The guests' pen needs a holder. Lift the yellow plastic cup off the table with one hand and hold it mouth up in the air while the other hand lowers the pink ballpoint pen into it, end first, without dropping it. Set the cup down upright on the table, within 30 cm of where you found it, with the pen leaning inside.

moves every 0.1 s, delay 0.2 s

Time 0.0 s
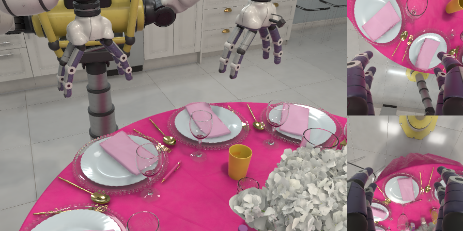C532 R427635521500600500581500558202t529383735i529616735m471616735r471384735e311569513 L571627548500600500419500442202t530617735i529383734m471383734r471617734e576530665

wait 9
R501500500t500501500i500499500m500499500r500501500
R505502498500498499500t500512500i500488500m500488500r500512500
R511503495501496497500
R518505492502493496500t500510499i500489499m500489499r500511499
R524507489502491495500t500506499i500490499m500490499r500510499
R532510486502488493500t500505500i500489500m500489500r500511500
R537511483502487491500t500506500i500490500m500490500r500510500e516519495
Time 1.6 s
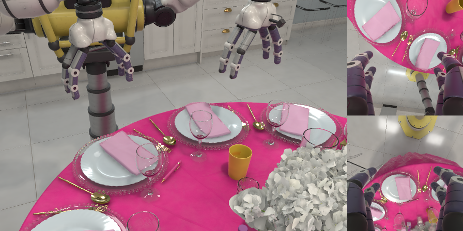C532 R432636519503600501578497563182t529396735i529603735m471603735r471396735e313572512 L570627548500600500419500442202t530617735i529383734m471383734r471617734e576530665

R541512482502486490500t500508500i500495500m500495500r500505500e518519496
R543511481501485490500t500508500i500497500m500497500r500503500
R544513480501485490500t500499501i500494501m500494501r500506501
R544513480501486489500t500506502i500482502m500482502r500518502
R542514482501486489500t500501500i500497500m500497500r500503500
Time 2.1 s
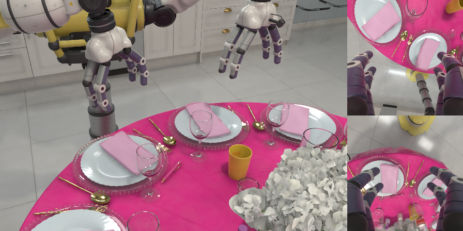C532 R452641511515598510557483580158t529407734i529591734m471591734r471409734e325583510 L570627548500600500419500442202t530617735i529383734m471383734r471617734e576530665

R540516483501486489500t500511500i500490500m500490500r500510500e523525500
R539517485501486489500t500500499i500510499m500510499r500490499e521522502
R539518486502486488500
R540520487502486488500
R540521488502487489500
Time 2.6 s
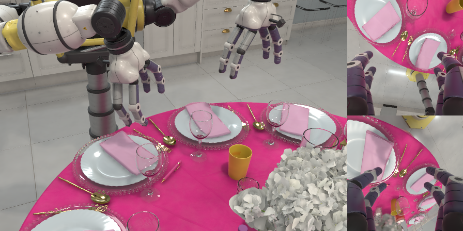C532 R475648503526594522528471591141t529414735i529580735m471580735r471419735e341596510 L571627548500600500419500442202t530617735i529383734m471383734r471617734e576530665

R538523490501488490500
R536523491500490491500e532518513
R531523494500493492500e528511511
R525519497499495494500e522508510
R515517499
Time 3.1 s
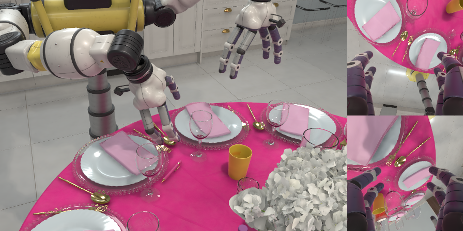C532 R495659498534586538497461592153t529411735i529589735m471590735r471410735e362609517 L571627548500600500419500442202t530617735i529383734m471383734r471617734e576530665

R509509499
R503505499
R502502499499501499500
hold
hold
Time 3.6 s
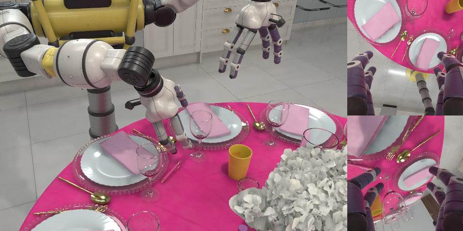C532 R502666497536585539491461592153t529411735i529590735m471590735r471410735e370612521 L570627548500600500419500442202t530617735i529383734m471383734r471617734e576530665

hold
R501502501499500500500
R501505500499501500500
R501506500
R500506499
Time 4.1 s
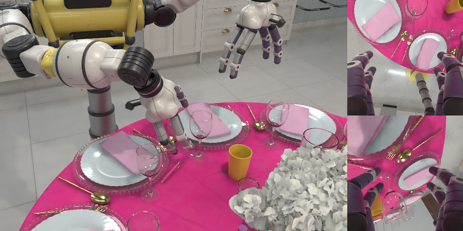C532 R503666497537585539490462592153t529411735i529590735m471590735r471410735e369613520 L571627548500600500419500442202t530617735i529383734m471383734r471617734e576530665

R500506500
R500506500
R500505500
R500505500
R500506500
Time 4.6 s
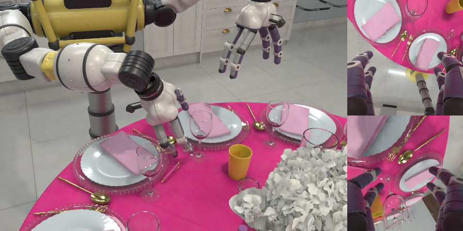C532 R503670497537585538491462592153t529411735i529590735m471590735r471410735e369615520 L571627548500600500419500442202t530617735i529383734m471383734r471617734e576530665

R500506500
R500506500
R500505500
R500506500
R500506500
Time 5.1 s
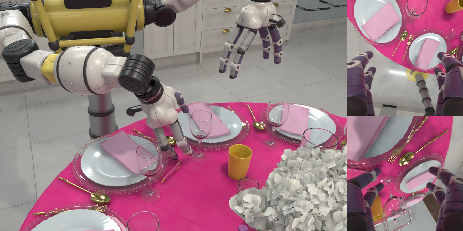C532 R503673497537585538491462592153t529411735i529590735m471590735r471410735e368617520 L571627548500600500419500442202t530617735i529383734m471383734r471617734e576530665

R500506500
R500500500t500499500
Rt500498500
hold
hold
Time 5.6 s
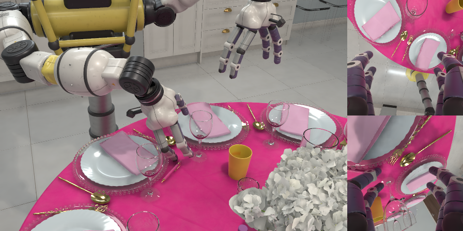C532 R503674497537585537491463593153t529411735i529590735m471590735r471410735e368617520 L570627548500600500419500442202t530617735i529383734m471383734r471617734e576530665

hold
hold
R507498494501500496500
R514496488502499492500
R516497485502499488500
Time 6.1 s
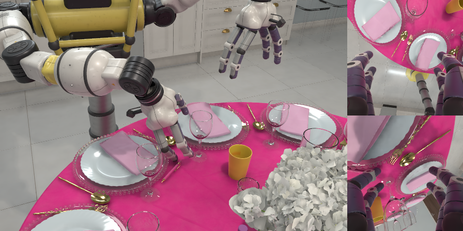C532 R503674497538585538491463592154t529410735i529590735m471590735r471410735e368617520 L571627548500600500419500442202t530617735i529383734m471383734r471617734e576530665

R516499483499499486500
R515503478495499486500
R514506475492498488500
R512509474489498491500
R509511473486498495500
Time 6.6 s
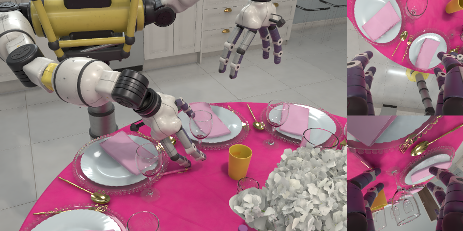C532 R512674488553576539479467592154t529410735i529590735m471590735r471410735e371622522 L570627548500600500419500442202t530617735i529383734m471383734r471617734e576530665

R505511475484498499500e497494499
R502510479484499502500
R499509483485499503500
R499507488489499503500
R500501495493500502500
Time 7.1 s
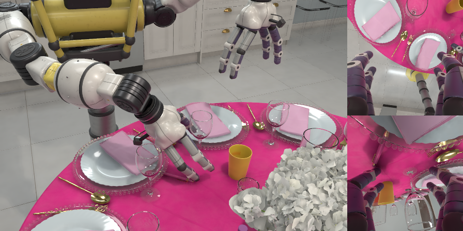C532 R515679475554581523472491596154t529410735i529590735m471590735r471410735e373621523 L571627548500600500419500442202t530617735i529383734m471383734r471617734e576530665

R501495501
R501490502
R500487500499500500500t500507500i500495500m500495500r500505500
R496488498496498502500t500513500i500489500m500489500r500511500
R491490495492496504500i500489500m500489500r500511500
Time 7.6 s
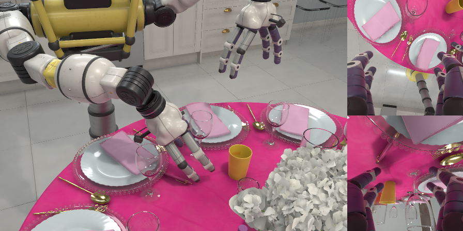C532 R515678473552584516472499596154t529410735i529590735m471590735r471410735e372619522 L571627548500600500419500442202t530617735i529383734m471383734r471617734e576530665

R488489490489494504500t500507500i500489500m500489500r500511500
R487486484487494504500t500503500i500489500m500489500r500511500
R488483478488496504500t500503500i500489500m500489500r500512500
R490482475489498503500t500506500i500488500m500488500r500512500
R493481473490501501500t500508500i500488500m500488500r500512500e495482499
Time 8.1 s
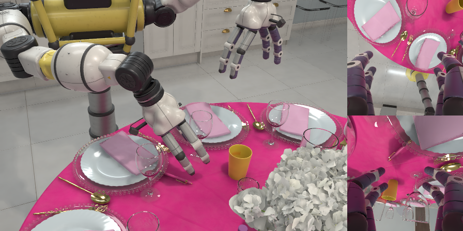C532 R509672467546589504464514592123t529424735i529573735m471573735r471427735e368613520 L570627548500600500419500442202t530617735i529383734m471383734r471617734e576530665

R495482472491504500500t500509500i500488500m500488500r500512500
R499481474492506498500t500511500i500488500m500488500r500512500
R504483475493508496500t500512500i500488498m500488498r500512497
R508486476495511495500t500512499i500488490m500488490r500512489
R512488478496513494500t500512499i500488484m500488484r500511484
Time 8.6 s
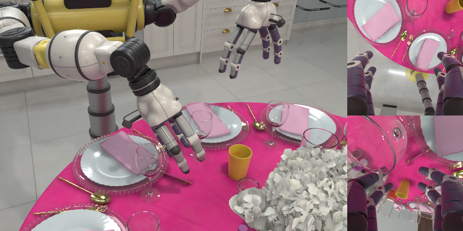C532 R507662452546588488468529590091t529437735i529555735m471555735r471446735e367605520 L571627548500600500419500442202t530617735i529383734m471383734r471617734e576530665

R515491482497514492500t500512492i500488479m500488479r500512480
R516494483497515491500t500511487i500489486m500489486r500511487
R517499486498517491500t500511482i500490493m500490493r500511493e499499500
R519503489499517491500t500512484i500491498m500491498r500509498
R520508493500517491500t500509490i500488499m500488499r500512499
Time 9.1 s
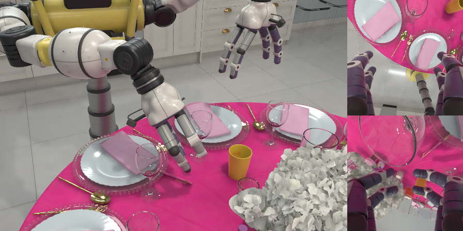C532 R514656441551582473495535594051t529457724i529534712m471534712r471466712e368603521 L570627548500600500419500442202t530617735i529383734m471383734r471617734e576530665

R518513496501517491500t500506496i500494500m500494500r500506500
R516518499502517491500t500504499i500495500m500495500r500505500
R514521501502516492500t500506500i500497500m500497500r500503500
R511525503503515493500t500506500
R508527505504514494500t500506500
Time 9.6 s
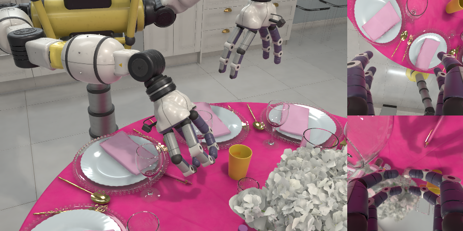C532 R523662437552575459529530591026t529470711i529522711m471522711r471478711e373606523 L571627548500600500419500442202t530617735i529383734m471383734r471617734e576530665

R502530507505513494500t500505500
R498529508506512494500t500501499i500498499m500498499r500502499e494511496
R493527510508510494500t500502498i500495498m500495498r500505498
R491522511508507495500t500502500i500501500m500501500r500499500
R492515507506504497500i500502501m500502501r500498501
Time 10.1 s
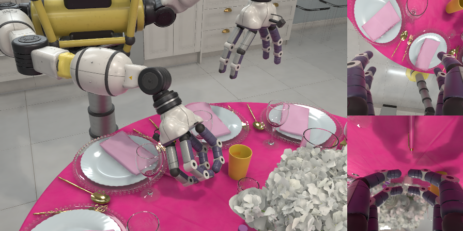C532 R525676440549574453554517583016t529477710i529520710m471520710r471481710e374613523 L571627548500600500419500442202t530617735i529383734m471383734r471617734e576530665

R497505502
R500500501
hold
R500501500501500501500
R499501502
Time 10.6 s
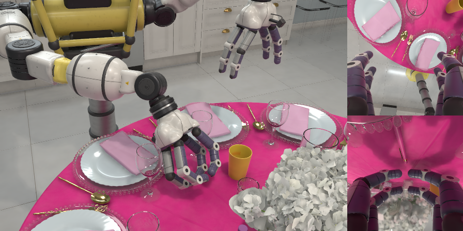C532 R522681443550575456558509581015t529480711i529520711m471520711r471480711e370616521 L571627548500600500419500442202t530617735i529383734m471383734r471617734e576530665

R497501504502501501500
R496502503
R496502503502501501500
R496503503502501501500
R496502503503501501500
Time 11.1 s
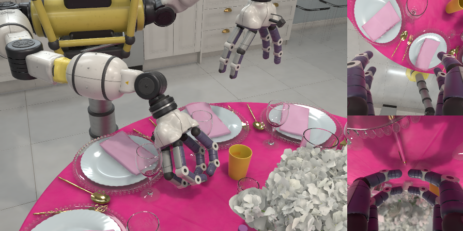C532 R521682444548576457559508580015t529480711i529520711m471520711r471480711e370616521 L571627548500600500419500442202t530617735i529383734m471383734r471617734e576530665

R496503503503501501500
R496503503502501501500
R496503503502501501500
R498503502
R500505500
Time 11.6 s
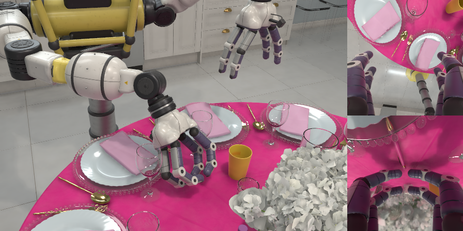C532 R519683446546579459561506579015t529480711i529520711m471520711r471480711e369616520 L571627548500600500419500442202t530617735i529383734m471383734r471617734e576530665

R500506500
R500505500
R500504500
R500505500
R500506500
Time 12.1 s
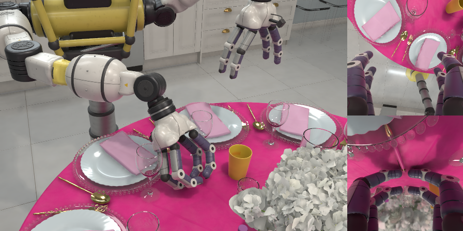C532 R518686446546579460561505579015t529480711i529520711m471520711r471480711e369617520 L570627548500600500419500442202t530617735i529383734m471383734r471617734e576530665

R500500500
hold
hold
hold
hold
hold
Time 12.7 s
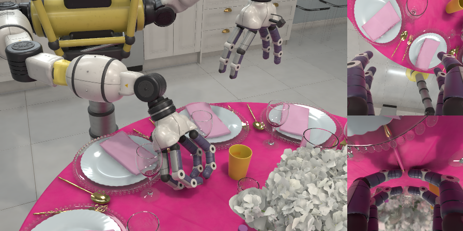C532 R518686446546579460561505579015t529480711i529520710m471520711r471480711e369617520 L570627548500600500419500442202t530617735i529383734m471383734r471617734e576530665

R499500500t500505500i500495500m500495500r500505500
hold
Rt500505500i500495500m500495500r500505500
Rt500504500i500495500m500495500r500505500
Rt500504500i500495500m500495500r500505500
Rt500499500i500501500m500495500r500505500
Rt500500499i500498499m500499499r500501499
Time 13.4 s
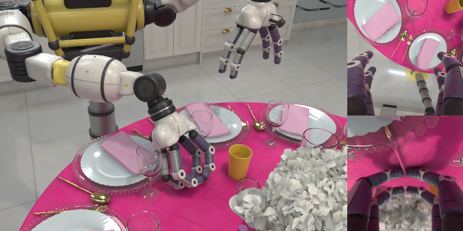C532 R518686446546579460561505579003t529486711i529515711m471515711r471485711e369617520 L571627548500600500419500442202t530617735i529383734m471383734r471617734e576530665

Rt500502498i500495497m500497498r500503498
Rt500504497i500493496m500495496r500505496
Rt500504498i500494497
Rm500496498r500504498
Rt500502499i500496498m500498499r500502499
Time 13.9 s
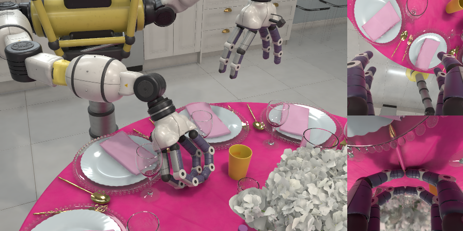C532 R518686446546579460561505579003t529486711i529514711m471511710r471489710e369617520 L571627548500600500419500442202t530617735i529383734m471383734r471617734e576530665

hold
hold
R503498497499500499500
R506497495498500498500
R509495493498500497500
R510494491497501497500t500503499
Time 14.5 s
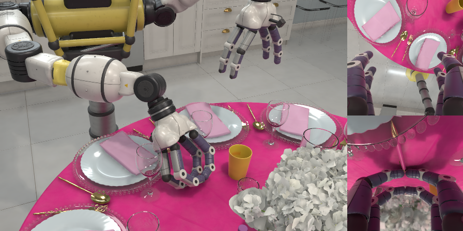C532 R519685445546578459561505579002t529486711i529514711m471511710r471489710e369617520 L571627548500600500419500442202t530617735i529383734m471383734r471617734e576530665

R510493489496501496500
R510493489496500495500i500495498
R507489490495500494500t500503498m500497499r500503499
R505485492494500493500t500504498i500494497m500496498r500504498
R505480493495500493500i500493497m500495498r500505498
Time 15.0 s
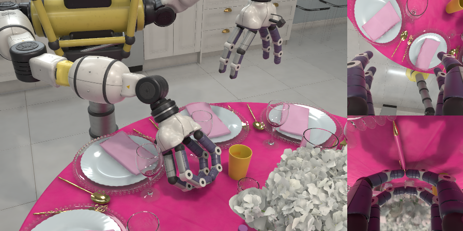C532 R524682440551573455561505579002t529486711i529514711m471511710r471489710e372618522 L571627548500600500419500442202t530617735i529383734m471383734r471617734e576530665

R507478492497500495500t500504497i500493496m500495497r500505497
R508478492498500497500i500494497m500496498
R507480494t500502498i500496498m500498499r500502499e507490504
R504487495i500497498e506491503
Rt500502499
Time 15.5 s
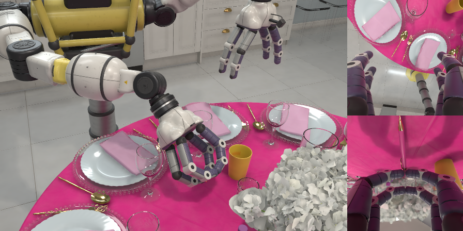C532 R528671436557566451562505578001t529486711i529513711m471511709r471489709e370617521 L571627548500600500419500442202t530617735i529383734m471383734r471617734e576530665

hold
Rm500498499r500502499
hold
hold
R501494499500499500500 L498501495499502500500t500488500i500512500m500512500r500488500
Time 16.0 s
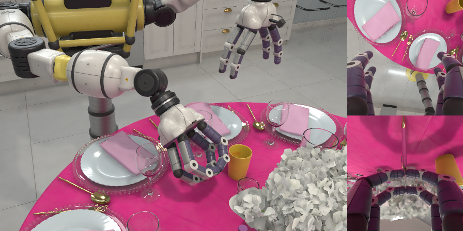C532 R529669435557566450562505578001t529486711i529513711m471511710r471489710e372614522 L570627548500600500419500442202t530617735i529383734m471383734r471617734e576530665

R502486498500498499500 L496501490497504500500
R502477500500497497500 L494502484495507500500t500490500i500511500m500511500r500489500
R501471502500495494500 L492503479494509500500t500494500i500511500m500511500r500489500
R499464506499492491500 L489505473493512500500t500495500i500511500m500511500r500489500
R497458510499489489500t500502499i500497499m500497499r500503499e464497482 L487505468491514500500t500494500i500511500m500511500r500489500
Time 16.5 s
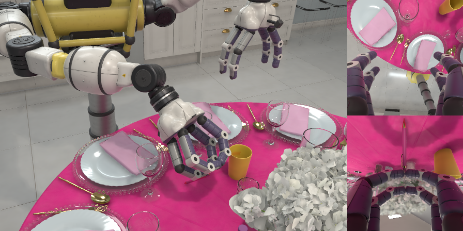C532 R529662435560564452560504580000t529487710i529512710m471511710r471489710e371613521 L569628543500600495414498448182t530604735i529397735m471397735r471603735e577531664

R495455514499487487500m500496498r500504498 L486505465489515501500t500493500i500511500m500511500r500489500
R494455517499487487500t500502499i500496499m500495498r500505498 L487504464489515501500t500492500i500511500m500511500r500489500
R493456520499486486500t500503498i500496498 L487504463489515501500t500492500i500511500m500511500r500489500
R492456522498486485500i500495497m500494497r500506497 L487503463488515501500t500492500i500511500m500511500r500489500
R491458524498486485500t500502499i500497499m500496498r500504498e464518490 L488504463488516501500t500491500i500511500m500511500r500489500
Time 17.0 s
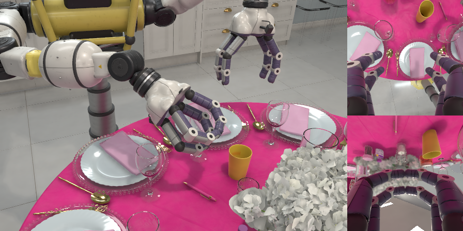C532 R528639443579549464544496590000t529488710i529510709m471511710r471489710e353612513 L562631524497598481404492474152t530592735i529415735m471415735r471585735e579535657

R491459527498486485500t501500500i500499500m500499499r500502499 L489505462488516501500t500491500i500512500m500512500r500488500
R491460528497487485500i500500501r500501499 L491508460488515501500t500491500i500512500m500512500r500488500
R490464531497487485500i500500499 L492510461488515501500t500491500i500512500m500512500r500488500
R491466533497487485500i500500499 L493512461488515501500t500490500i500512500m500512500r500488500
R492469536498487485500i500499499 L495513461487515501500t500490500i500511500m500511500r500489500
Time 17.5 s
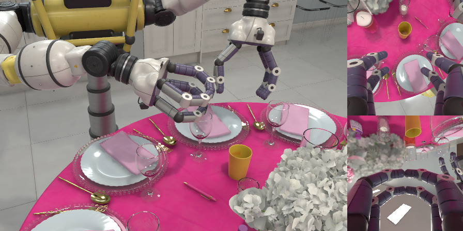C532 R524616457594527480522493597000t530488710i529511710m471511710r471489710e336619508 L556633503488593466401489505120t529578735i529433735m471433735r471567735e583543649

R495473539498487485500t499501500e497546506 L497513462487515502500t500490500i500505500m500505500r500495500
R497477542499487484500t499502499i500497499m500497499r500503499e504553510 L498513464488515502500t500489500i500504500m500504500r500496500
R498480543499487483500t500501500i500498500m500498500r500502500e511558514 L500513464488515502500t500488500
R497481544499487483500t500501500e518562519 L500514464488515501500t500498499i500506499m500506499r500494499
R497481543499488484500m500499499r500501499 L501514465488514501500t500492498i500515497m500515497r500485497
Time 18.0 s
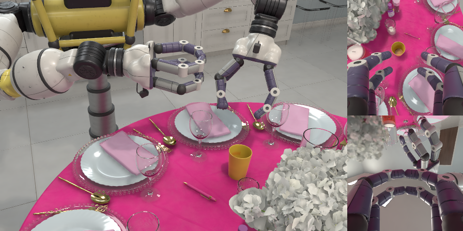C532 R521598480600500502498494600000t529488710i529511710m471511710r471489710e332642510 L553640481473585454408492539089t529559735i529445735m471445735r471556735e589558636

R497482540500489485500 L501514468489513502500t500496499i500504499m500504499r500496499
R497485534500490487500r500502498 L501514474490511502500t500489499i500508499m500508499r500492499e504524485
R498488528500492489500m500498499r500502499 L501515479492509501500t500501501i500491502m500491502r500509502e500515486
R498491520499494491500 L500513485494506500500e500511491
R499494514500495494500 L500512492496503500500e501508496
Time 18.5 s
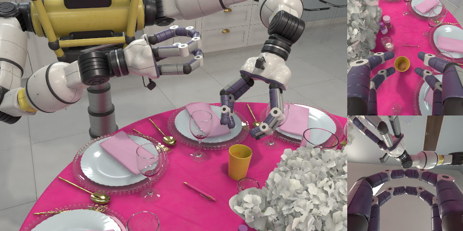C532 R519589498596480518481498598000t529488710i529511710m471512710r471489710e339661518 L553647466461577450419497559070t529550733i529455733m471454733r471546733e590570627

R500498506500497496500 L501508497e502505501
hold
hold
hold
R503503497501501502500 L500499502499500500500
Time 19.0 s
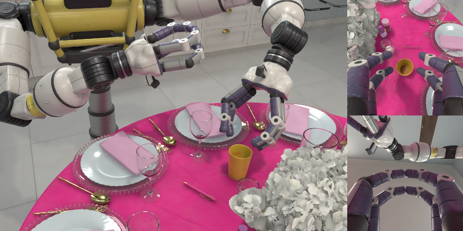C532 R518587503594473523476500597000t529488710i529511710m471511710r471489710e345669523 L552651463459575448422500562083t529555734i529446735m471446735r471554735e590574624

R504507493501503504500t500499500i500501500m500501500r500499500 L500497504498501500500
R506511487501505506500t500495500i500506500m500506500r500494500 L501494507496501499500
R508515481502507508500t500492501i500509501m500509501r500491501e484477486 L500493509495502498500e505495517
R512521474503508510500t500493500e485470483 L500493512494502498500e506492521
R513525468503508511500e487465483 L500490514493503499500e509497524
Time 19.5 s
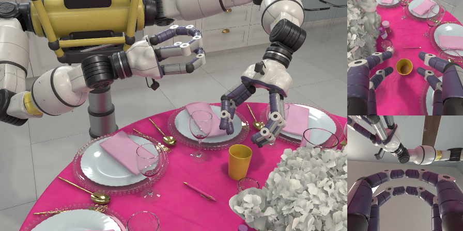C532 R520591498596479518481497598003t529485710i529514710m471515710r471486710e343666521 L552649465459573445423504563083t529555734i529446735m471446735r471554735e592574627

R512531465503509512500i500502500m500501500 L501490515492503498500
R509533464503510513500 L501491515492503498500
R507533465503511514500 L499490516492504498500
R507532464504511515500 L498491517492504498500
R508529464505511516500e496441487 L498491517491503499500
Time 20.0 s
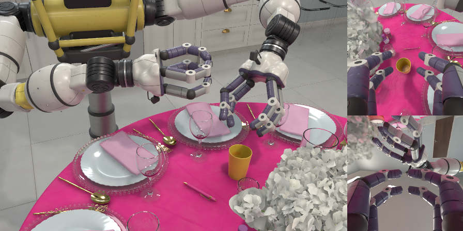C532 R527607481600497502497489599015t529479710i529520711m471520711r471480711e338651514 L552644472460567437426517565083t529555734i529446735m471446735r471554735e596573640

R509526464505511517500 L498492517492503499500
R510522463504511517500 L498493517492504498500
R511522465504511517500 L497493516492504498500
R510522466505512517500 L496494517492504499500
R511522467505512518500e534457510 L496493517491503499500
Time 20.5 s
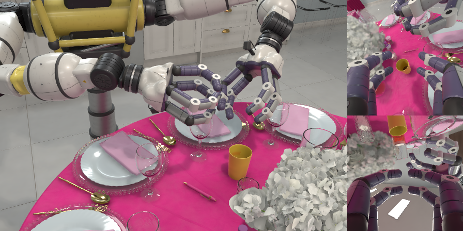C532 R532622462596522486518483597015t529479710i529520711m471520711r471480711e339628510 L551639480459559430431531566083t529555734i529446735m471446735r471554735e601578654

R509523469504512517500e538461512 L497493517491503498500
R507526471503512517500 L497493517491504498500
R504531474502513517500 L497494517492504498500
R502534477501514516500 L496494517492504499500
R497537483500514515500 L496493516492504499500
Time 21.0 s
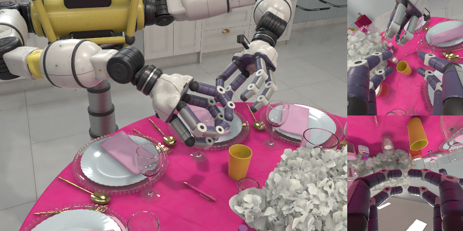C532 R536637445583549473540483590016t529479710i529520711m471520711r471480711e357612515 L549635489458549424437544564083t529555734i529446735m471446735r471554735e605587668

R491543486499515515500 L496493516491503498500
R488546491498514513500e518495511 L496495516491503498500
R485548495497513511500e511497506 L496494517491504498500
R484546498497511509500 L496493516492504499500
R485541500498509507500 L496494515493503499500
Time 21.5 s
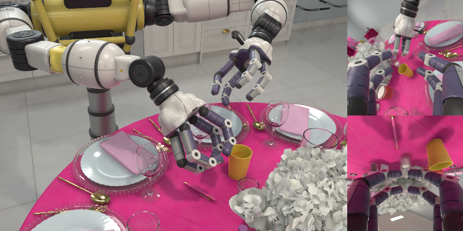C532 R531660437561566456562494578016t529479710i529520711m471520711r471480711e372608522 L547631497456539419443557559083t529555734i529446735m471446735r471554735e607597680

R487535501499506506500 L497496512494503499500
R491528501499504504500 L498497509495503499500
R494520501500502503500 L498497507496502499500
R496513501 L499497505
R498506500 L499498503499501500500
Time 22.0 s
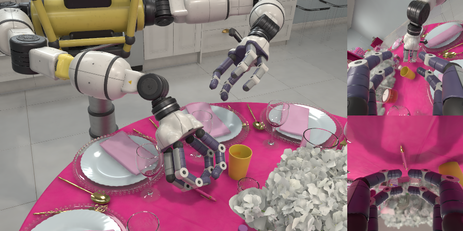C532 R524678436550569447571503571016t529479710i529520711m471520711r471480711e372611522 L545628504453531417447565554083t529555734i529446735m471446735r471554735e607605688

hold
hold
R500500501500501500500
hold
hold
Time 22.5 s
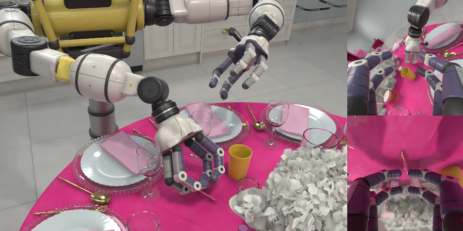C532 R523681436549569447571503570016t529479710i529520711m471520711r471480711e372613522 L545627505452529417448566554083t529555734i529446735m471446735r471554735e607607690

hold
R499502500501499501500 L500500500
R499504500501498501500
R498506499501498500500
R499506500501499500500
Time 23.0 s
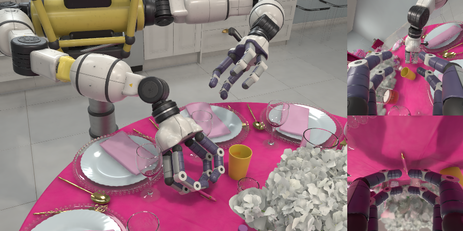C532 R523681436548570448571504570016t529479710i529520711m471520711r471480711e373613522 L545627505452530417448566554083t529555734i529446735m471446735r471554735e607607690

R500505500
R501504501
R500505500
R500505500e499499501
R500506500 Le501503500
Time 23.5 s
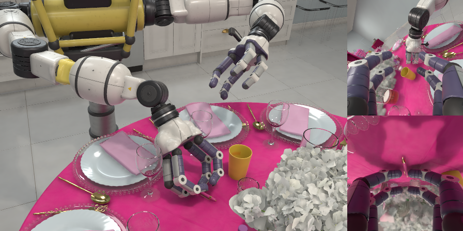C532 R523684436549571449570503571016t529479710i529520711m471520711r471480711e372615522 L545627505452530417448566554083t529555734i529446735m471446735r471554735e607607690

R500505500 L500500500
R499507500
R500500500 L500497499
hold
Rt500501500
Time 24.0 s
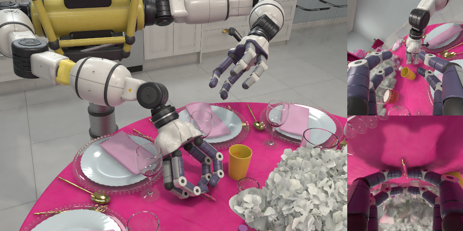C532 R523685436549571449570503571015t529479710i529520710m471520711r471480711e373615522 L545627505452529417448566554083t529555734i529446735m471446735r471554735e607607690

hold
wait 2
Rt500505500i500495500m500495499r500506499
R499500500m500495499
Rm500495500r500505500
Rt500503500i500495500m500496500r500505500
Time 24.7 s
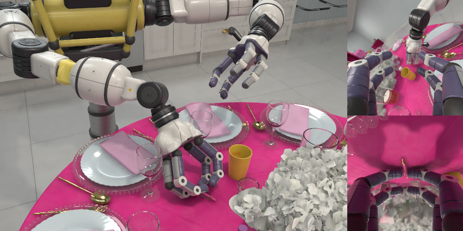C532 R523685436549571449570503571009t529483710i529518710m471518710r471482711e373615522 L545627505452530417448566554083t529555734i529446735m471446735r471554735e607607690

Rt500503500i500495500m500496500r500505500
Rt500504500i500499500m500495500r500505500
Rt500499500i500501500
Rt500501499i500497498m500499499r500501499
R501501500t500502498i500493497m500497497r500504497
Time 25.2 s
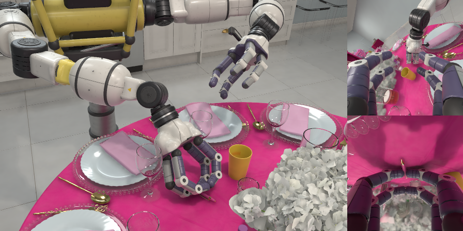C532 R523685436549571449570503571002t529487711i529515711m471512711r471489711e372615522 L545627505452529417448566554083t529555734i529446735m471446735r471554735e607607690

hold
Ri500495498m500498498r500503498
Ri500496498m500498499
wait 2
R499497500
R499493501500500499500
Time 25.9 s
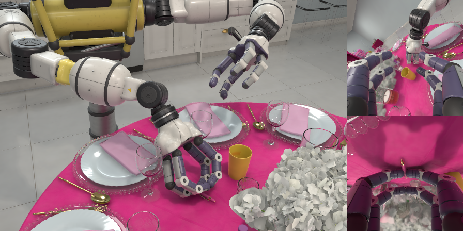C532 R523685436549571449570503571002t529486711i529514711m471512710r471490710e372615522 L545627505452530417448566554083t529555734i529446735m471446735r471554735e607607690

R501488500499500499500m500499499r500502499
R504485499499500499500t500502499
R505482500499500498500
R504479500498500498500
R503475499498500498500e498487499
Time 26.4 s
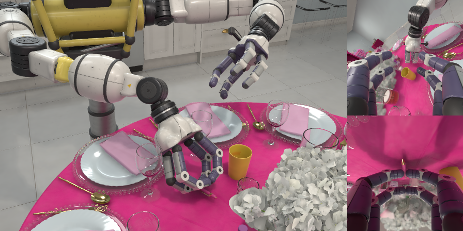C532 R524680436550569448570503571002t529486711i529514711m471512709r471490710e372613522 L545627505452530417448566554083t529555734i529446735m471446735r471554735e607607690

R503475499498500498500e497486499 Le500498500
R503479498498500498500e498488499
R503484497499500498500
R503493498
hold
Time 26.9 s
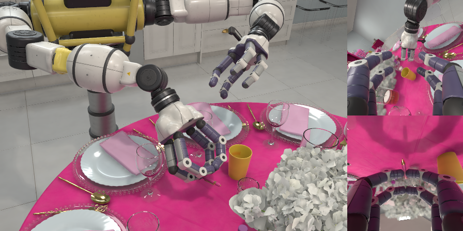C532 R525668435552566446570503571002t529486711i529514711m471512709r471490710e371607521 L545626505452529417448566554083t529555734i529446735m471446735r471554735e607607690

R500499500
hold
hold
hold
Lt500503501i500497501m500497501r500503501
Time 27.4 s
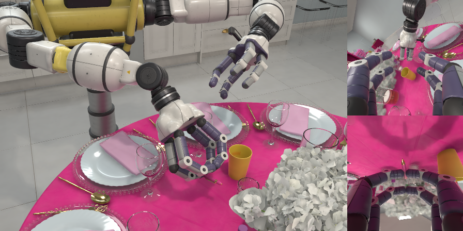C532 R526666435553565446570502571002t529486711i529514711m471512709r471490710e371606522 L545627505452530417448566554083t529555734i529446735m471446735r471554735e607607690

Lt500516504i500482504m500482504r500518504
Lt500536504i500467503m500467503r500533503
Lt500551500i500449500m500450500r500550500
Lt500540497i500462497m500462497r500538497
Lt500522497i500472496m500471496r500528496
Lt500508498m500487497r500513497
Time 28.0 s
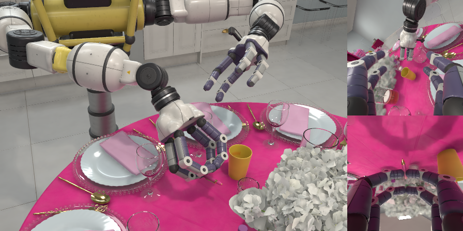C532 R526666435553565446570502571002t529486711i529514711m471512709r471490710e371607522 L545627505452530417448566554155t530592739i529412739m471412739r471588739e607607690

Lt500506498
Lt500505498i500498499
hold
R500499500 Lt500490501i500506500m500506500r500495500
R502493500501500500500 L499500500t500485501i500512500m500512500r500488500
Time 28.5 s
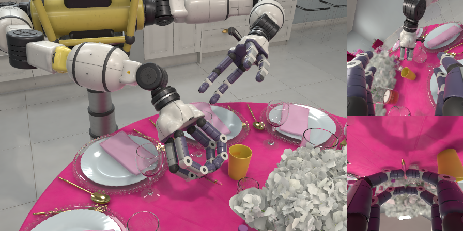C532 R526666435553565446570502571002t529486711i529514711m471512709r471490710e371607522 L545627505452530417448566554202t530618734i529384735m471384735r471616735e607607690

R503486501503500499500 L498501501t500487500i500512500m500511500r500489500
R502480505506500498500 L497501503t500493499i500511499m500511499r500490499
R501477509510501497500 L496501504501501500500t500495500i500511500m500511500r500489500
R500474514514501496500i500495497m500497499 L495501504502501501500t500495500i500511500m500511500r500489500
R499474518516501496500t500503498i500494497m500496499r500503498 L495502504502501501500t500494500i500512500m500512500r500488500
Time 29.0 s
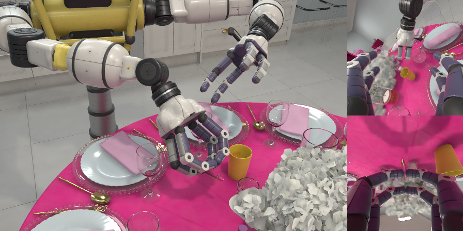C532 R527662436554567449570498571002t529486711i529514711m471512709r471490710e372605522 L544627505452530417448566554179t530603735i529398735m471397735r471603735e607607690

R497477519517501496500i500494496m500496498r500504498 L494503505502501500500t500493500i500512500m500511500r500489500
R497479520518500496500t500504498i500493496m500495498 L494503506502501500500t500492500i500512500m500511500r500489500
R497480521519500496500m500495497r500505497 L494502505502501501500t500492500i500512500m500512500r500488500
R496480522519501496500 L493502505502501501500t500491500i500512500m500512500r500488500
R496481523519501496500e501494501 L493502505502501500500t500491500i500512500m500512500r500488500
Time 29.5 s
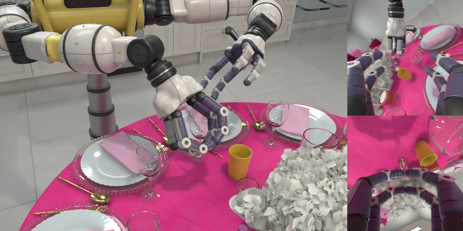C532 R526649446558575468571473565002t529486711i529514711m471512709r471490710e371601522 L541628508451532419448564557150t530592735i529416735m471415735r471585735e607607691

R495483523520500497500i500492496e503494503 L493502506502501500500t500490500i500512500m500512500r500488500
R495484523520500497500 L494502506502502500500t500490500i500512500m500512500r500488500
R495483524519500498500 L493501505502502501500t500490500i500512500m500512500r500488500
R493488524519501499500 L493505506t500490500i500512500m500512500r500488500
R493489525520501499500 L494503505502501501500t500490500i500512500m500512500r500488500
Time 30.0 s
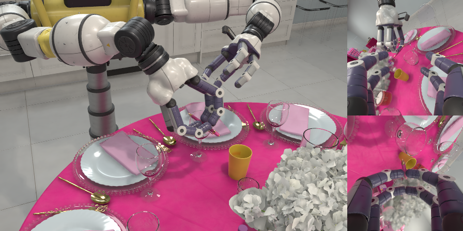C532 R524639459563577493569448550002t529486711i529514711m471511709r471490709e371599522 L538629511449534421449562560116t529577735i529435735m471434735r471566735e607607692

R491491526520501500500 L493502505t500489500i500512494m500512495r500488496
R490492526520502501500 L493501505502501500500t500488500i500512487m500512488r500488489
R490494527520502501500 L494503505502501500500t500488500i500513477m500513480r500488482
R490496528520501500500e494508496 L494502505502502500500t500488497i500511482m500512481r500488480
R491497528519501499500 L493502505502502500500t500488489i500510490m500510489r500489487
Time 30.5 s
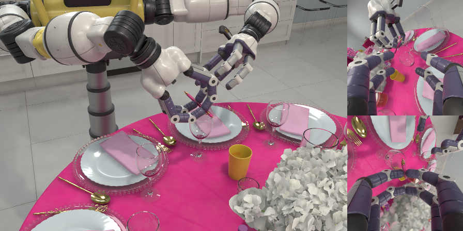C532 R520633474564575517570434527002t529486711i529514711m471511709r471490709e370600522 L534631514447536423449559562079t529560735i529455728m471454729r471546730e607607693

R491499528520501499500 L493503506503501501500t500489484i500509498m500510496r500490494
R491497529520500498500 L492501505502501501500t500488481i500505500m500506499
R491498529520499499500 L492502506502502500500t500489487i500504500m500505500r500495500
R492500528520499499500 L494503505t500492493m500502500
R493500529521500499500 L494503505502501501500t500494497
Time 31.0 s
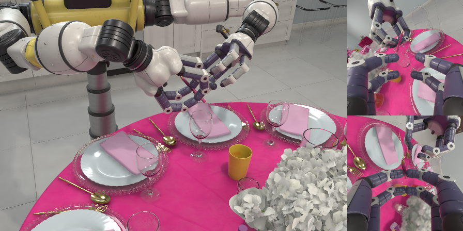C532 R515630490567564538569428500002t529486711i529514711m471511709r471490709e362609517 L530632517446538425450556566042t529539718i529471711m471471711r471529710e607609693

R491500528520500499500e487527496 L494502505502501501500t500504501i500502499m500502499r500498499
R492500525518500499500 L494502504502501501500t500497498i500508497m500508497r500492497
R493500522516499499500 L495502504t500497499i500503499m500502499r500498499
R495501518513499499500 L496503504502501500500t500492498i500505498m500505498r500495498
R497500513510499499500 L498501502t500497501i500495502m500495502r500505502
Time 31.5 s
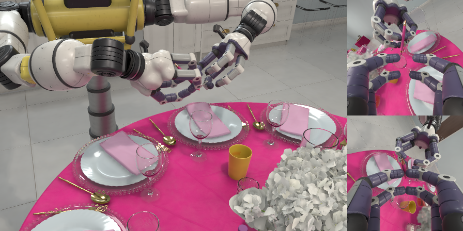C532 R511628505569548555568432474002t529486711i529514711m471511709r471490709e355622514 L527633519444540427450554568032t529533711i529475710m471475710r471525710e607608693

R497500510507499499500 L497500502t500499501
hold
Ri500494496m500496498r500504498
Rt500503498i500496497m500499499r500502499
Rt500502499m500499500r500501500
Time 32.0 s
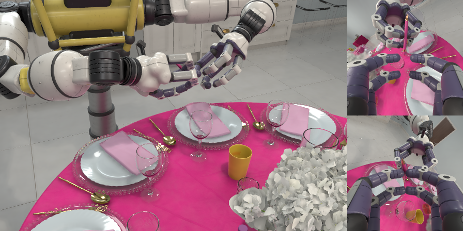C532 R509628511569538561567435464002t529486711i529514711m471511709r471490709e352630514 L525634521443541428451553569028t529527711i529473711m471473711r471527711e607609693

Ri500496498 L500500499i500501500m500501500r500499500
L497498495499500496500
L493498491499501493500
L490501488499500494500
L491506487
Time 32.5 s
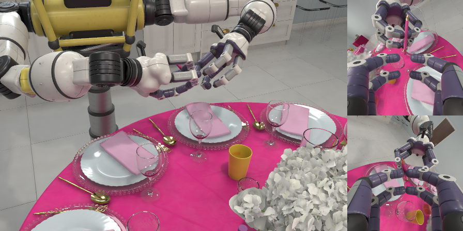C532 R509628511569538562568435465002t529486711i529514711m471512710r471489710e352630514 L525634520444542428452554569028t529527711i529474711m471474711r471526711e607608692

L491508489t500498499i500503499m500503499r500497499
L492507490t500495500i500504500m500504500r500496500
R500500500500501500500 L494504493500500500500t500498499i500502499m500502499r500498499
L497503495t500497500i500502500m500502500r500498500
Lt500500499i500502499m500502499r500498499
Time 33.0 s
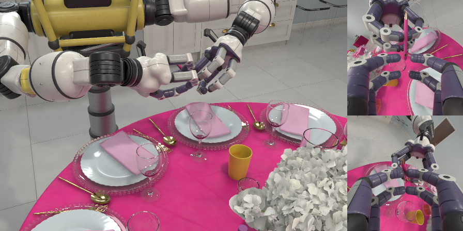C532 R509628511569538562568435465002t529486711i529514711m471512710r471489710e353630514 L520636514446544428455557569023t529525710i529476710m471476710r471524710e607601684

Lt500499501i500501501m500501501r500499501
Lt500499500i500502500m500502500r500498500
Lt500496501i500504501m500504501r500496501
Lt500495500i500505500m500505500r500495500
Li500505500m500505500r500495500
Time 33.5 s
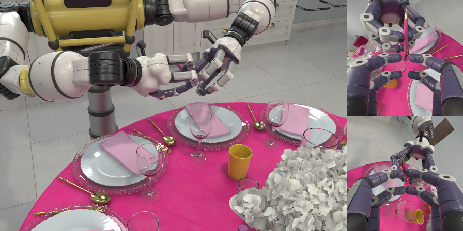C532 R509628511569538561567435464002t529486711i529514711m471512710r471489710e352630514 L520637512446544428455557569016t529521710i529480710m471480710r471520710e607600683

Lt500496500i500505500m500505500r500495500
Lt500496500i500505500m500505500r500495500
Lt500496500i500505500m500505500r500495500
Lt500501500i500500499m500505500r500495500
Lt500499498i500502498m500501499r500499499
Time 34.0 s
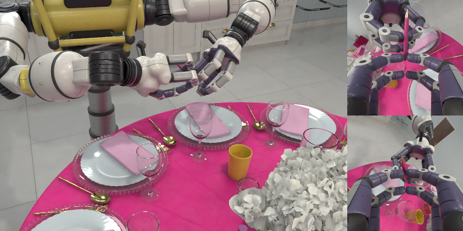C532 R509628511569538561567435464002t529486711i529514711m471512710r471489710e352630514 L520637512446544428455557569005t529516711i529485711m471487711r471513710e607600683

Lt500497497i500504497m500503497r500498497
Lt500494497i500507497m500505496r500495496
hold
Lm500505498r500495498
Lt500494496
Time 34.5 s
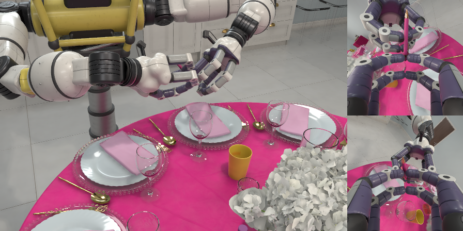C532 R509628511569538561567435464002t529486711i529513711m471512710r471489710e352630514 L520637512446544428455557569004t529516711i529487710m471489709r471511709e607600683

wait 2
Lt500497498i500503499m500502499r500497499
Lt500500501i500501500m500501500r500499500
Lt500502500i500498500m500498500r500502500
Lt500505500i500495500m500496500r500504500
Lm500496499r500504499
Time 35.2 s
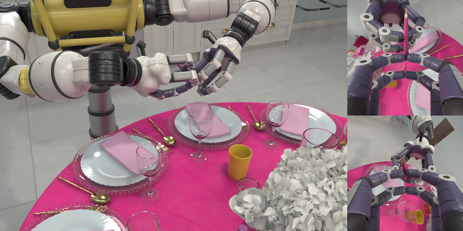C532 R509628511569538561567435464002t529486711i529513711m471512710r471489710e352630514 L520637512446544428455557569005t530517712i529487710m471489710r471512710e607600683

Lt500501499m500495500r500505500
Lm500496501r500504501
Lt500498499i500499501m500497501
L500501500m500498501
L502502499
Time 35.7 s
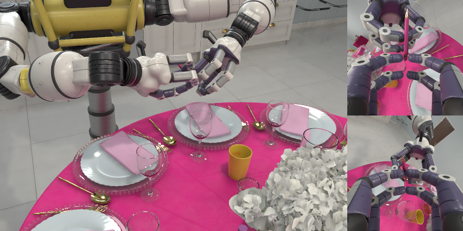C532 R509628511569538561567435464001t529486711i529513711m471512710r471489710e352630514 L520637512446544428455557569012t530520711i529482710m471483710r471517710e607600683

L502502499t500494500i500505500m500505500r500496500
Lm500505500
Lt500495500i500505500m500505500r500495500
Lt500496500i500505500m500505500r500496500
Lt500501500i500500499m500505500r500496500
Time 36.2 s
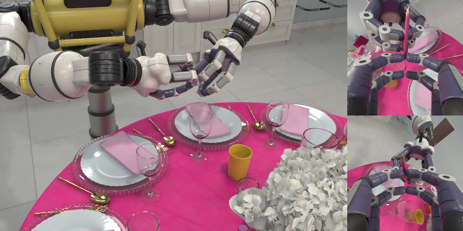C532 R509628511569538561567435464001t529486711i529513711m471512710r471489710e352630514 L520638512446544428455557569003t530514711i529485711m471486710r471515710e607600683

Rt500503498m500497499r500503499 Lt500500499i500502499m500501500r500499500
Lt500498498i500504497m500502498r500498498
Lt500496497i500506497m500504496r500495497
Lt500495497i500507496m500506496r500494496
Lm500505497r500495497
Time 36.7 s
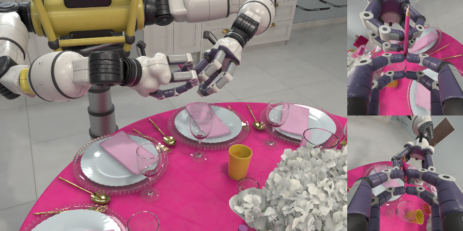C532 R509628511569538561567435464001t529486711i529513711m471512710r471490710e352630514 L520638512446544428455557569002t530514711i529486710m471489710r471512710e607600683

hold
Li500508497r500495498
hold
hold
Lt500497498i500504498m500503499r500498499
Lt500500499i500500499m500501500r500500499
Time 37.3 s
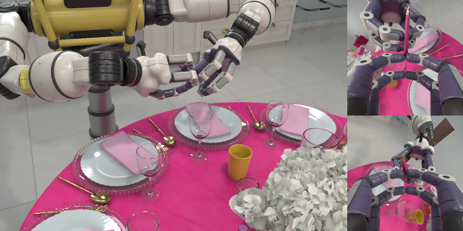C532 R509628511569538561567435464001t529486711i529513711m471512710r471490710e352631514 L520638512446544428455557569002t530514711i529487711m471490709r471511709e607600683

Lt500502500i500497500m500498500r500502500
Lt500505500i500495500m500496500r500504500
Lt500506500i500493500m500492500r500507500
Lr500506501
Li500498500m500495501r500505501
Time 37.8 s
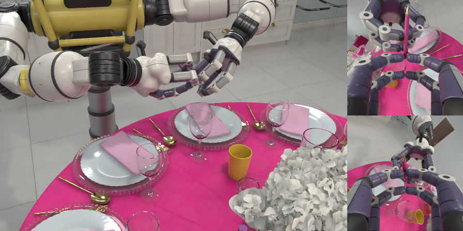C532 R509628511569538561567435464001t529486711i529513711m471512710r471490710e352630514 L520638512446544428455557569009t530517711i529483711m471487710r471514709e607600683

Lm500497501
R500500500502498499500
R501501500505494496500
R503503500507491493500 L501501500
R504503500508490493500t500504498i500496498m500497498r500503498
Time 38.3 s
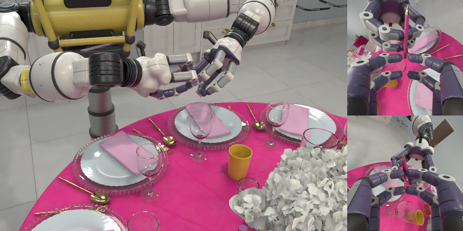C532 R509628512568536563567435464001t529486711i529513711m471512710r471490710e353631514 L520638512446544428455557569015t530521711i529480710m471480710r471520710e607600683

R504501501506493495500i500495498m500496498r500504498
R502501501503496497500i500494497m500495497r500505497
Rt500505497i500493496
Rt500504498i500494497m500495498
Rm500496498r500504498
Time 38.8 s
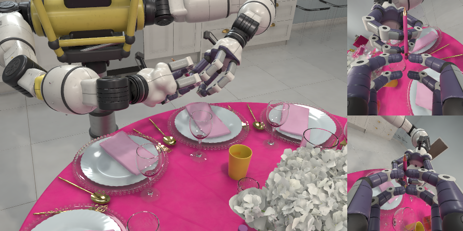C532 R510628512563523575565432466001t529486711i529513711m471512710r471490710e365632520 L520638512446544428455557569015t530521711i529480710m471480710r471520710e607600683

Rt500502499i500496498m500498500r500502499 Lt500498499i500502499m500502499r500499499
L499499501t500496498i500504498m500504498r500496498
Rm500498499 L498499501t500495500i500505500m500505500r500496500
hold
Lt500497501i500503501m500503501r500497501
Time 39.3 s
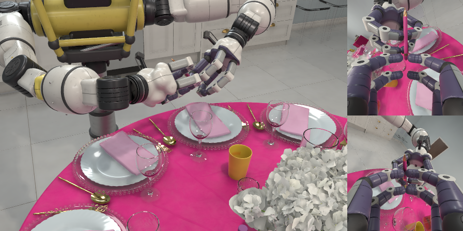C532 R510628512563523574565432466001t529486711i529513711m471512710r471490710e365632520 L520638512446544428455557569010t530518709i529482709m471482709r471518709e607600683

R501500500 Lt500497501i500504501m500504501r500496501
Lt500496500i500505500m500505500r500496500
Lt500499500i500500499m500505500r500495500
Lt500500499i500502499m500501499r500499500
Lt500498498i500505497m500502498r500498498
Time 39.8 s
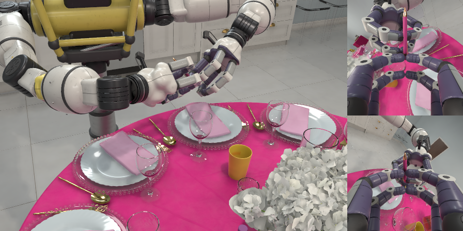C532 R510628512563523574565432466001t529486711i529513711m471512710r471490710e366632520 L520638512446544428455557569001t529513711i529487711m471488711r471513710e607600683

Lm500503498r500498498
Lt500497498r500497498
Lt500497499i500504498m500502499r500498499
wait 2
Rt500501499i500498499m500499499r500501499
Rt500500501i500499500m500499500r500501500
Rt500498500i500502500m500502500r500498500
Rt500495500i500505500m500504500r500496500
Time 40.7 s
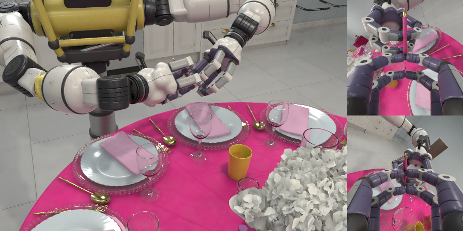C532 R510628512563523574565432466001t529486711i529513711m471512710r471490710e366632520 L520638512446544428455557569001t529514711i529487711m471489710r471512710e607600683

Rt500490500i500511500m500510500r500488500
Rt500488500i500513499m500514500r500485500
hold
hold
Ri500502500
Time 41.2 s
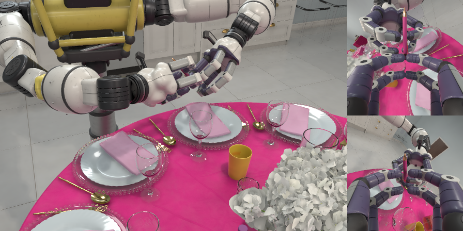C532 R510628512563523574565432466021t529476711i529523711m471521710r471479710e366632520 L520638512446544428455557569001t529513711i529487711m471489710r471512710e607600683

Rr500499500
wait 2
R497500499501500500500
R492501496503500498500
R486500494507500495500
R482498494512499493500
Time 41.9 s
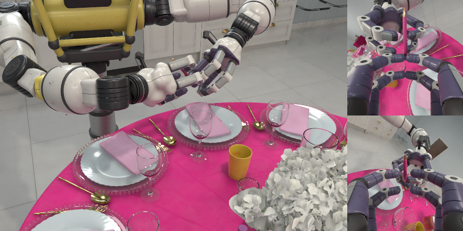C532 R509628512563523575565433465030t529472711i529528710m471528710r471473710e365632520 L520638512446544428455557569001t529513711i529487711m471489710r471512710e607600683

R481494497515498491500e490529502
R482491500516498490500e491531503
R483489503517497489500e493534508
R484488505517497489500
R485486506517497489500
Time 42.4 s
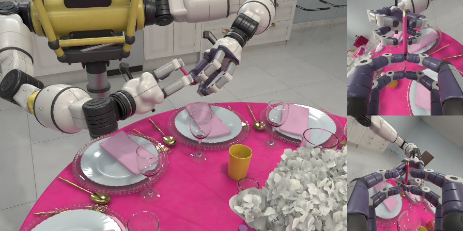C532 R500624510563497577557434451030t529472711i529528710m471528710r471473710e359645520 L520638512446544428455557569001t529513711i529487711m471489710r471512710e607600683

R485485506517497489500e504541519
R486486506516498489500e507542522
R488488506515498490500e506537521
R491491505511498492500
R496496503506498495500
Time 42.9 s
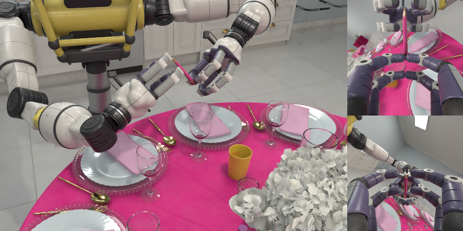C532 R492615513558465574547441435030t529472711i529528710m471528710r471473710e357665527 L520638512446544428455557569001t529513711i529487711m471489710r471512710e607600683

hold
hold
hold
R505495505500500502500t500502499i500498500m500499500r500502500
R509490509500501505500t500504498i500496498m500496498r500504498
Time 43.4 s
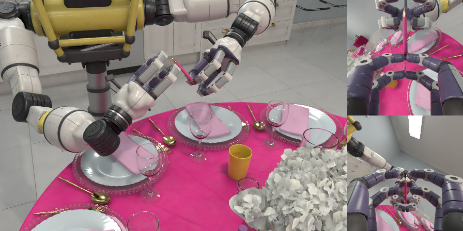C532 R490613514554456572545443431030t529472711i529528710m471528710r471473710e358671531 L520638512446544428455557569001t529513711i529487711m471489710r471512710e607600683

R510489511t500501499i500499500m500499500r500501500
R508492509t500502499i500498499m500497499r500502499
R507496507t500503501i500497501m500497501r500503501
R505497506i500496501r500504501
Rt500499501i500500501m500501501r500500501
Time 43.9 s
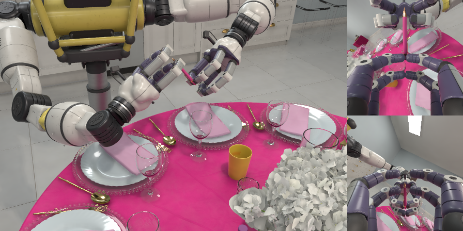C532 R495609518557459572547445431024t529475709i529525709m471525709r471475710e358671531 L520638512446544428455557569001t529513711i529487711m471489710r471512710e607600683

R501499501t500501499i500497499m500497499r500503499
R500500500t500499500i500499500m500500501r500501500
Rt500502499i500497499m500497499r500503499
Rt500504501i500496501m500496501r500504501
Ri500496501r500504501
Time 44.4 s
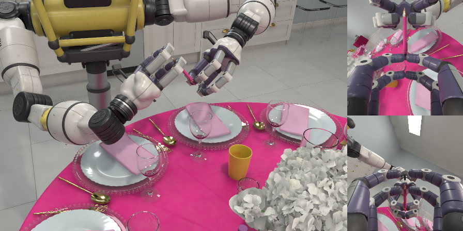C532 R495608519557459571547445431019t529477710i529522710m471522710r471479710e359672531 L520638512446544428455557569001t529513711i529487711m471489710r471512710e607600683

Rt500504501i500496501m500496501r500504501
Rt500504500i500495500m500495500r500505500
Rt500504500i500495500m500495500r500506500
Rt500504500i500495500m500495500r500506500
Rt500504500i500495500m500499500r500500499 Lt500497498m500503499
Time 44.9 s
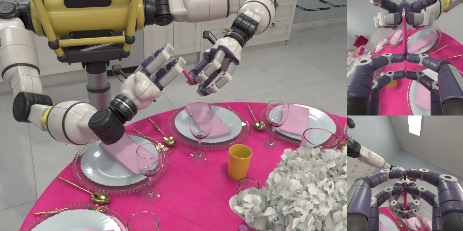C532 R495608519557459571547445431006t529483711i529515711m471516711r471485711e359672531 L520638512446544428455557569001t530513711i529487711m471489710r471512710e607600683

Rt500504500i500496500 Lt500498498m500502499
Rt500505500m500501499r500498499
Rt500500499i500498499m500497499r500503499
Rt500501499i500496498m500495499r500506499 Li500504499
Rt500501498m500495499
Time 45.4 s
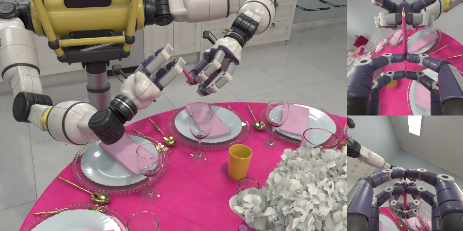C532 R495608519557459571547445431000t529489711i529511712m471514710r471486710e359672531 L520638512446544428455557569001t530514711i529487711m471489710r471512710e607600683

hold
Ri500497498
Lt500501502i500499502m500498503r500502503
Lt500518514i500479516m500478517r500522517
Lt500556527i500440528m500447530r500554530
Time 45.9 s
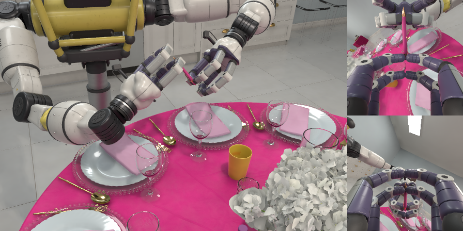C532 R495608519557459571547445431000t529488711i529510711m471513711r471487711e359672531 L520638512446544428455557569001t530514711i529488711m471489710r471512710e607600683

Rt500501499 Lt500588522i500417524m500416523r500577524
Lt500575508i500422506m500421506r500572508
Ri500498499 Lt500540497i500452495m500449495r500547496
Rt500501499 Lt500517496i500478494m500476494r500527494
Lr500514496
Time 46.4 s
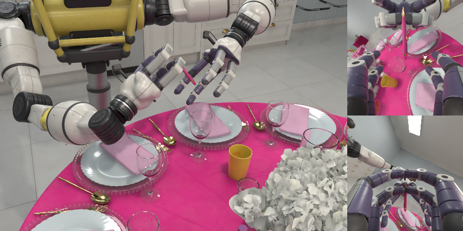C532 R495608519557459571547445431000t529487710i529510711m471513711r471487711e359672531 L520638512446544428455557569184t530606738i529397739m471398739r471597739e607600683

Lm500496499
Lt500502500
Lt500502500r500501500
R500499499 L501499500t500489500i500507500m500508500r500492500
R498495497501500501500 L505498502501500500500t500487500i500512500m500512500r500487500
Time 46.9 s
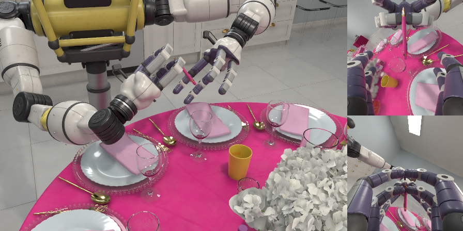C532 R495608519557459571547445431000t529487710i529510711m471513711r471487711e359672531 L520638512446544428455557569202t530618735i529384735m471383734r471616734e607600683

R498490494501501502500 L511496502502499501500i500511500m500511500r500488500
R500488492502503504500 L517497495505498502500t500493500i500511500m500511500r500489500
R504488491503505506500 L522500485508497502500t500495500i500511500m500511500r500488500e500491487
R509489491505506508500e482502493 L525503475511496502500t500494500i500511500m500511500r500488500e500483474
R513490493506507510500 L527504469513495502500t500494500i500510500m500511500r500489500
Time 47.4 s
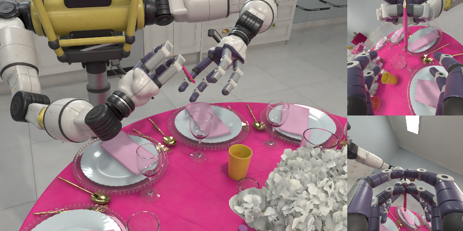C532 R496604517560460569548449429000t529487710i529510711m471513711r471487711e357671530 L525637512447546429452552570177t530602735i529400735m471400735r471599735e607600684

R516492495507509511500 L529502465513493502500t500492500i500511500m500511500r500488500
R516492494507510511500 L530500464513492502500t500492500i500511500m500511500r500488500
R517490493507509512500 L530500464514491502500t500492500i500511500m500511500r500488500
R517487491507509512500i500499499 L529501464514491501500t500491500i500511500m500511500r500488500
R518487490506509512500 L528502463513490501500t500491500i500511500m500511500r500488500e487475456
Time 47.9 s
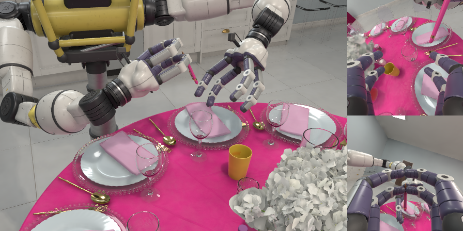C532 R504599513575466556546466418000t529487710i529510711m471513711r471487711e349671526 L540638496449559437443532575148t530591735i529417735m471417735r471580735e606589667

R517487490506510511500 L526503462512490501500t500491500i500511500m500512500r500488500e486480457
R519487492507510512500 L521509460512491500500t500490500i500511500m500512500r500488500
R519489492507510512500 L513515459511491500500t500490500i500512500m500512500r500488500
R518489492506509511500 L503520462511490499500t500490500i500512500m500512500r500495500
R517490492505508510500 L498523467510490498500t500490500i500510500m500505500r500495500e473476455
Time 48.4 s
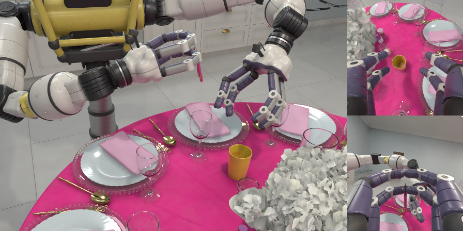C532 R515593507589478541538486409000t529487710i529510710m471513711r471487711e343660519 L554641476454571446431510572116t530576735i529434735m471435735r471562735e598578642

R515490494504507509500i500498499e489460485 L495523474507492498500t500489500i500505500m500505500r500496500e477479465
R511492494503506507500 L496520483504494498500t500488500i500503500m500504500e485489477
R508494496502505506500 L499517492502496498500t500499499i500503499m500503499e493497489
R506497498502504504500 L500513496t500497499i500508499m500508499r500493499
L500507499i500501500m500501500r500499500
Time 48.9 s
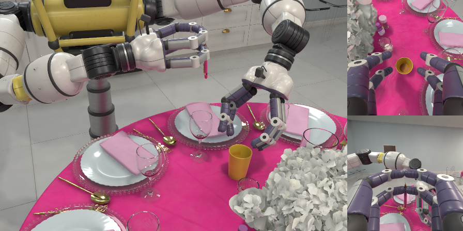C532 R523588503595489529529499404000t529487710i529510710m471513711r471487711e339643512 L553652463459578453423499564088t530558735i529445735m471445735r471555735e587570620

R501499500500501501500 L500501500500499499500t500494500i500503500m500503500r500497500
Li500497500m500497500r500503500
L499500500
hold
hold
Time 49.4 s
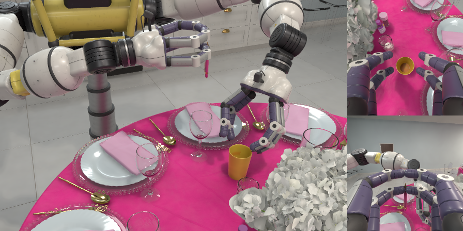C532 R524588503596491526526501404000t529487710i529510710m471513711r471487711e337638511 L553655463461579452422500563081t530554734i529448734m471448734r471552734e587570619

hold
R501501501
hold
hold
hold
L500505500
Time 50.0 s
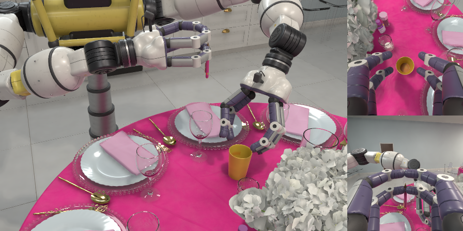C532 R525588503596491526526501404000t529487710i529510710m471513711r471487711e338638511 L553655463461579452422500563082t530554734i529446734m471446734r471554734e587570619

L501510499499500500500
L501518499
L501524500
L500528500
L500531500
L500529501t500497500i500504500m500504500r500496500
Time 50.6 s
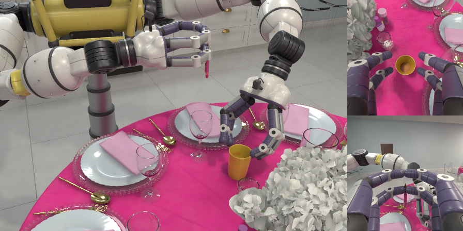C532 R525588503596491526526501404000t529487710i529510710m471513711r471487711e338638511 L553662462461579452422500563082t530554734i529446734m471446734r471554734e587573618

L500525501t500495500
L500518500t500495500i500505500m500504500r500495500
Ri500497499 L500513500t500499500i500501500m500501500r500499500
Lt500497499i500505499m500505499r500495499
L500502501t500498500i500502500m500503500r500498500
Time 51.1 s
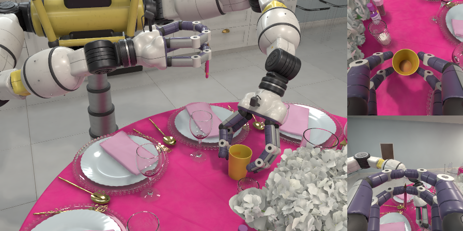C532 R525588503596491526526501404000t529487710i529510710m471513711r471487711e338638511 L553676462461578452422500563074t530550735i529450734m471449734r471550734e588579617

Lt500497500i500503500m500503500r500497500
Ri500498499 Lt500497501i500503501m500503501r500497501
Lt500489500i500511500m500511500r500489500
Lt500488500i500511500m500511500r500489500
Lt500488500i500512500m500512500r500488500
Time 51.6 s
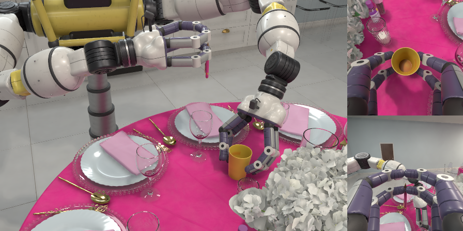C532 R525588503596491526526501404000t529487710i529510710m471513711r471487711e338638511 L553678462461578452422500563067t530546734i529454734m471453734r471546734e589580617

Lt500493500i500512500m500511500r500489500
Lt500499499i500502499m500501499r500499499
Lt500496498i500505498m500505498r500496498
Lt500492497i500509496m500509496r500492496
hold
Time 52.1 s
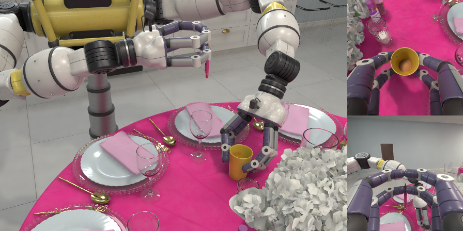C532 R525588503596491526526501404000t529487710i529510710m471513711r471487711e338638511 L553677463461579452422500563047t530536735i529464736m471463735r471536735e589579617

Lt500493498r500492498
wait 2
Ri500499499 L500495500
R501500500 L500491501500501500500
R503500501 L500484505500503500500
R504501501 L499481511500505500500
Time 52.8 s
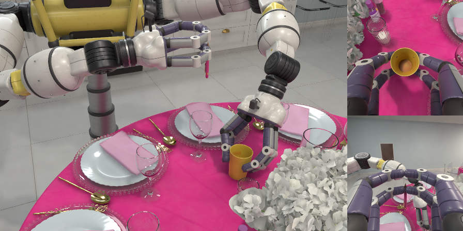C532 R525588503596491526526501404000t529487710i529510710m471513711r471487711e338638511 L553677462461579452422500563046t530535734i529464734m471464734r471536734e589579617

R505502502 L498481519500509500500
R506502502 L496482526501513500500
R507502501i500498499 L496481532501515500500
R507502501 L496479535501516500500
R506502501499501500500 L495476537501516500500
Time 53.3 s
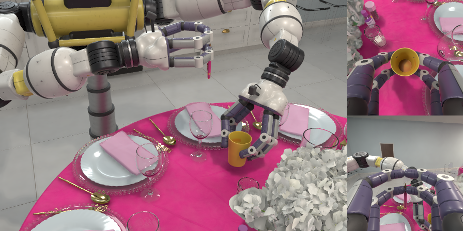C532 R527589504596491527527501404000t529487710i529510710m471513711r471487711e341638512 L551667472455579458433501574046t530535734i529464734m471464734r471536734e592578624

R506501501 L494476536502516500500
R506501501 L490477535502517500500
R506502502 L485477532502517501500
R506502502 L483475531502515501500e501497505
R505502501 L484474528502513500500e501496506
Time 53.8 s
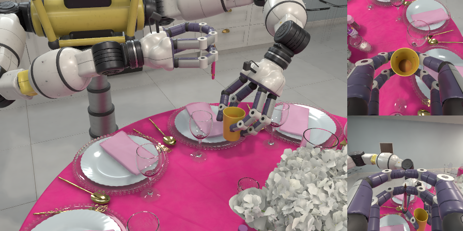C532 R530590504596491526526500403000t529487710i529510710m471513711r471487711e343638512 L548656490447579470454503589046t530535734i529464734m471464734r471536734e595576632

R504501501 L486476524502509500500
R503501500 L488481518502506501500
R503501499 L491486513502504501500
L495490508501503501500
L497495504501502501500
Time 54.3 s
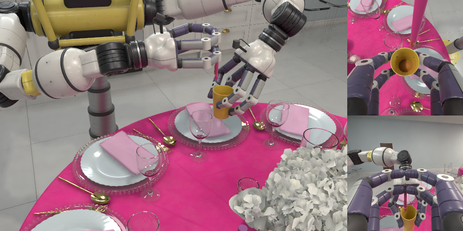C532 R533591505596491526526500403000t529487710i529510710m471513711r471487711e345638513 L540644504443580481471502596046t530535734i529464734m471464734r471536734e596574638

hold
hold
hold
hold
hold
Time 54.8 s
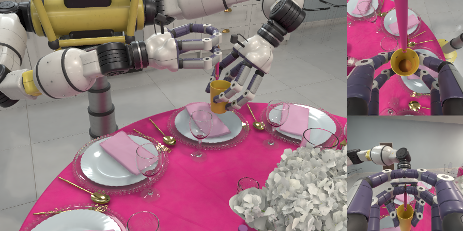C532 R533591505596491526526500403000t529487710i529510710m471513711r471487711e345638513 L539641506442580483473501596046t530535734i529464734m471464734r471536734e596573638

hold
R499500500
hold
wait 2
R499505500500502500500 L500500500499500499500
R497512500500503500500 L499499500499500498500
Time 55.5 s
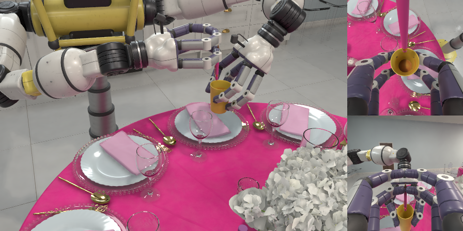C532 R533590505596491526526500403000t529487710i529510710m471513711r471487711e345638513 L538641506442580483473501596046t530535734i529464734m471464734r471536734e596573638

R498517500500502501500 L499499501498500498500
R502521500500501503500e496501499 L500499500498500498500
R506525502499500504500e499498499
R506527502499499505500
R506530501499500506500
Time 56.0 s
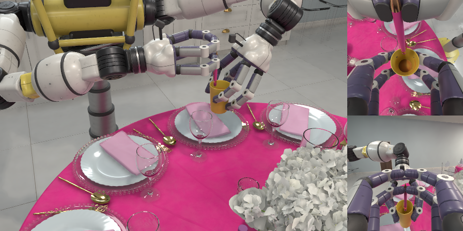C532 R533598504597493522522500403000t529487710i529510710m471513711r471487711e342640512 L538641506444581481473504596046t530535734i529464734m471464734r471536734e596572640

R506529501499500506500 L500500500
R506526502499500505500
R505522501499500504500
R503516501499500504500
R502511501499500503500e499492498
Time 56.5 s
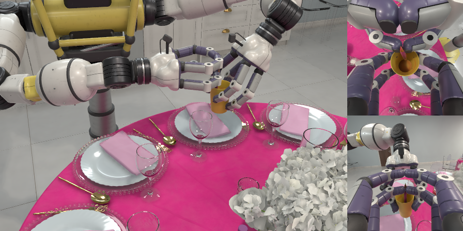C532 R536613505597502523523501403000t529487710i529510710m471513711r471487711e343641513 L538641507444581481473504596046t530535734i529464734m471464734r471536734e596572640

hold
R500502500i500497499
Rt500502500
hold
Rt500501500i500498499m500496498
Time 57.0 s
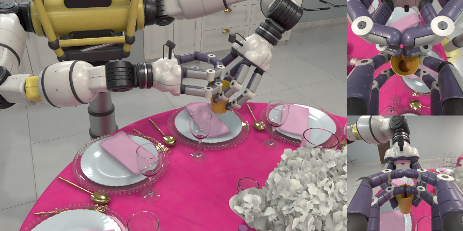C532 R537618506597505523523500403000t529487710i529510710m471513711r471487711e343640513 L539641507444581481473504596046t530535734i529464734m471464734r471536734e596572640

Rt500497499i500502499m500500498r500500498
Rt500491501i500511500m500507499r500493499
Rt500487502i500516500m500512499r500488499
Rt500490500r500488500
hold
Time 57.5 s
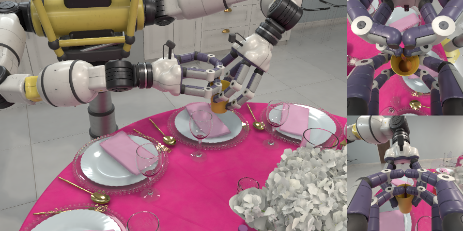C532 R537618506597505523523500403003t529484710i529513710m471515710r471486710e343639513 L538641507444581481473504596046t530535734i529464734m471464734r471536734e596573640

hold
hold
R500499500
R499494500
R496488499
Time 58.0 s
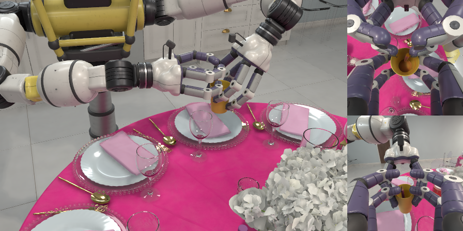C532 R537618506597506523523500403026t529474710i529526711m471525710r471474710e343639513 L538641507444581481473504596046t530535734i529464734m471464734r471536734e596573640

R490484498
R482482496 L500500500
R472483493 L502501497500498500500
R466486491e469493492 L504503495500495500500
R473492493 L507505492500492500500
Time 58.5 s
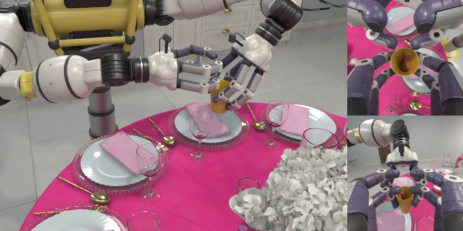C532 R533612505597506523523500403027t529474710i529526711m471525710r471474710e339636511 L539641507444581481473504596046t530535734i529464734m471464734r471536734e596573640

R486498497 L510508489500489500500
R492502499 L514511485500486500500
R491503498 L514512482500483500500
R489502497 L514512481499481500500
R489501498 L514512481499481499500
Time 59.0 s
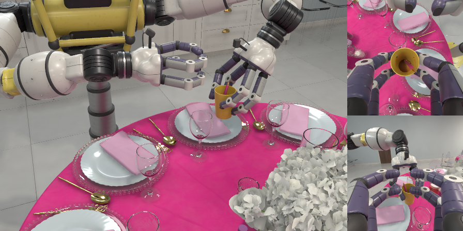C532 R522609502597506522522500403027t529474710i529526711m471525710r471474710e328634508 L543644501448581473458503591046t530535734i529464734m471464734r471536734e597573641

R490502498 L515512480499481499500
R490502497 L513511479499481499500
R490502497 L511511479499481499500
R490502498 L510512478499480499500
R489502498 L509514477499480499500
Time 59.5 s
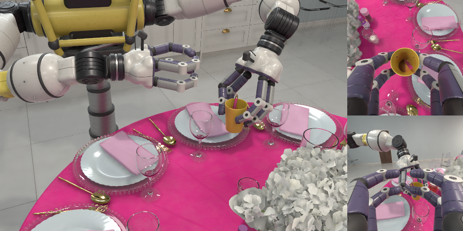C532 R516610501597506523523500403027t529474710i529526711m471525710r471474710e323636508 L551651490459581458430503572046t530535734i529464734m471464734r471536734e596571642

R489502497 L508516477499480499500
R490502497 L508515477499481499500e487481485
R490502498 L507514478499481499500e483478482
R490502498 L507513480499481499500
R489503498e490499499 L508513482499481498500
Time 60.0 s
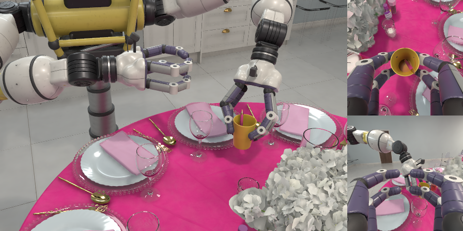C532 R510611499597505523523500403027t529474710i529526711m471525710r471474710e318638508 L557659477477581446410502543046t530535734i529464734m471464734r471536734e591563636

R489502497e490500500 L508510483499481498500e471469476
R489501498 L508509484500481498500e472475474
R490503497 L508511485500480499500e471479472
R490502497 L508512484500480499500e470482471
R490502498 L507512486500482498500e474489472
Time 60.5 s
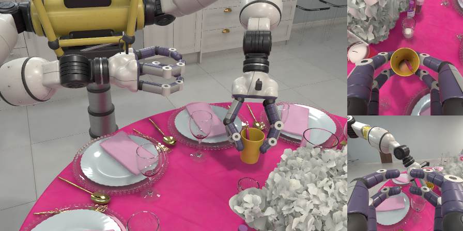C532 R505612498597505523523500403027t529474710i529526711m471525710r471474710e313639508 L562665467496581441401503510046t530535734i529464734m471464734r471536734e579551624

R491501498 L507513487500485498500e479495474
R492501498 L506515489499487498500e486502478
R493501499 L504516492499490498500e494509483
R496501499 L503515495500494499500e500511489
R498500499 L502511498500497499500e503511494
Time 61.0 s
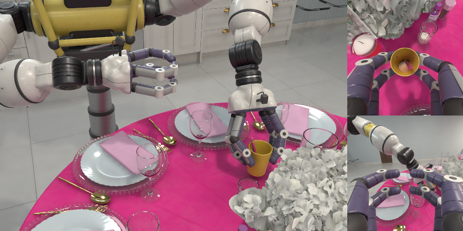C532 R500613497597505523523500403027t529474710i529526711m471525710r471474710e308640508 L567672460514581443402503480046t530535734i529464734m471464734r471536734e569548611

R499500500 L500507499e506510499
L499505500e507509501
hold
hold
hold
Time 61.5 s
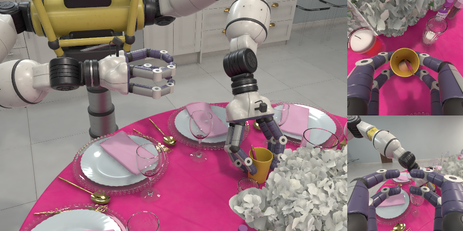C532 R498613496597506523523500403027t529474710i529526711m471525710r471474710e307640508 L568678459519581444404504474045t530535734i529464734m471464734r471536734e571554608

hold
L501502500t500497499i500504499m500504499r500496499
Lt500501500i500501500m500501500r500499500
Lt500502500i500498500m500498500r500502500
L500501500t500504500i500496500m500496500r500504500
Lt500511500i500489500m500489500r500511500
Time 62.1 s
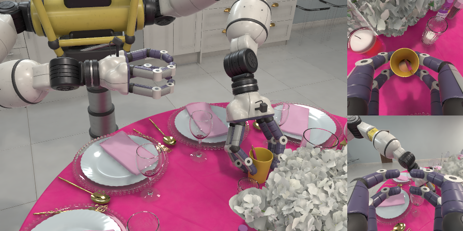C532 R498613496597506523523500403027t529474710i529526711m471525710r471474710e307640508 L568678459519581444404504474046t530536734i529464734m471463734r471536734e572554608

Lt500522500i500477500m500478500r500524500
Li500481500m500483500r500519500
Li500489500r500511500
hold
hold
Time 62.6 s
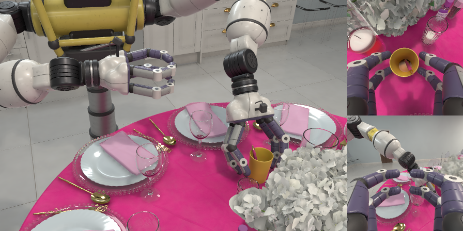C532 R498613496597506523523500403027t529474710i529526711m471525710r471474710e307640508 L568678459519581444404504474091t530558734i529442734m471442734r471558734e572554608

L500496500e504503503
L500489500e510508508
L500480500e511506510
L500472500
L500463499
L500457500
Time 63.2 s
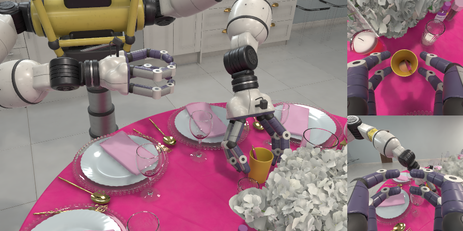C532 R498613496597506523523500403027t529474710i529526711m471525710r471474710e307641508 L568674459519581444404504474092t530559734i529441734m471442734r471559734e574556611

L499455502
L498456506e501487516
L495460512e504490519
L493464518e512498523
L492464522e513498525
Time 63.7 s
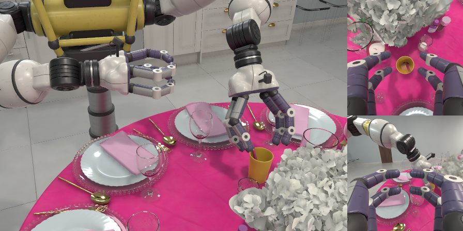C532 R498613496597505523523500403027t529474710i529526711m471525710r471474710e307641508 L567652460519580444404504474092t530559734i529441734m471442734r471559734e575549618

L492465523e508493524
L493467521
L495473517
L497480513
L498484510
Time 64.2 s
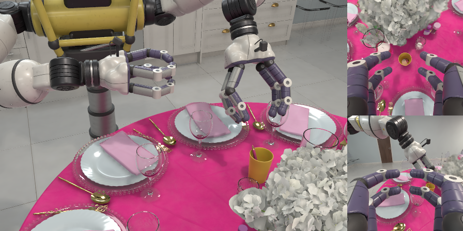C532 R498613496597505523523500403027t529474710i529526711m471525710r471474710e307641508 L563633471519580443404504474092t530559734i529441734m471442734r471559734e579546631

L499490506
hold
hold
L500501500
hold
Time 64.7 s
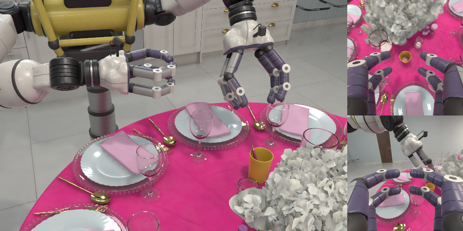C532 R498613496597506523523500403027t529474710i529526711m471525710r471474710e307641508 L562625475519580444404504474092t530559734i529441734m471442734r471559734e579543635

hold
hold
hold
hold
hold
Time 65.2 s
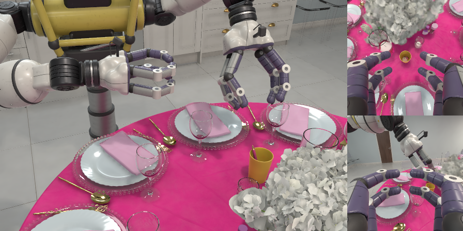C532 R498613496597506523523500403027t529474710i529526711m471525710r471474710e307641508 L562626475519581444404504474092t530559734i529441734m471442734r471559734e579543635

hold
hold
hold
hold
hold
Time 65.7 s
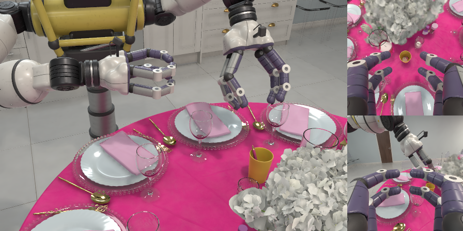C532 R498613496597506523523500403027t529474710i529526711m471525710r471474710e307641508 L562626475519581444404504474092t530559734i529441734m471442734r471559734e579543635

done
